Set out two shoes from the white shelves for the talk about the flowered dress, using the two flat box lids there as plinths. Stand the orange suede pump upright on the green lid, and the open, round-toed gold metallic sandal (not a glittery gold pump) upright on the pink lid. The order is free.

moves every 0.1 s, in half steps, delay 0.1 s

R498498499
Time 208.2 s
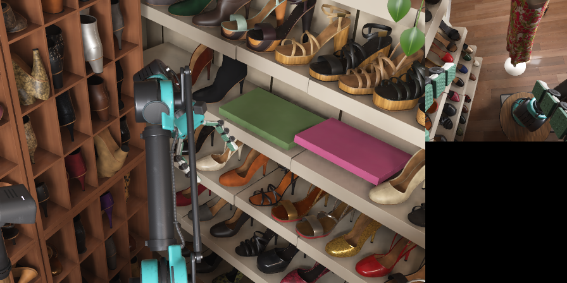C535 R511715537560573468432525431116

R501510511500498500500
R507530529501492498500
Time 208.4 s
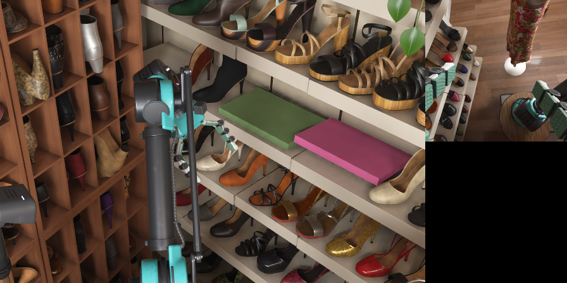C535 R511716537560573468432525431116

R510550546501486496500
R515564560501482496500
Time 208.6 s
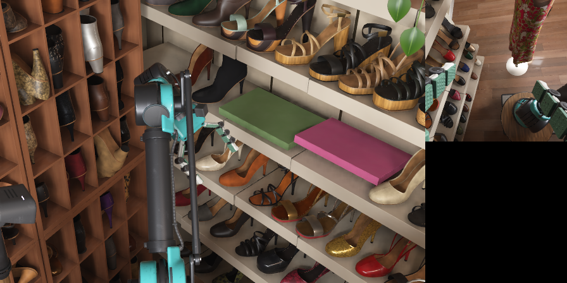C535 R513720541562573470435526429116

R519570569501480496500
R520572574499480496500
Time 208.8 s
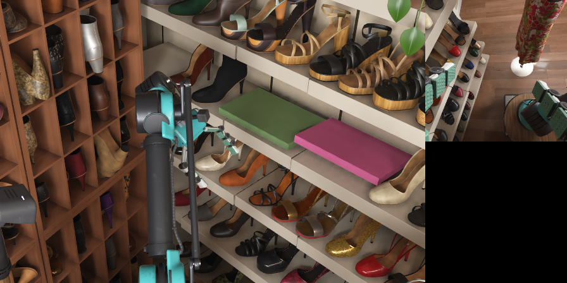C535 R515728548565572474440527424116

R520572574500478494500
R521572574500478494500
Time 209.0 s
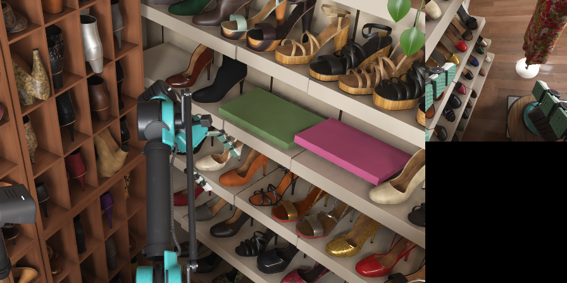C535 R517736556568570478446527420116

R521570574500478494500
R521570574500478492500
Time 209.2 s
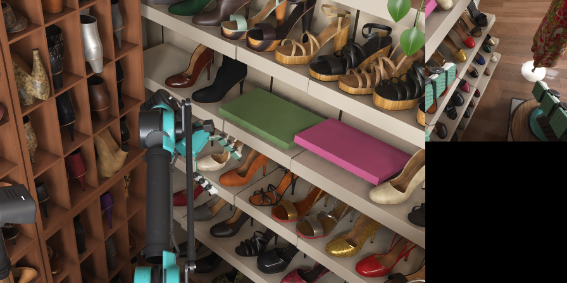C535 R520744564571568483454528416116

R523570575498476491500
R525568575496476491479
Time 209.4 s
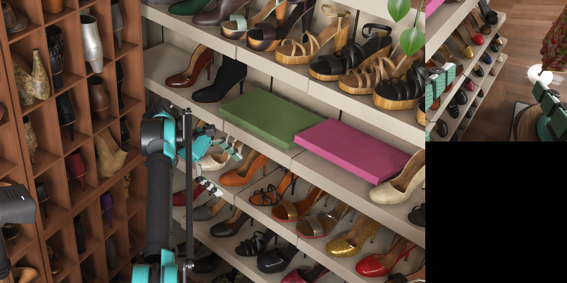C535 R522752572574566489461528412116

R525568577496476491500
R525566577494476490500
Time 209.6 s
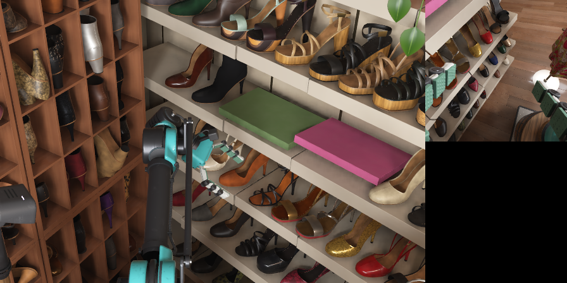C535 R526759580577563493470527409116

R525566577495476488500
R525566577495476488500
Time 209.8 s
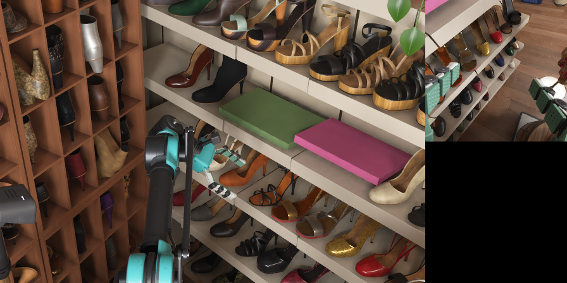C535 R528767588580560498479526406102

R525566577493476488500
R525566577491478487500
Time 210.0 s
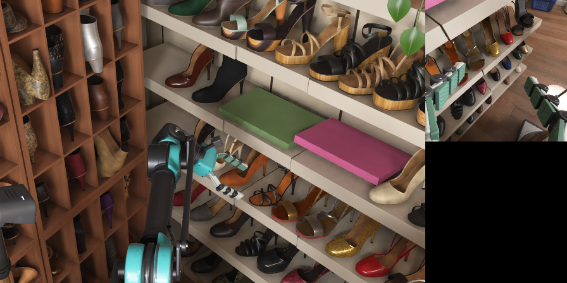C535 R532775596583556504488524404095

R527564578492478485500
R527564578490476485500
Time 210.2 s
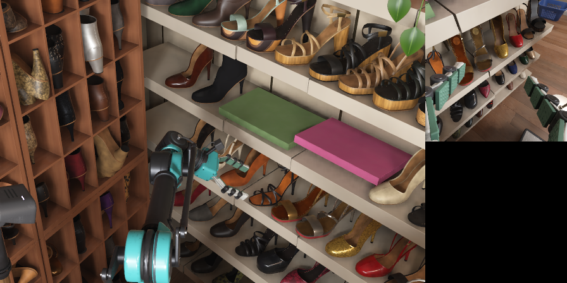C535 R535782605585551508497521402095

R527564578488476484500
R527564578488478484500
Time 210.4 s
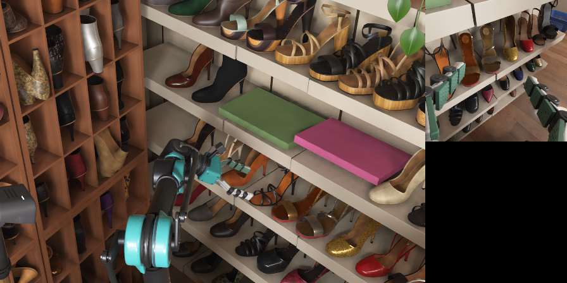C535 R538789613588547513506516402095

R530564574490480485500
R535564571489482487500
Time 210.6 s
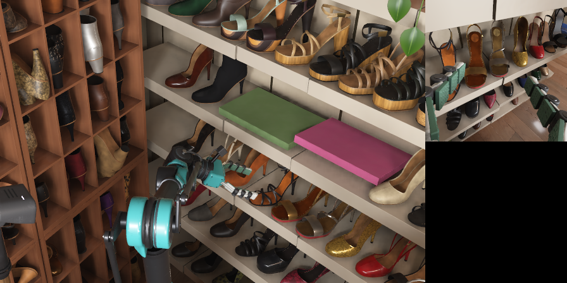C535 R541796621589542518515511402095

R543562565490484489500
R551558557492488492500
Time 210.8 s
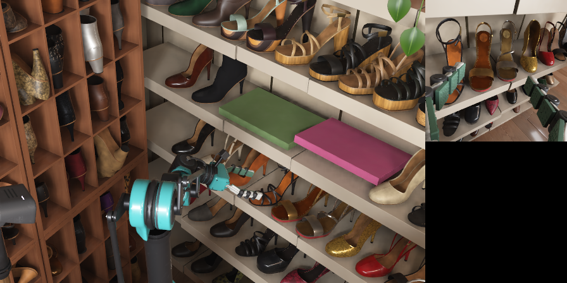C535 R545804629590538522521506402095

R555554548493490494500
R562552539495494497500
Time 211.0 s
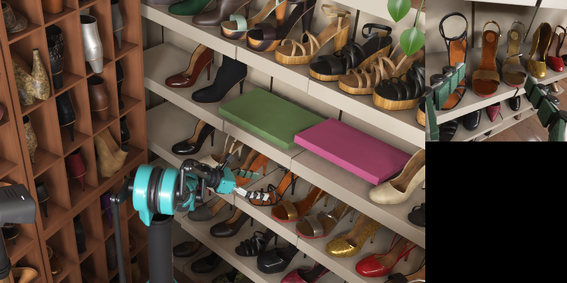C535 R551810635590535524525502403095

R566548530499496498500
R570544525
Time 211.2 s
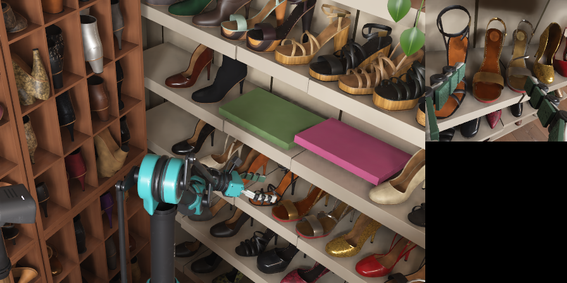C535 R558816638590534525527500404095

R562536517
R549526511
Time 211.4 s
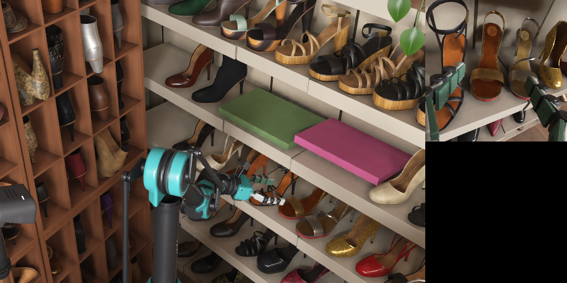C535 R566821641590534526528500404095

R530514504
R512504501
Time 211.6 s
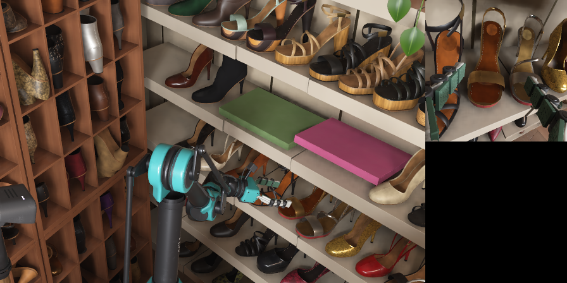C535 R571823642590534526528500404095

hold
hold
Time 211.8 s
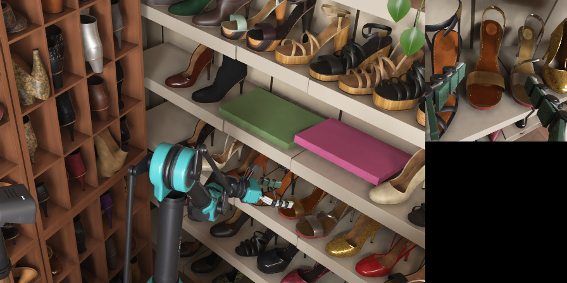C535 R571824642590534526528500404095

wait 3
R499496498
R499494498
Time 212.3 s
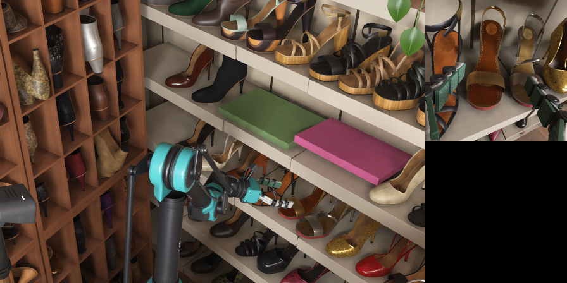C535 R571824642590534526528500404095

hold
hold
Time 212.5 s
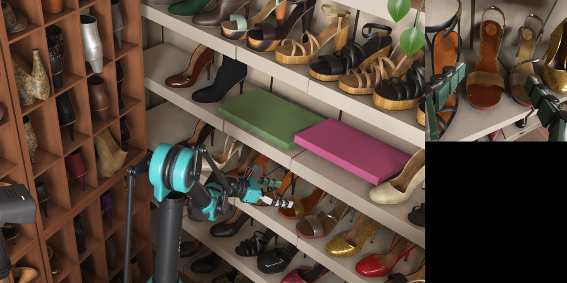C535 R571823642590534526528500404095

R500498500500500500460
R509502506500496500460
R520508512500492500460
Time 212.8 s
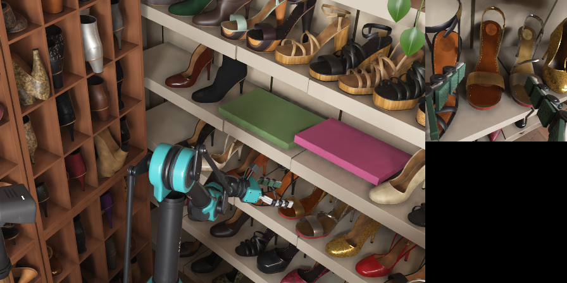C535 R571823642590534526528500404095

R524510513500492500500
R524508513500492500460
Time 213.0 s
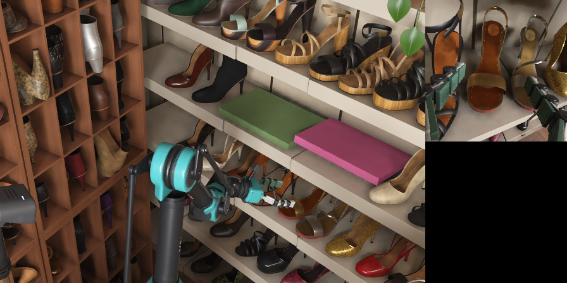C535 R574824643589534529530500405091

R524508513500490500460
R524508513500490500460
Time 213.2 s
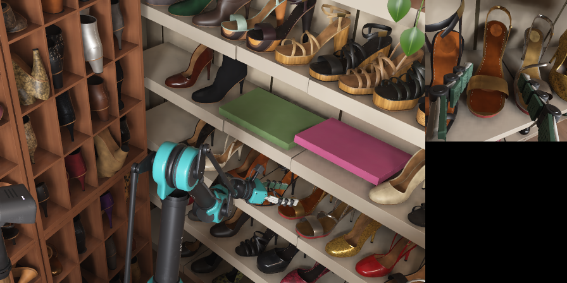C535 R576826645589534531533500406068

R524510513500492500460
R524510513498494501466
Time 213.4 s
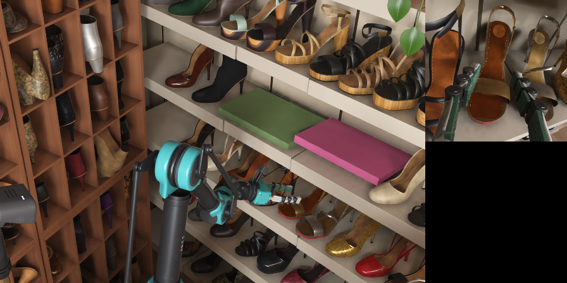C535 R579827646587534535537500407048

R524510513497496505500
R525510513495496509500
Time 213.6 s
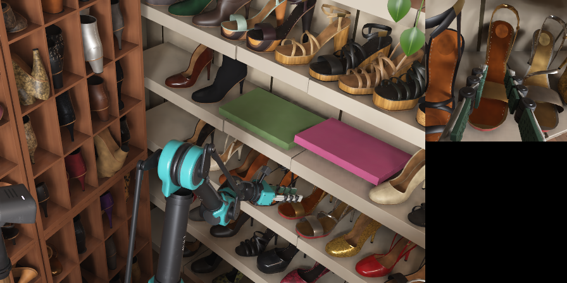C535 R582828648586535536539500408022

R526512511495498511500
R526512511494500513500
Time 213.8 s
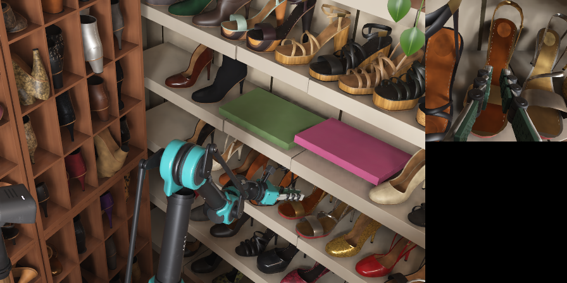C535 R585830649585538537540499408014

R524516511494500515500
R521522508494500515500
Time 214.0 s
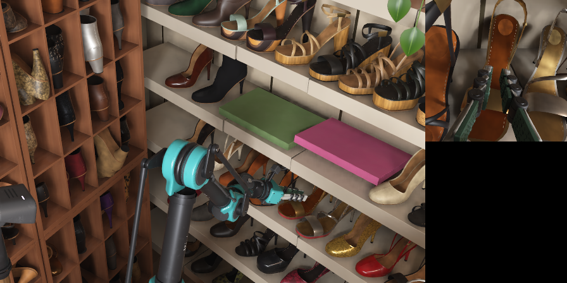C535 R588832651583543536540499408014

R513524506494500513500
R505522503494500513500
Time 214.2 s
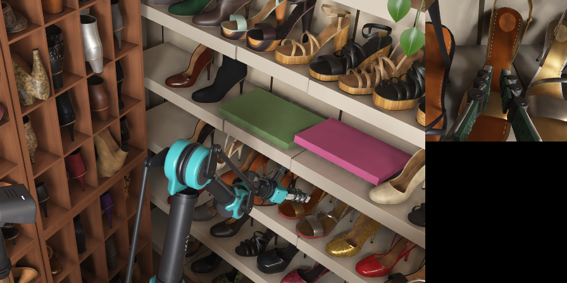C535 R590834651580549535540500408014

R493514494
R481504485499500504500
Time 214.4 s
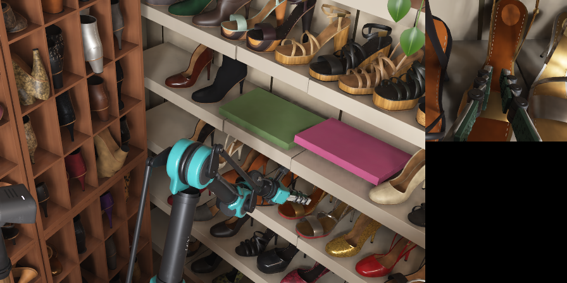C535 R591837652578553534540500409014

R474500481
R472500480
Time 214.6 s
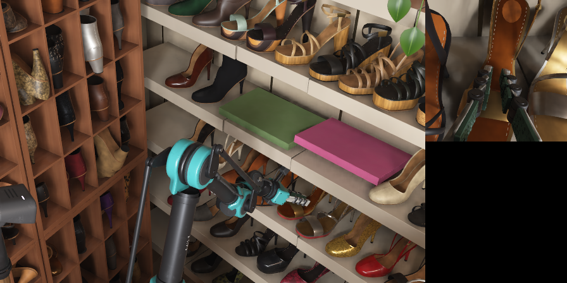C535 R590837651577554534540500409014

R472500480
R471500478
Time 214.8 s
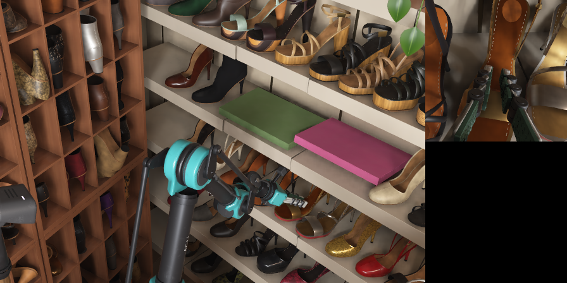C535 R587837649577555534540500409014

R471500478
R472500480
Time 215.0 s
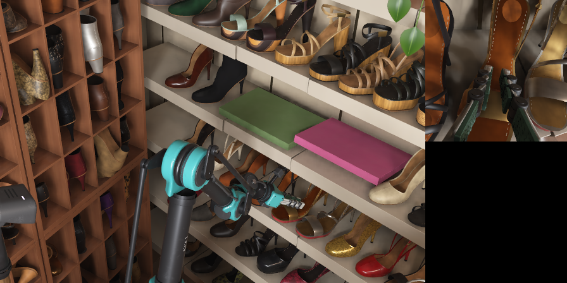C535 R584838647577555534540500409014

R472498480501500498500
R474492481
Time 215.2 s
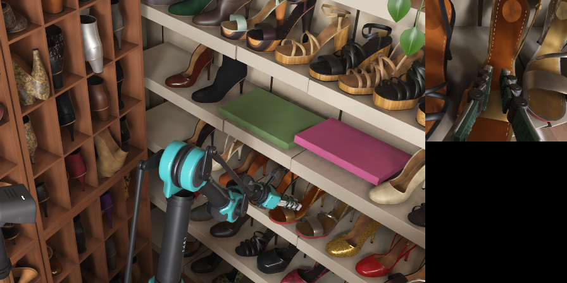C535 R582838645577555534540500409014

R485476488504500493500
R493462494506500485500
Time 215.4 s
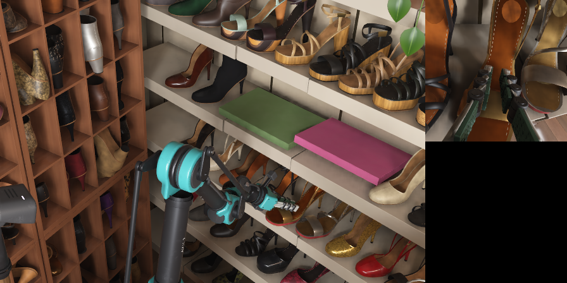C535 R579837643577554534541500409014

R483458493507500483500
R469462485509500484540
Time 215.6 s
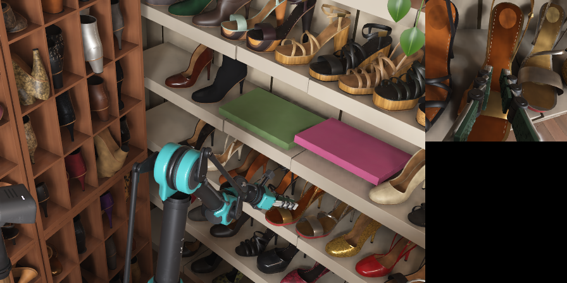C535 R578833643580549535541500409014

R456470480508500486540
R452478479506500487540
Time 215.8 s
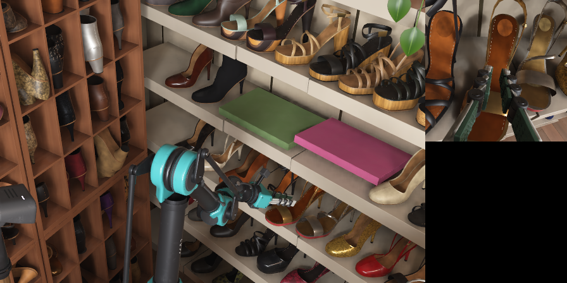C535 R575829641582543536541500409014

R454482479505500489540
R462486481505500491540
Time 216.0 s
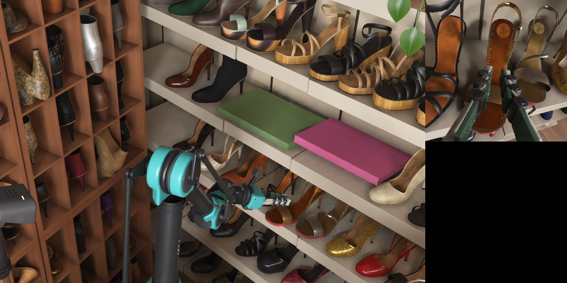C535 R570827639584539537541500409017

R478490488502500494540
R493496496501500498540
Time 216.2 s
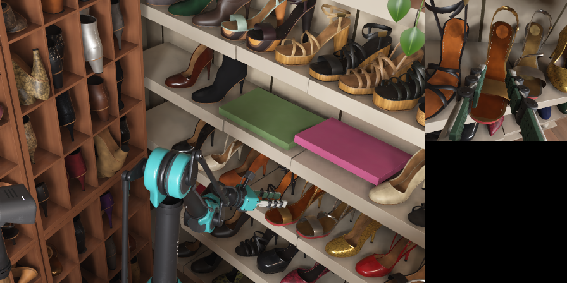C535 R565826637586535538540500409040

R500498500500500500540
R500498500500500500532
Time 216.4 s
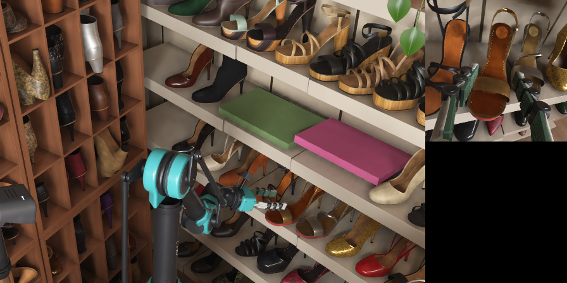C535 R565825637586534538541500409063

hold
hold
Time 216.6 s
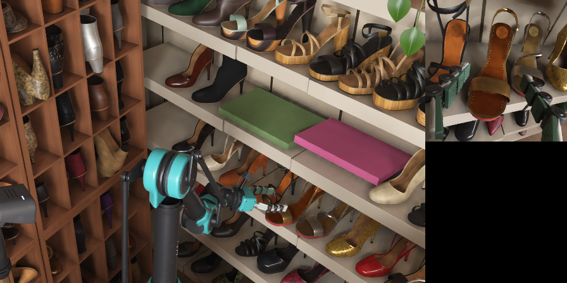C535 R565826637586534538541500409089

hold
R510516503
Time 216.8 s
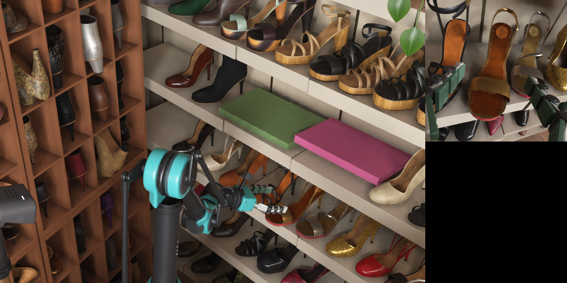C535 R565826637586534538541500409095

R521538508
R526550511
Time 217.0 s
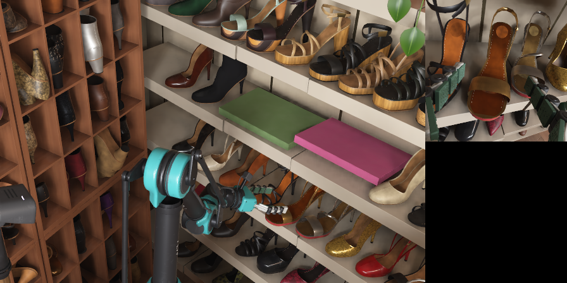C535 R565827637586534538541500409095

R526552511
R524550511
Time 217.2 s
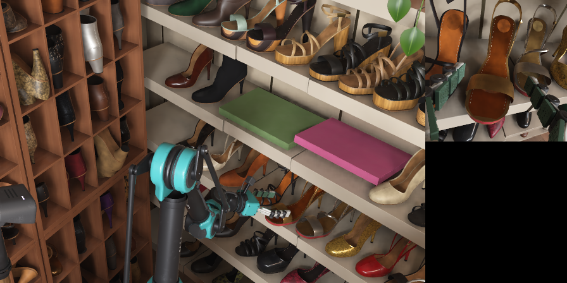C535 R568833638586534538541500409095

R520544510
R515536506
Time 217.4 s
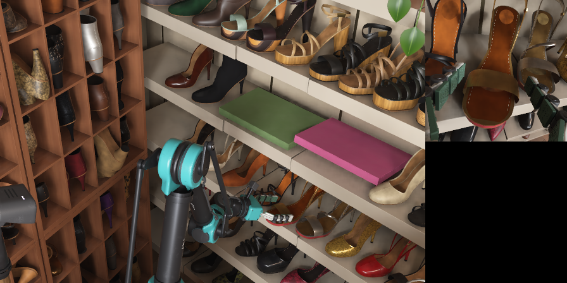C535 R571839640586534538541500409095

R512528503
R506514502
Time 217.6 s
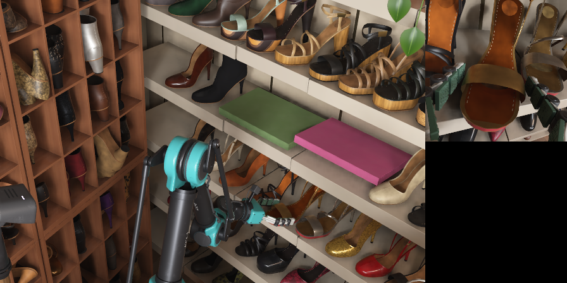C535 R573843641586534538541500409095

hold
hold
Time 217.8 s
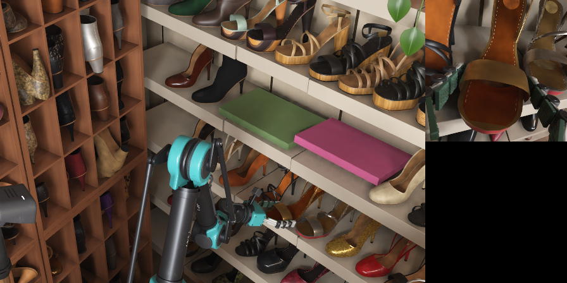C535 R574845641586534538541500409095

R498496499500500500460
R498498499500498500460
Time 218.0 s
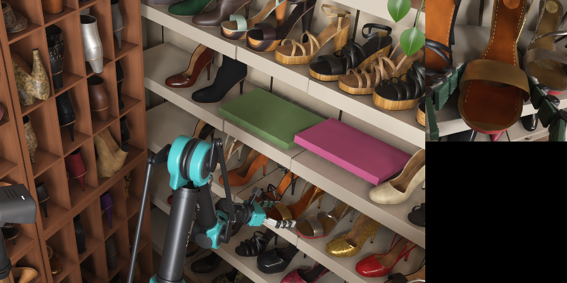C535 R574845641586534538541500409095

R500498500500500500460
hold
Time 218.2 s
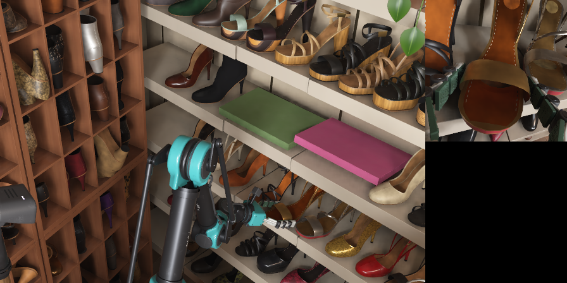C535 R574845641586534538541500409095

hold
R499496498500500500460
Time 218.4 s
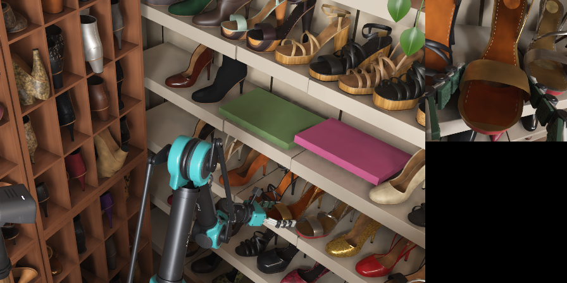C535 R574845641586534538541500409088

R499496498500498500490
R499498498500500500490
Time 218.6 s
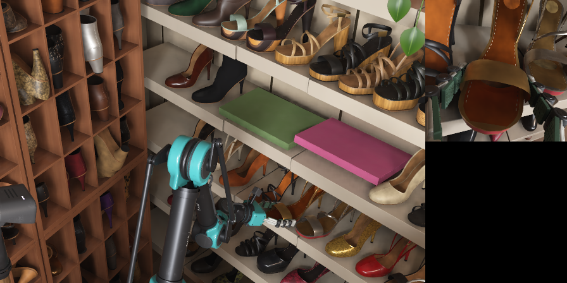C535 R574845641586534538541500409087

R498496499500500500490
R498488499
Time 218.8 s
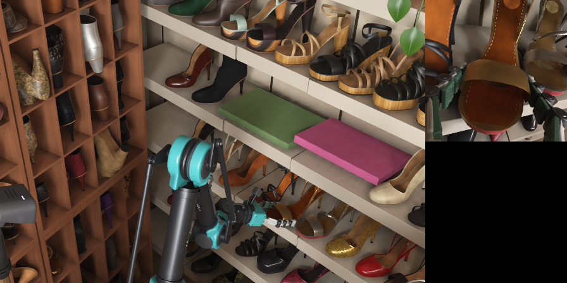C535 R574845641586534538541500409087

R498478499
R495462497
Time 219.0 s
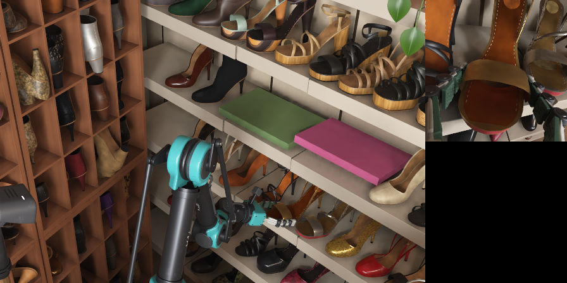C535 R574844641586535538541500409087

R488450493
R469454483
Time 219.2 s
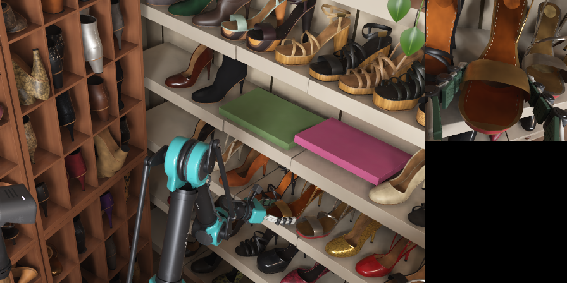C535 R574841641586535538541500409086

R454464477
R452476479
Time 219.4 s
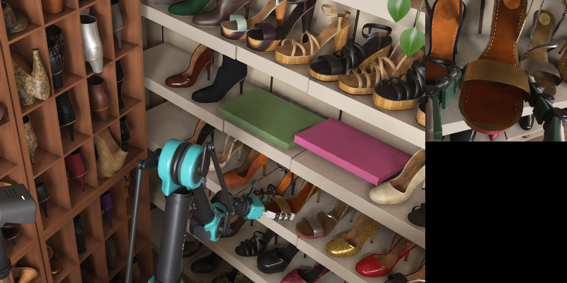C535 R571836639585535538541500409086

R460486481
R478494490
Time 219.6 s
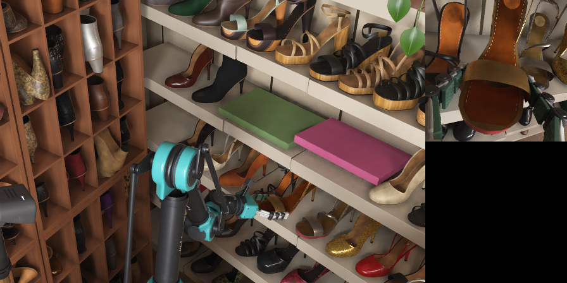C535 R565834637586535538541500409086

R493496496
hold
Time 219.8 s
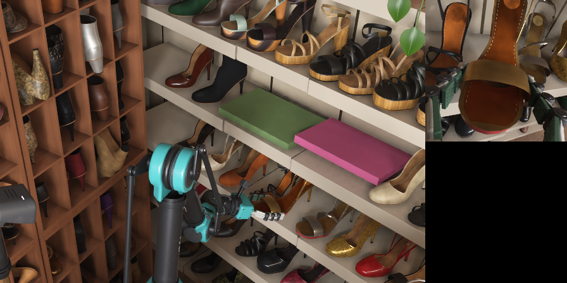C535 R563833636586534538541500409086

hold
R475494487
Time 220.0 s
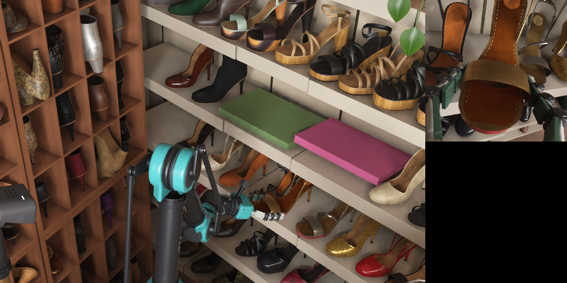C535 R563833636586535538541500409086

R445490473
R421486462502502499500
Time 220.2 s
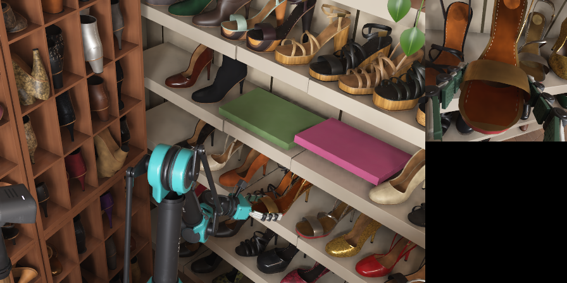C535 R559833634586535538541500409086

R408486457502506499500
R403486453500514500500
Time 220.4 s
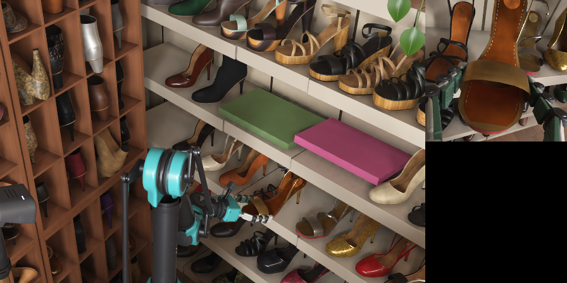C535 R550831630586534537540500408086

R403482453500522500500
R411466455500528500500
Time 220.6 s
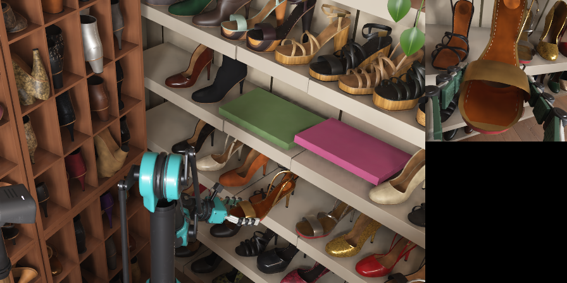C535 R539830625589534532534500406086

R425448457498530499500
R457422468498524501500
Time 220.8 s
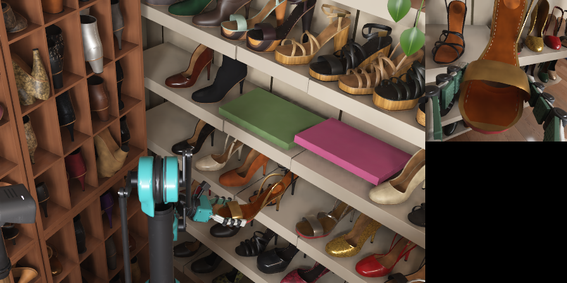C535 R530826620591534522523500403086

R488400482498518501500
R507390488496512501500
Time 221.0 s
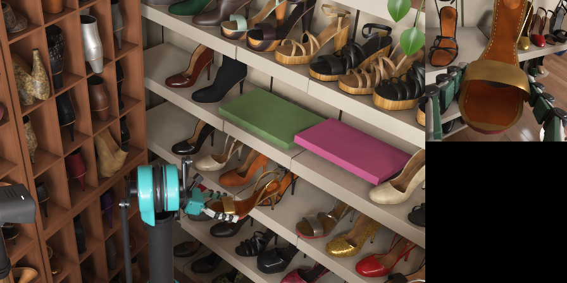C535 R526817617592536514515499401086

R513388491496510499500
R515388492498510499500
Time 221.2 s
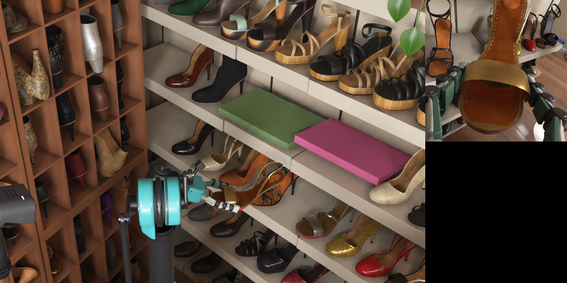C535 R527805616592537509511497401086

R516388494498510499500
R516388494496510499500
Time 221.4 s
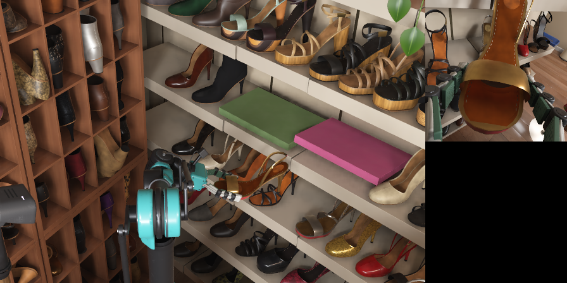C535 R529794615592539505507497400086

R514388493496510499500
R515390492496510499500
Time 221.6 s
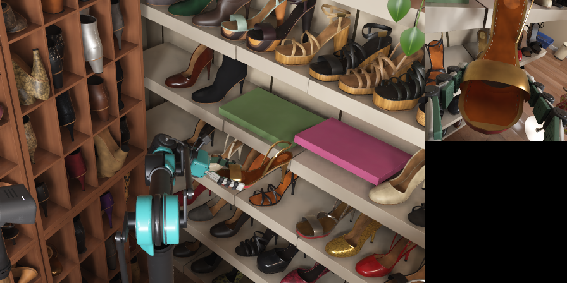C535 R530782615592540501503495400086

R516392494496510499500
R532398498497510497500
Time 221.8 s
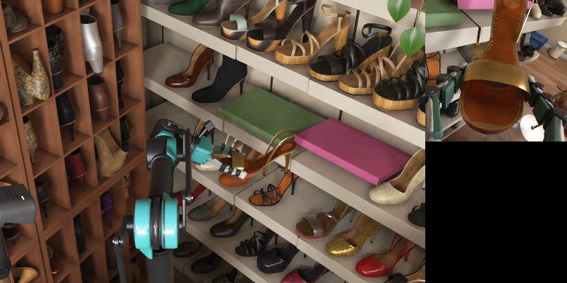C535 R532770614591541497500494400086

R552412506497508497500
R576444518499504498500
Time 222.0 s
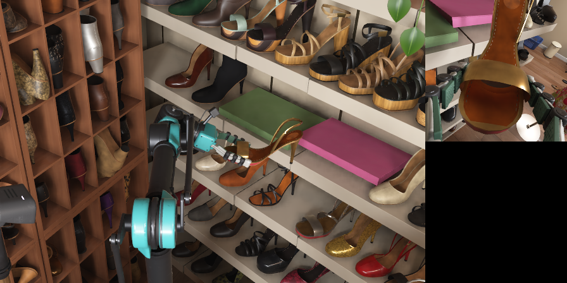C535 R536760614591541493496493400086

R594474527501502498500
R601494531
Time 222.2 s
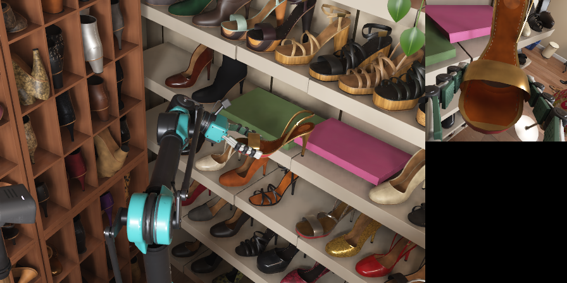C535 R545755617591541492495492400086

R603500534
R603502532
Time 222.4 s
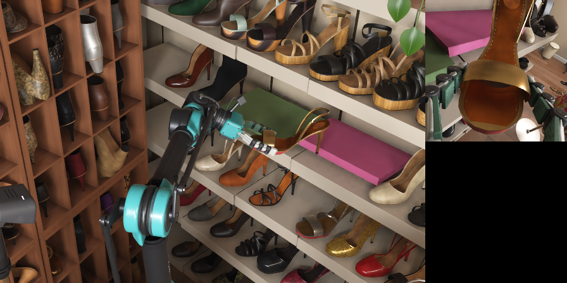C535 R557755620591541491494492400086

R603502532
R601502533
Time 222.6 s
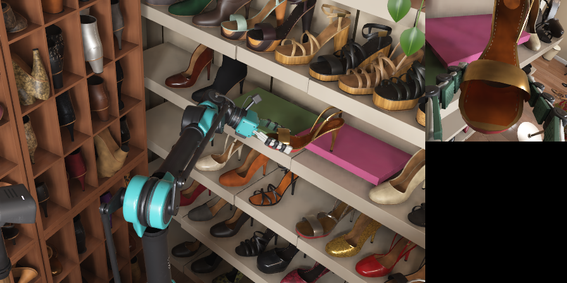C535 R568755623591541491494492400086

R599502533
R596506530
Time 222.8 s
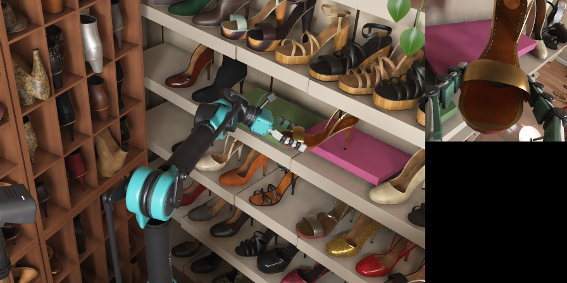C535 R579756627591541491494492400086

R590508528
R580510526
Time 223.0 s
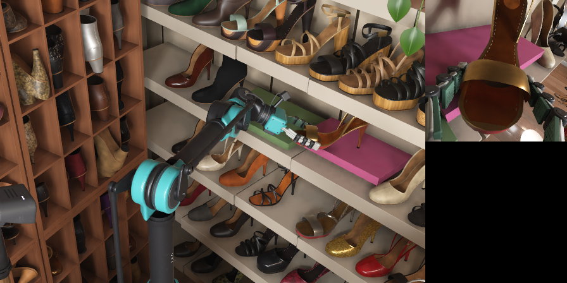C535 R590756630591541491494492400086

R572512524
R561510519
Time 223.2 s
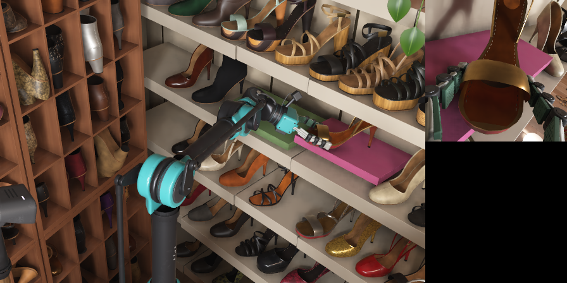C535 R598758633591541491494492400086

R548508515
R525504509
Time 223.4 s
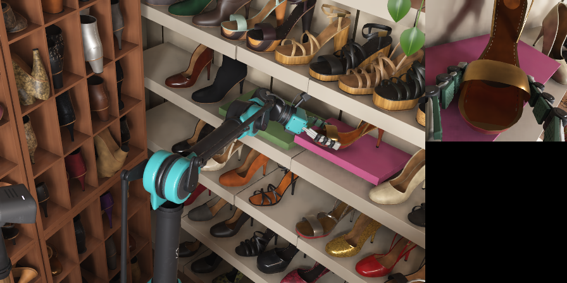C535 R605759634591541492494492400086

hold
hold
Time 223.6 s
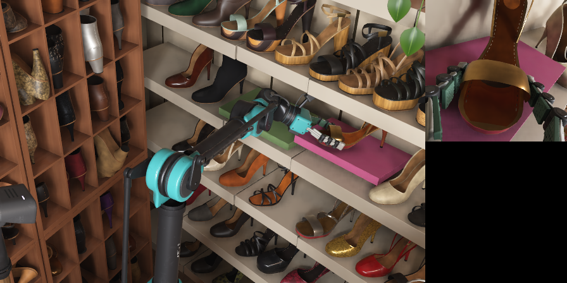C535 R607760635591540492494492400086

hold
R498496499
R498498499
R498502499
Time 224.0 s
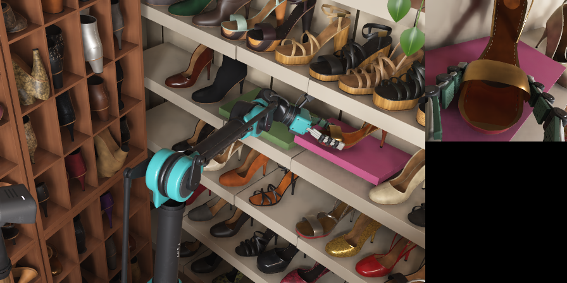C535 R607760635591540492495493400086

R498506499
R498506499498500499500
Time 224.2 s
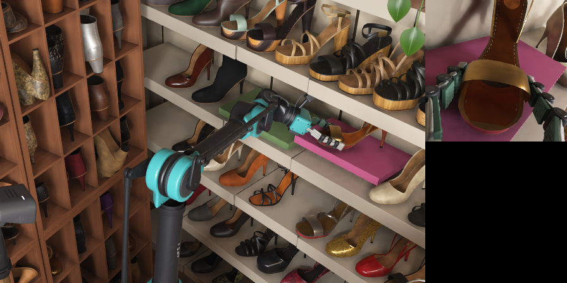C535 R607760635591540492495493400086

R499504498
R497504497
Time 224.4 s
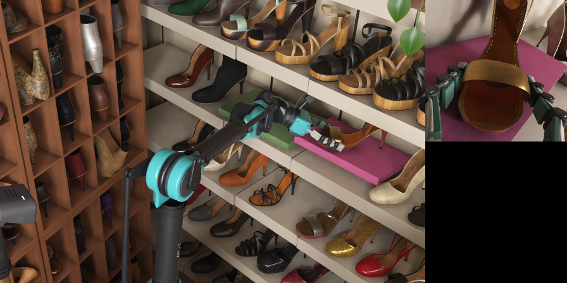C535 R607761635591540492495492400086

R496504499
R498496499
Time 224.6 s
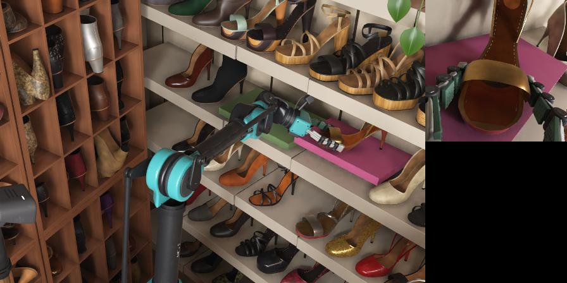C535 R607762635591540492495492400086

hold
hold
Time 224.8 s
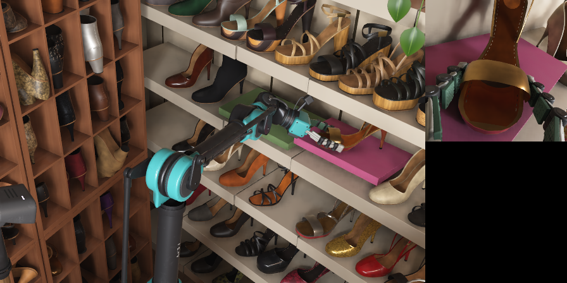C535 R607762635592539492495492400086

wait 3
R499496498500500500523
hold
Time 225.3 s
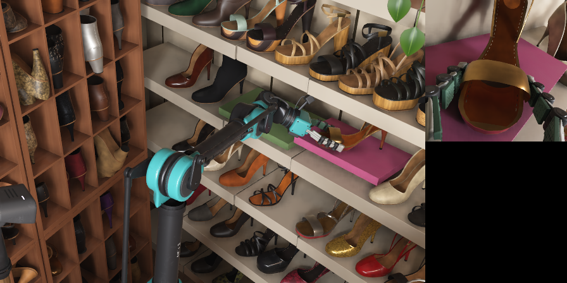C535 R607762635591540492495492400086

hold
R498496499501500498500
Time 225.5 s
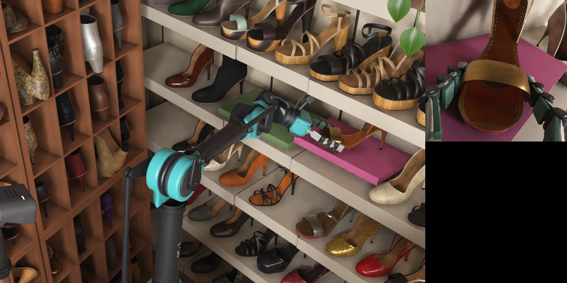C535 R607762635591541492495492400086

hold
hold
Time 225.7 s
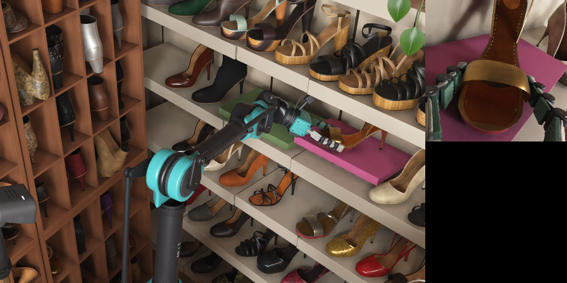C535 R607762635591540492495492400091

hold
hold
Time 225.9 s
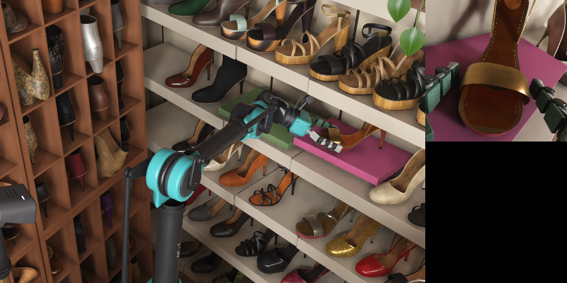C535 R607762635591540492495492400110

hold
hold
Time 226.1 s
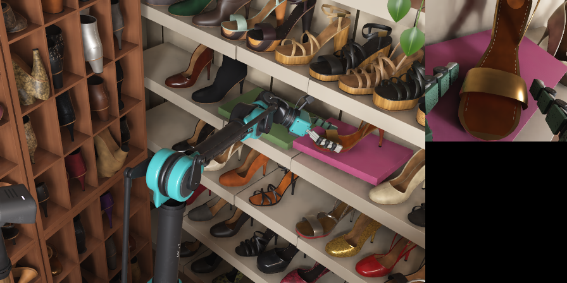C535 R607762635591540492495492400110

R471490500
R444482501
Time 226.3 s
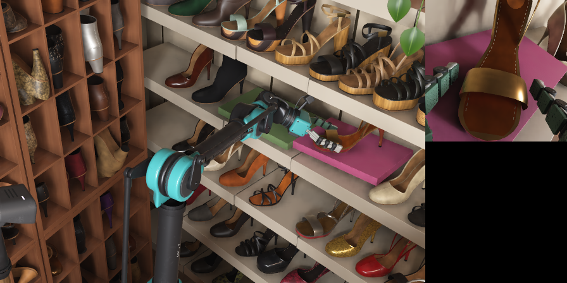C535 R607762635591540492495492400110

R420480503
R408484504
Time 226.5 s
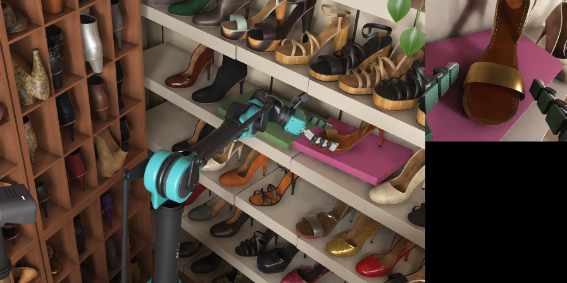C535 R601760636591540492495492400110

R398488504
R392492502
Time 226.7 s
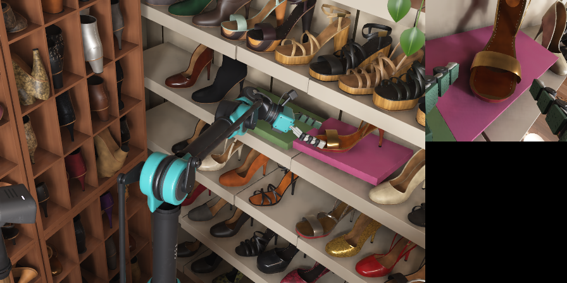C535 R591758637591540492495492400110

R389494503
R389496505
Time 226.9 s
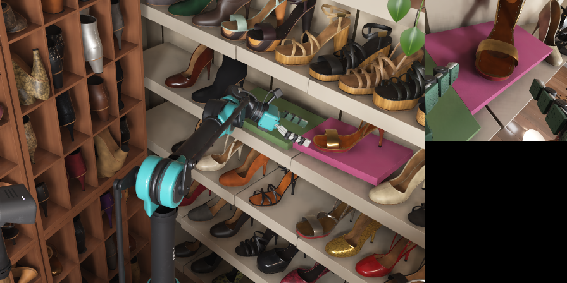C535 R580758637591540492495492400110

R389496503
R389498503
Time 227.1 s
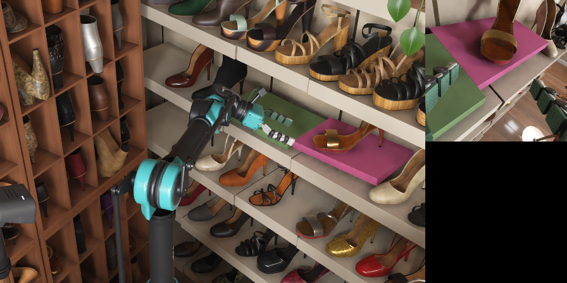C535 R568757638592540492495492400110

R390504508
R393514515501498502500
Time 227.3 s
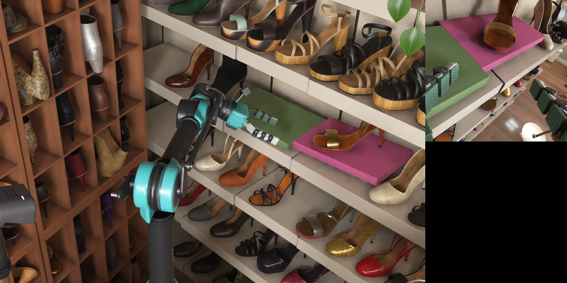C535 R556757638592539492495492400110

R403532524502494501500
R414550535502490501500
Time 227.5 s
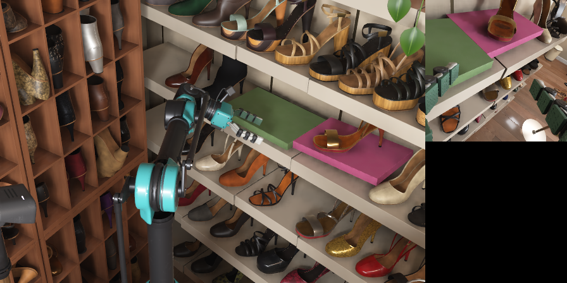C535 R544759640592540493496492400110

R428566545502488501500
R439578550504486501500
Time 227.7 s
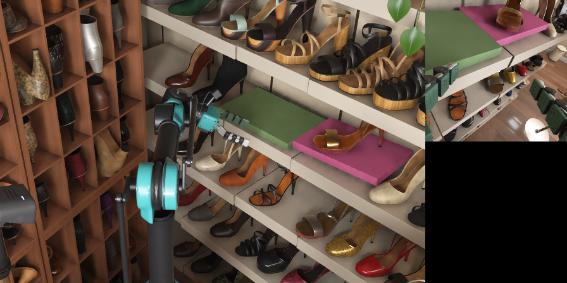C535 R535764644592539497499493400110

R447582552504486501500
R449582552504484501470
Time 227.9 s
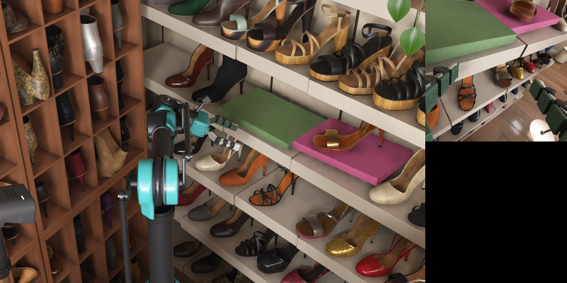C535 R528773649592539502504494400110

R449582552504484501500
R451582551504484501500
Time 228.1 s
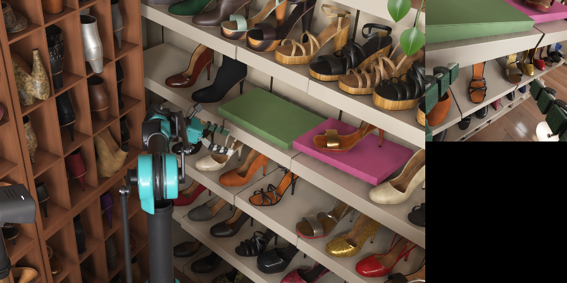C535 R522782655592538508510496401110

R455582552504484501500
R459582551503484503500
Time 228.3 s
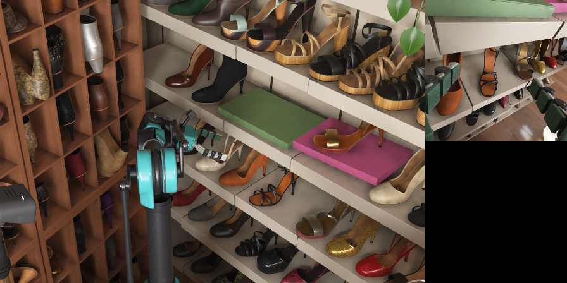C535 R517791661592537514516497401103

R475582555503486503500
R493580558504490501500
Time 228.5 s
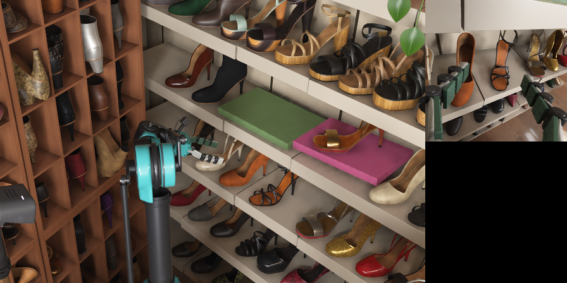C535 R513800667591537519522498402079

R512574557502492501500
R529568555501492502500
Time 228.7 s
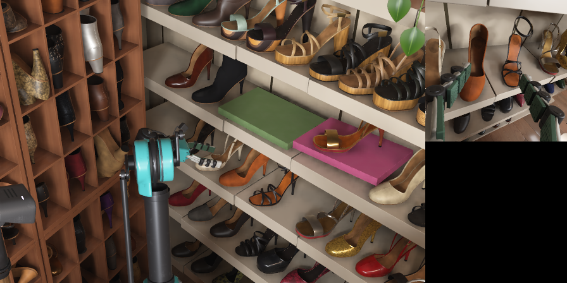C535 R512810674590537523525499403080

R544560551
R550552546
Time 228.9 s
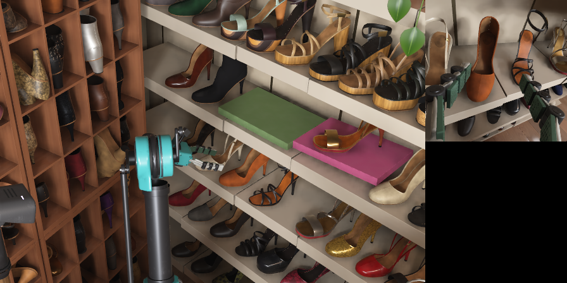C535 R514817680589536526528500404080

R546538535
R535526524
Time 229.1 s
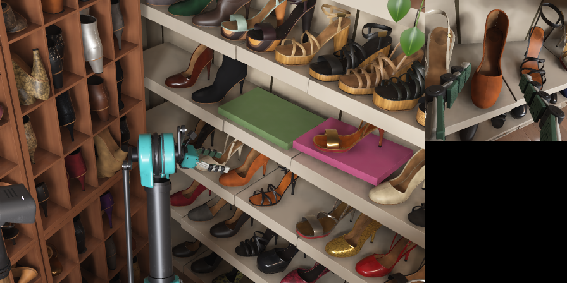C535 R520824685589537526528500404080

R518512511
hold
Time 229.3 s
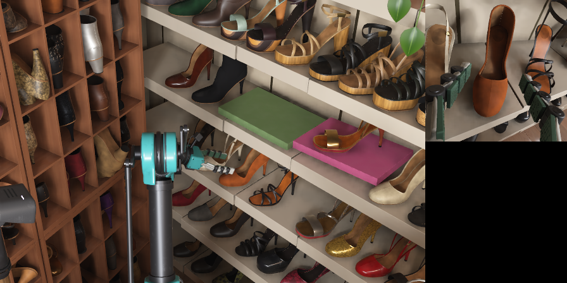C535 R524827688589537526528500404080

R501496498
hold
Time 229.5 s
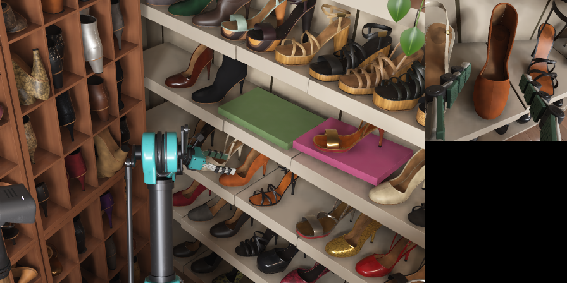C535 R525828689589537526528500404080

hold
R501496498
hold
R501494496
hold
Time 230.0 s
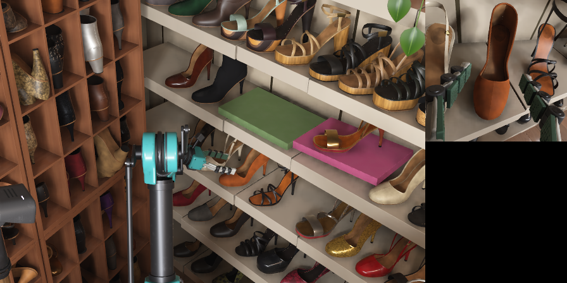C535 R525828689589537527529500404080

hold
R501498498
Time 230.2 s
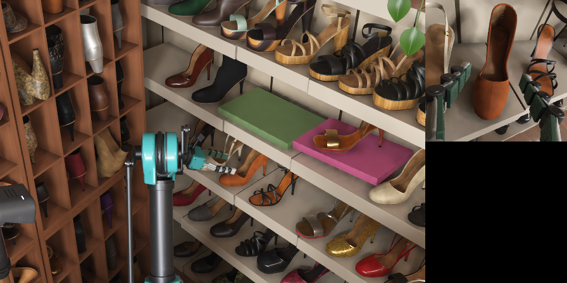C535 R525827689589537527529500404080

hold
R513504499500494500500
R531516500500486500500
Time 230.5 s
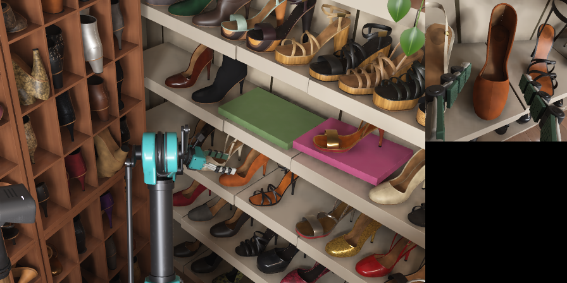C535 R525828689589537527529500404080

R546526504500484500500
R551530512
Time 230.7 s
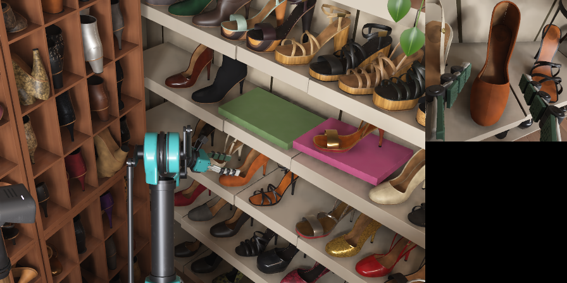C535 R529830689587537532535500406080

R547530517
R541528515
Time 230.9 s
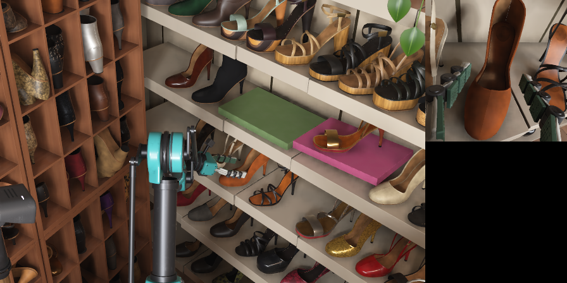C535 R535834691586537534537500407080

R536522512
R532518511
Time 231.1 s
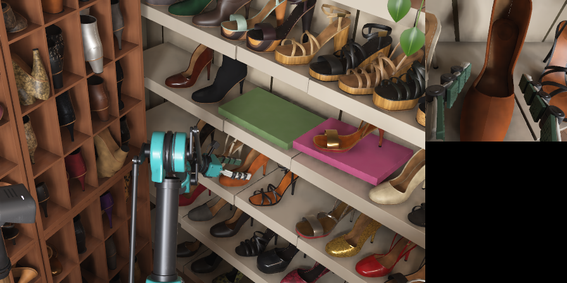C535 R539837693586537534537500407080

R521512508
R510504503
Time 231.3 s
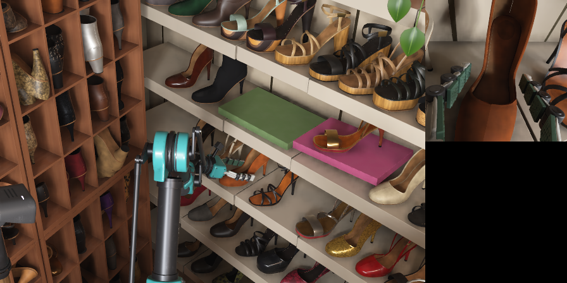C535 R543839694586537534537500407080

hold
hold
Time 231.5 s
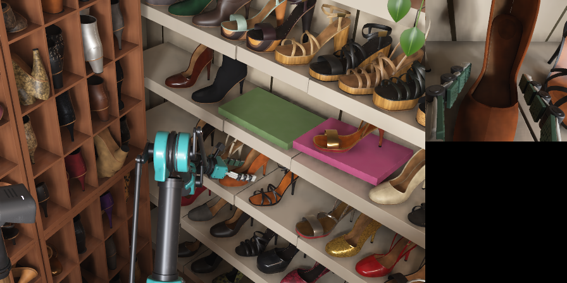C535 R543840694586537534537500407080

R499496498500500500460
R499496498500500500460
R501496498500500500460
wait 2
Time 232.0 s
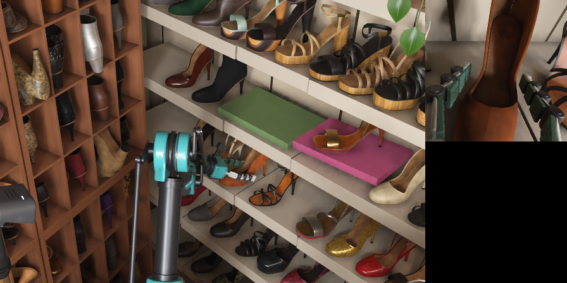C535 R543839694586537534537500407080

R499498498500500500460
R499498498500500500460
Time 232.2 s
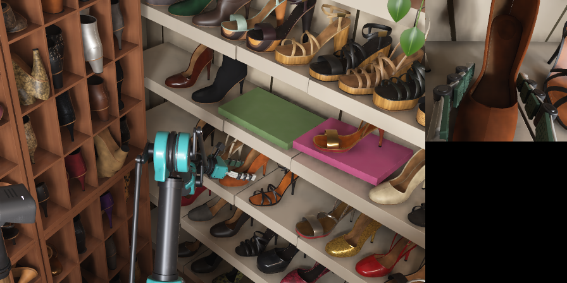C535 R543839694586537534537500407063

R499498498500500500490
R499496498500500500490
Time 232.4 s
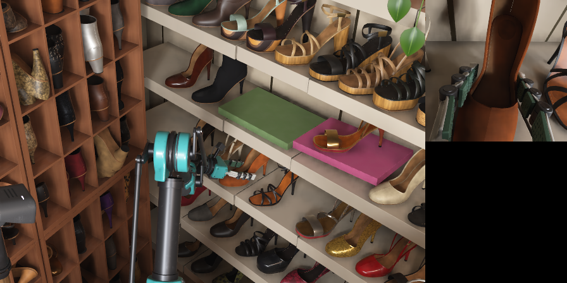C535 R543839694586537534537500407060

R497482497500500500490
R491468495
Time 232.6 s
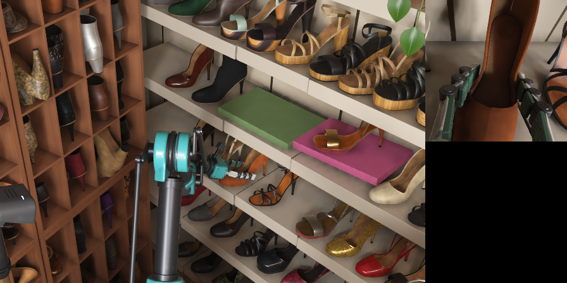C535 R543839694586537534537500407060

R473464486
R454466479
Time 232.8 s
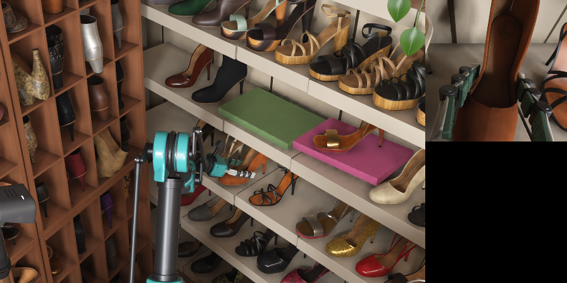C535 R542836694586538534537500407060

R450474478
R458484480
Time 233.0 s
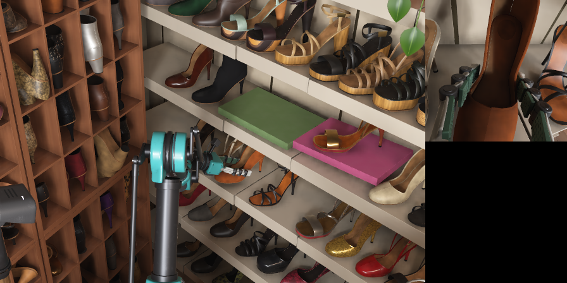C535 R537833692586538534537500407059

R474492489
hold
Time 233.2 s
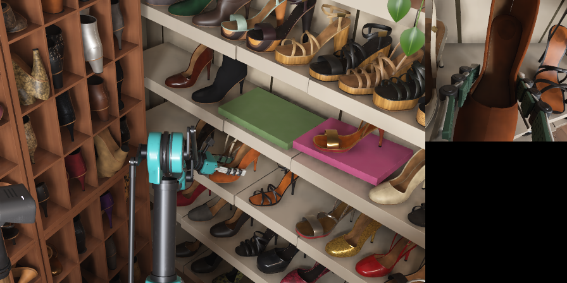C535 R533832690586537534537500407059

R501496498
hold
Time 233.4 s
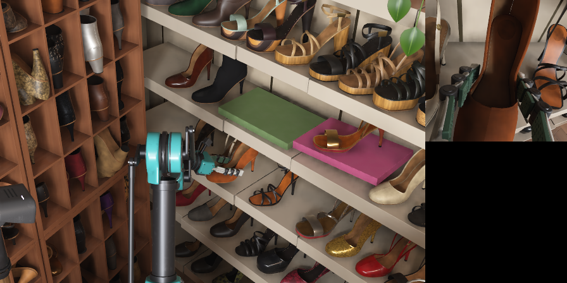C535 R531832690586537534537500407059

R497496495
R475494487
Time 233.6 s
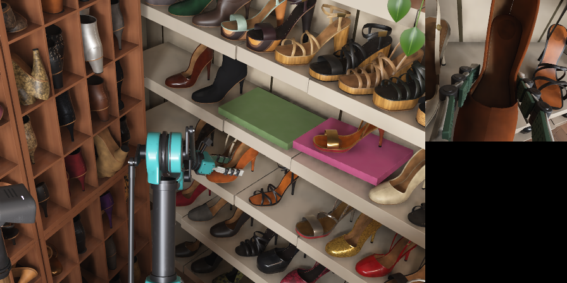C535 R531831690586538534537500407059

R450492476
R427488462
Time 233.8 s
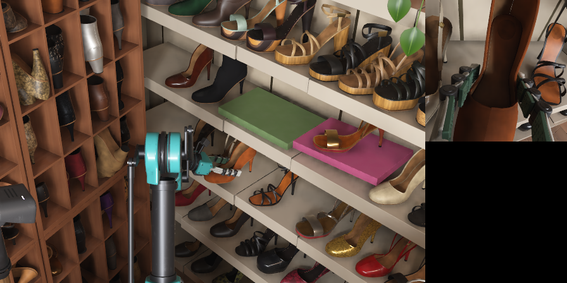C535 R528831688586537534537500407059

R416488449
R415488438500504500500
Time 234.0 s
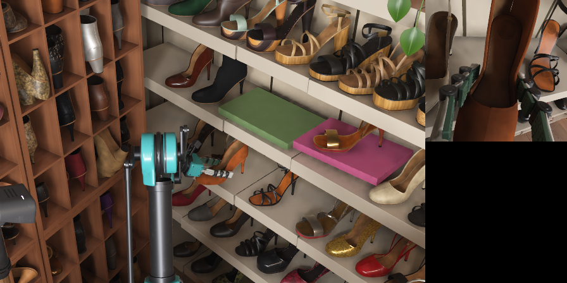C535 R519830684586537534537500407059

R420486435
R426472435500504500500
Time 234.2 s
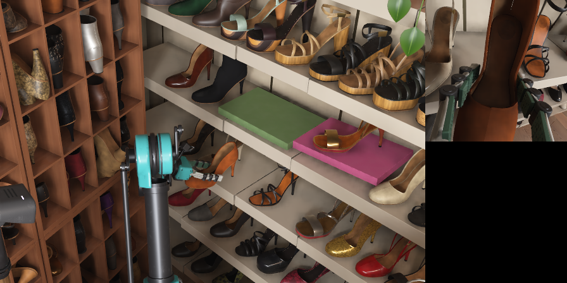C535 R510829677587537533536500407059

R436456437500504500500
R459430452500504500500
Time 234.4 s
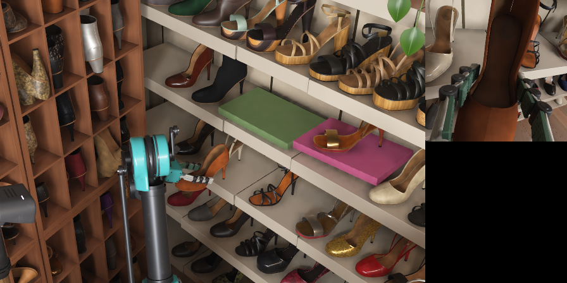C535 R502826670587537532535500406059

R481406470500504500500
R498394483
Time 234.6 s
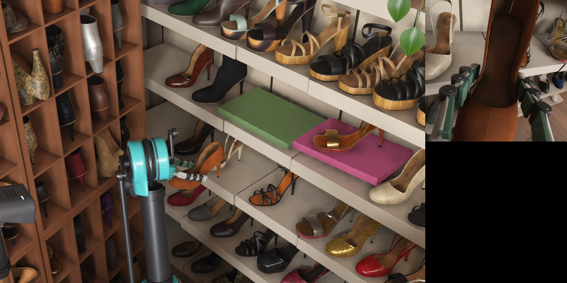C535 R498818666587538531534500406059

R507392489502502499500
R512392493
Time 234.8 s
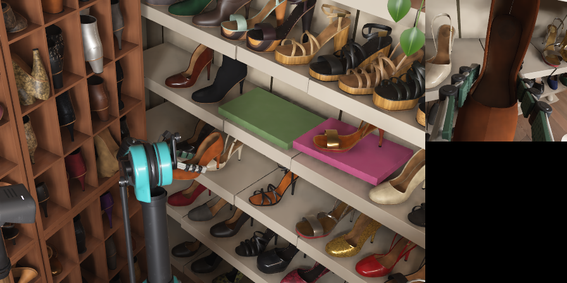C535 R498807664587538530533500405059

R510392492501502496500
R508392492
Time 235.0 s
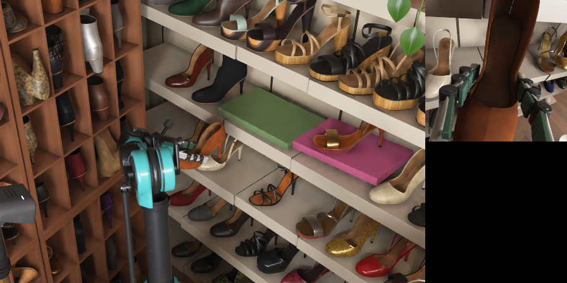C535 R499795664587538530532500405059

R508392492
R510392492502502499500
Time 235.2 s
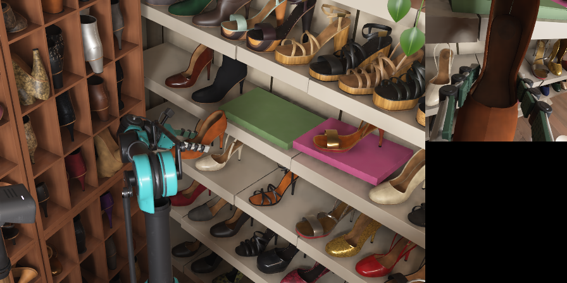C535 R500784663588538529531500405059

R512394493
R525400499
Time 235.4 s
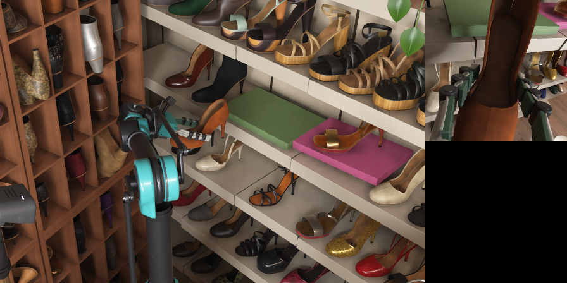C535 R501772662588538528531501405059

R542410505
R566438516
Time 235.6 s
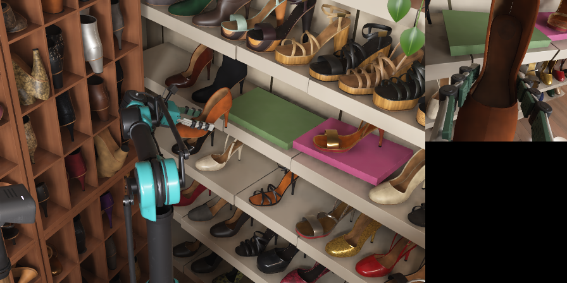C535 R505762663588538528530501405059

R586466527
R597486532
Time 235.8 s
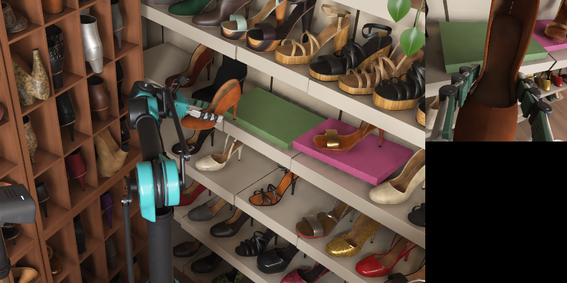C535 R513757665588538528530501405059

R598496535501500498500
R596500534
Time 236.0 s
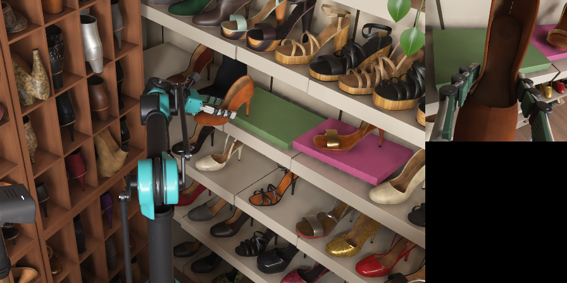C535 R524756669588538528530501405059

R596500534
R596500534
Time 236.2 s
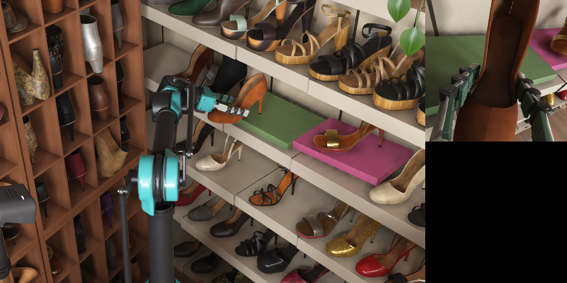C535 R534756673588538528530500405059

R596500536
R590502535
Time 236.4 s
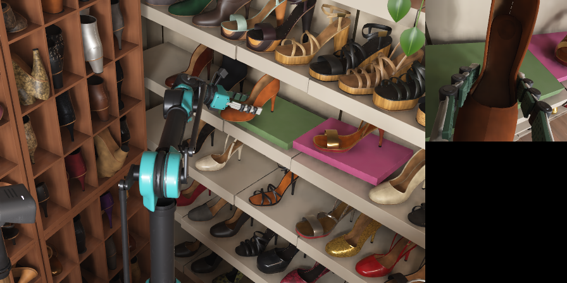C535 R545756677588537528530500405059

R583506531
R567506522
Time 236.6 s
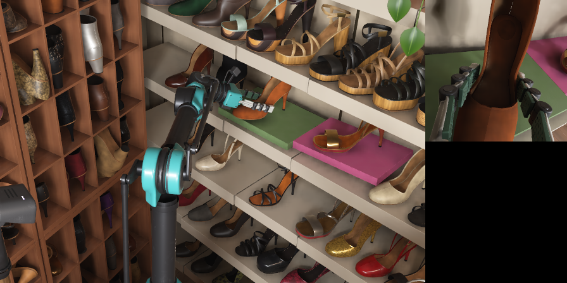C535 R555756680588538528530500405059

R547504517
R523502508
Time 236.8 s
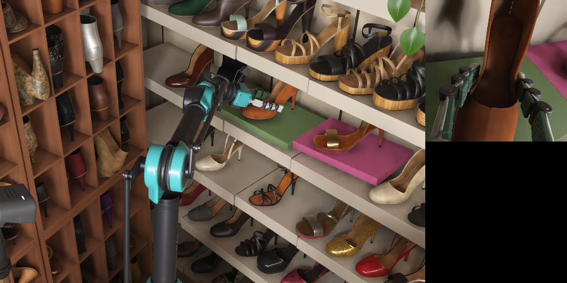C535 R562757683588537528530500405059

hold
hold
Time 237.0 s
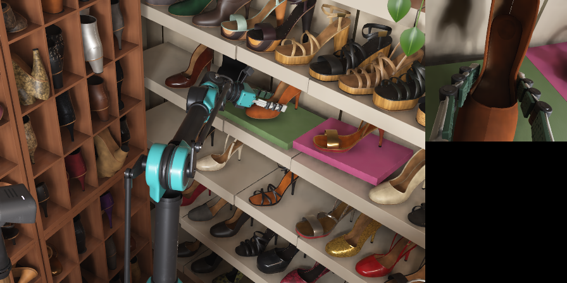C535 R564758684588537528530501405059

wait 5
R497498497
hold
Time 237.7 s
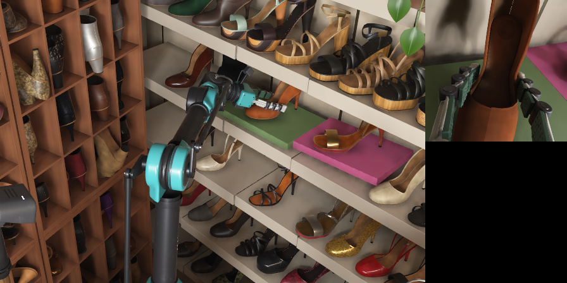C535 R563758683588537528530501405059

hold
hold
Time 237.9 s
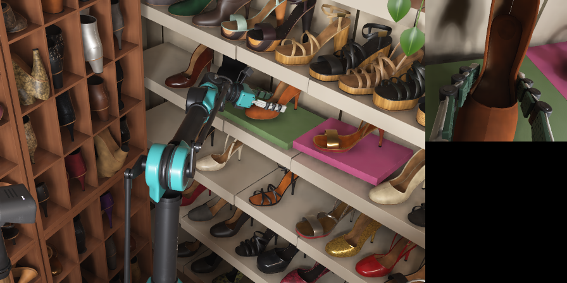C535 R563758683588537528530501405059

R500498500
R500502500
R499506498
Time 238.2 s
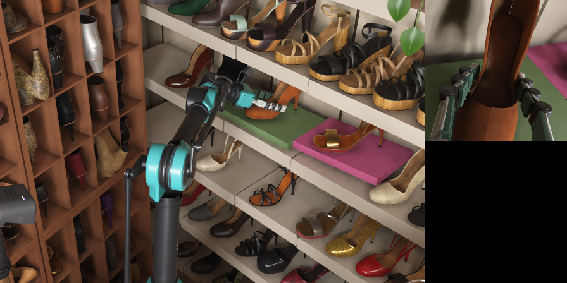C535 R563758684588537528530501405059

R499506496
R499504498
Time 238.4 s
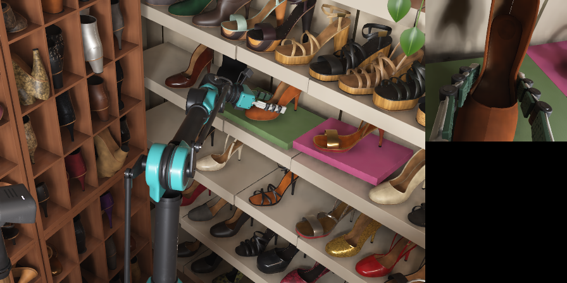C535 R563760684588537528530501405059

R499496498
hold
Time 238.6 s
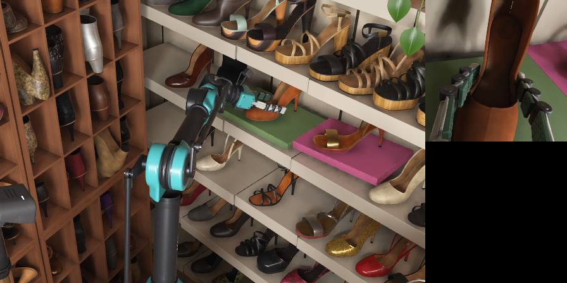C535 R563760684588537528530500405059

hold
hold
hold
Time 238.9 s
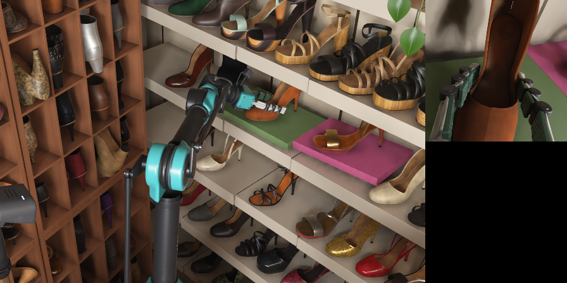C535 R563760683588537528530501405059

hold
R501496498500500500536
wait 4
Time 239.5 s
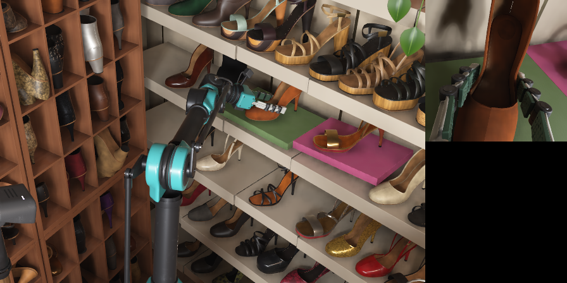C535 R563760683588537528530501405060

hold
hold
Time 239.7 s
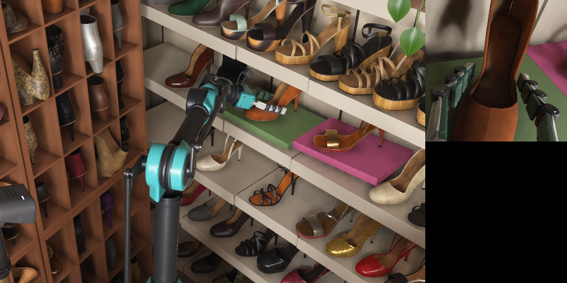C535 R563759683588537528530501405078

hold
R497498497
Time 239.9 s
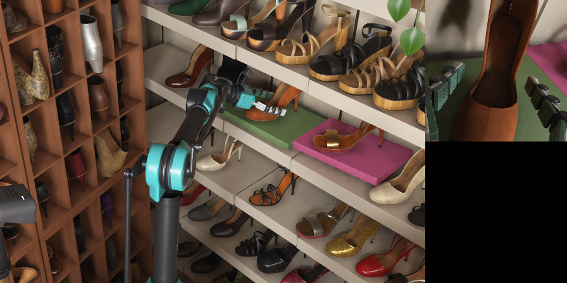C535 R563759683588537528530501405096

R479492492
R457486484
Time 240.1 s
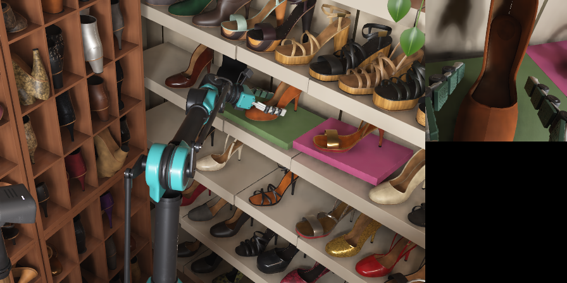C535 R563760683588537528530501405096

R435484478
R424484473
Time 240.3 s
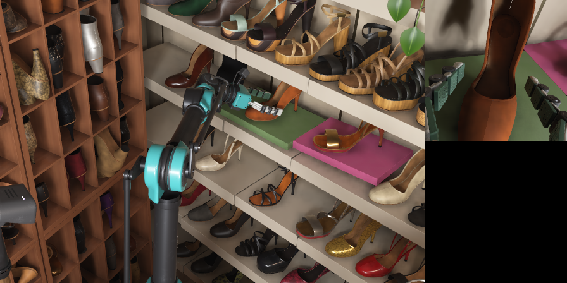C535 R559758682588537528530501405096

R415486471
R407488469500500500520
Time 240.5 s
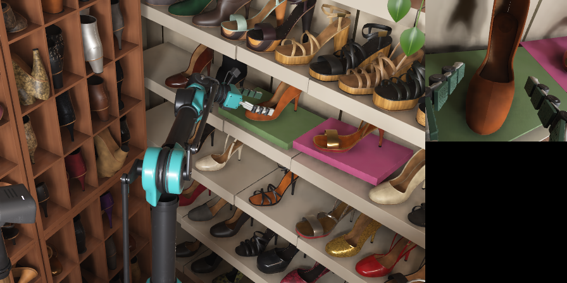C535 R550757680588537528530501405096

R403490468
R403490468
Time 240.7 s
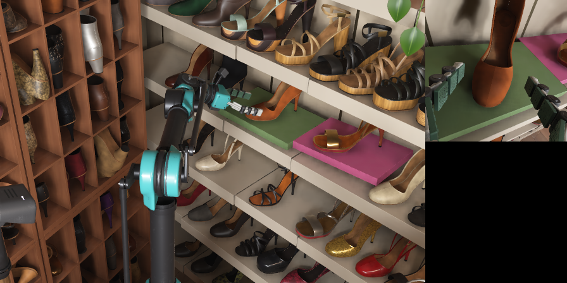C535 R540756676588537529531501405096

R407492469
R413492470500502500500
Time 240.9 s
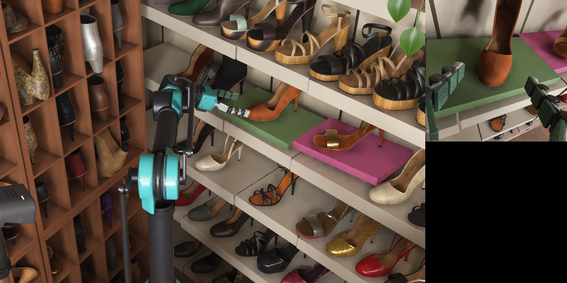C535 R530755673588537529531501405096

R430492477
R451494483
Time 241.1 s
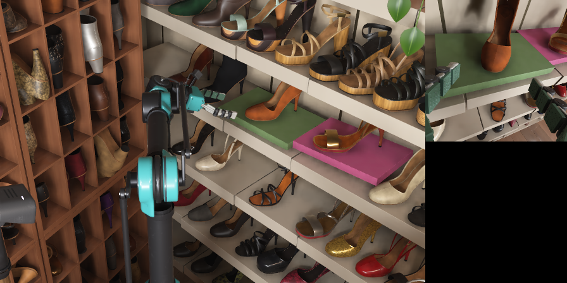C535 R520754670589537529530501405113

R476498489
R491498495
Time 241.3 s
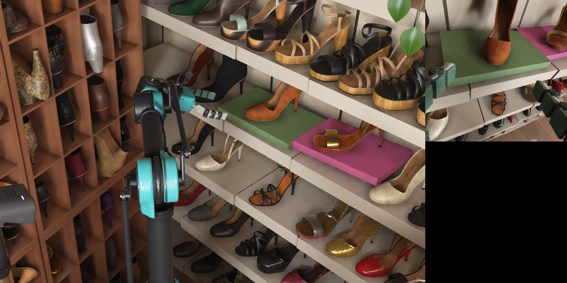C535 R514754668589536528530501405116

hold
hold
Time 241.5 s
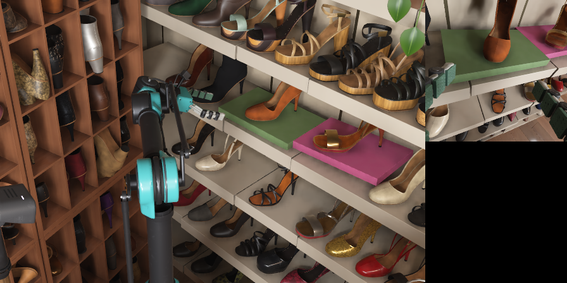C535 R513754668589537528530500405116

hold
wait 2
R503498497
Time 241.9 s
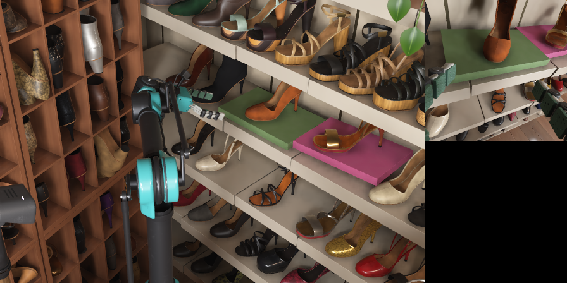C535 R513754668589537528530500405116

hold
hold
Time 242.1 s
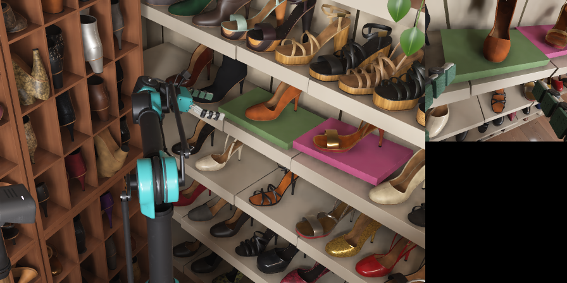C535 R513754668589537528530500405116

hold
hold
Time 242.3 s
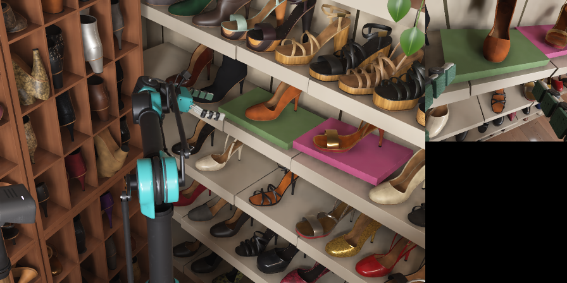C535 R514754668589537528530500405116

hold
hold
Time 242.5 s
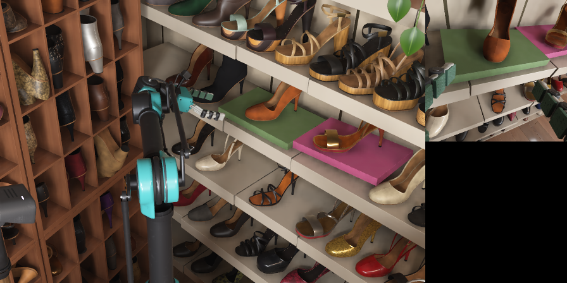C535 R514754668589537528530500405116

hold
hold
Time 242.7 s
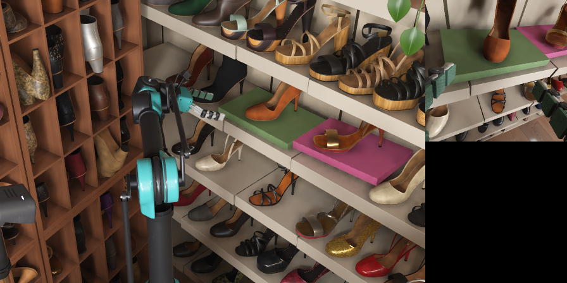C535 R514754668589537528530500405116

hold
hold
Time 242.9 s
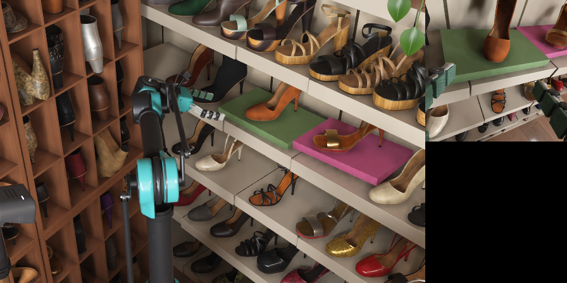C535 R514754668589537528530500405116

done
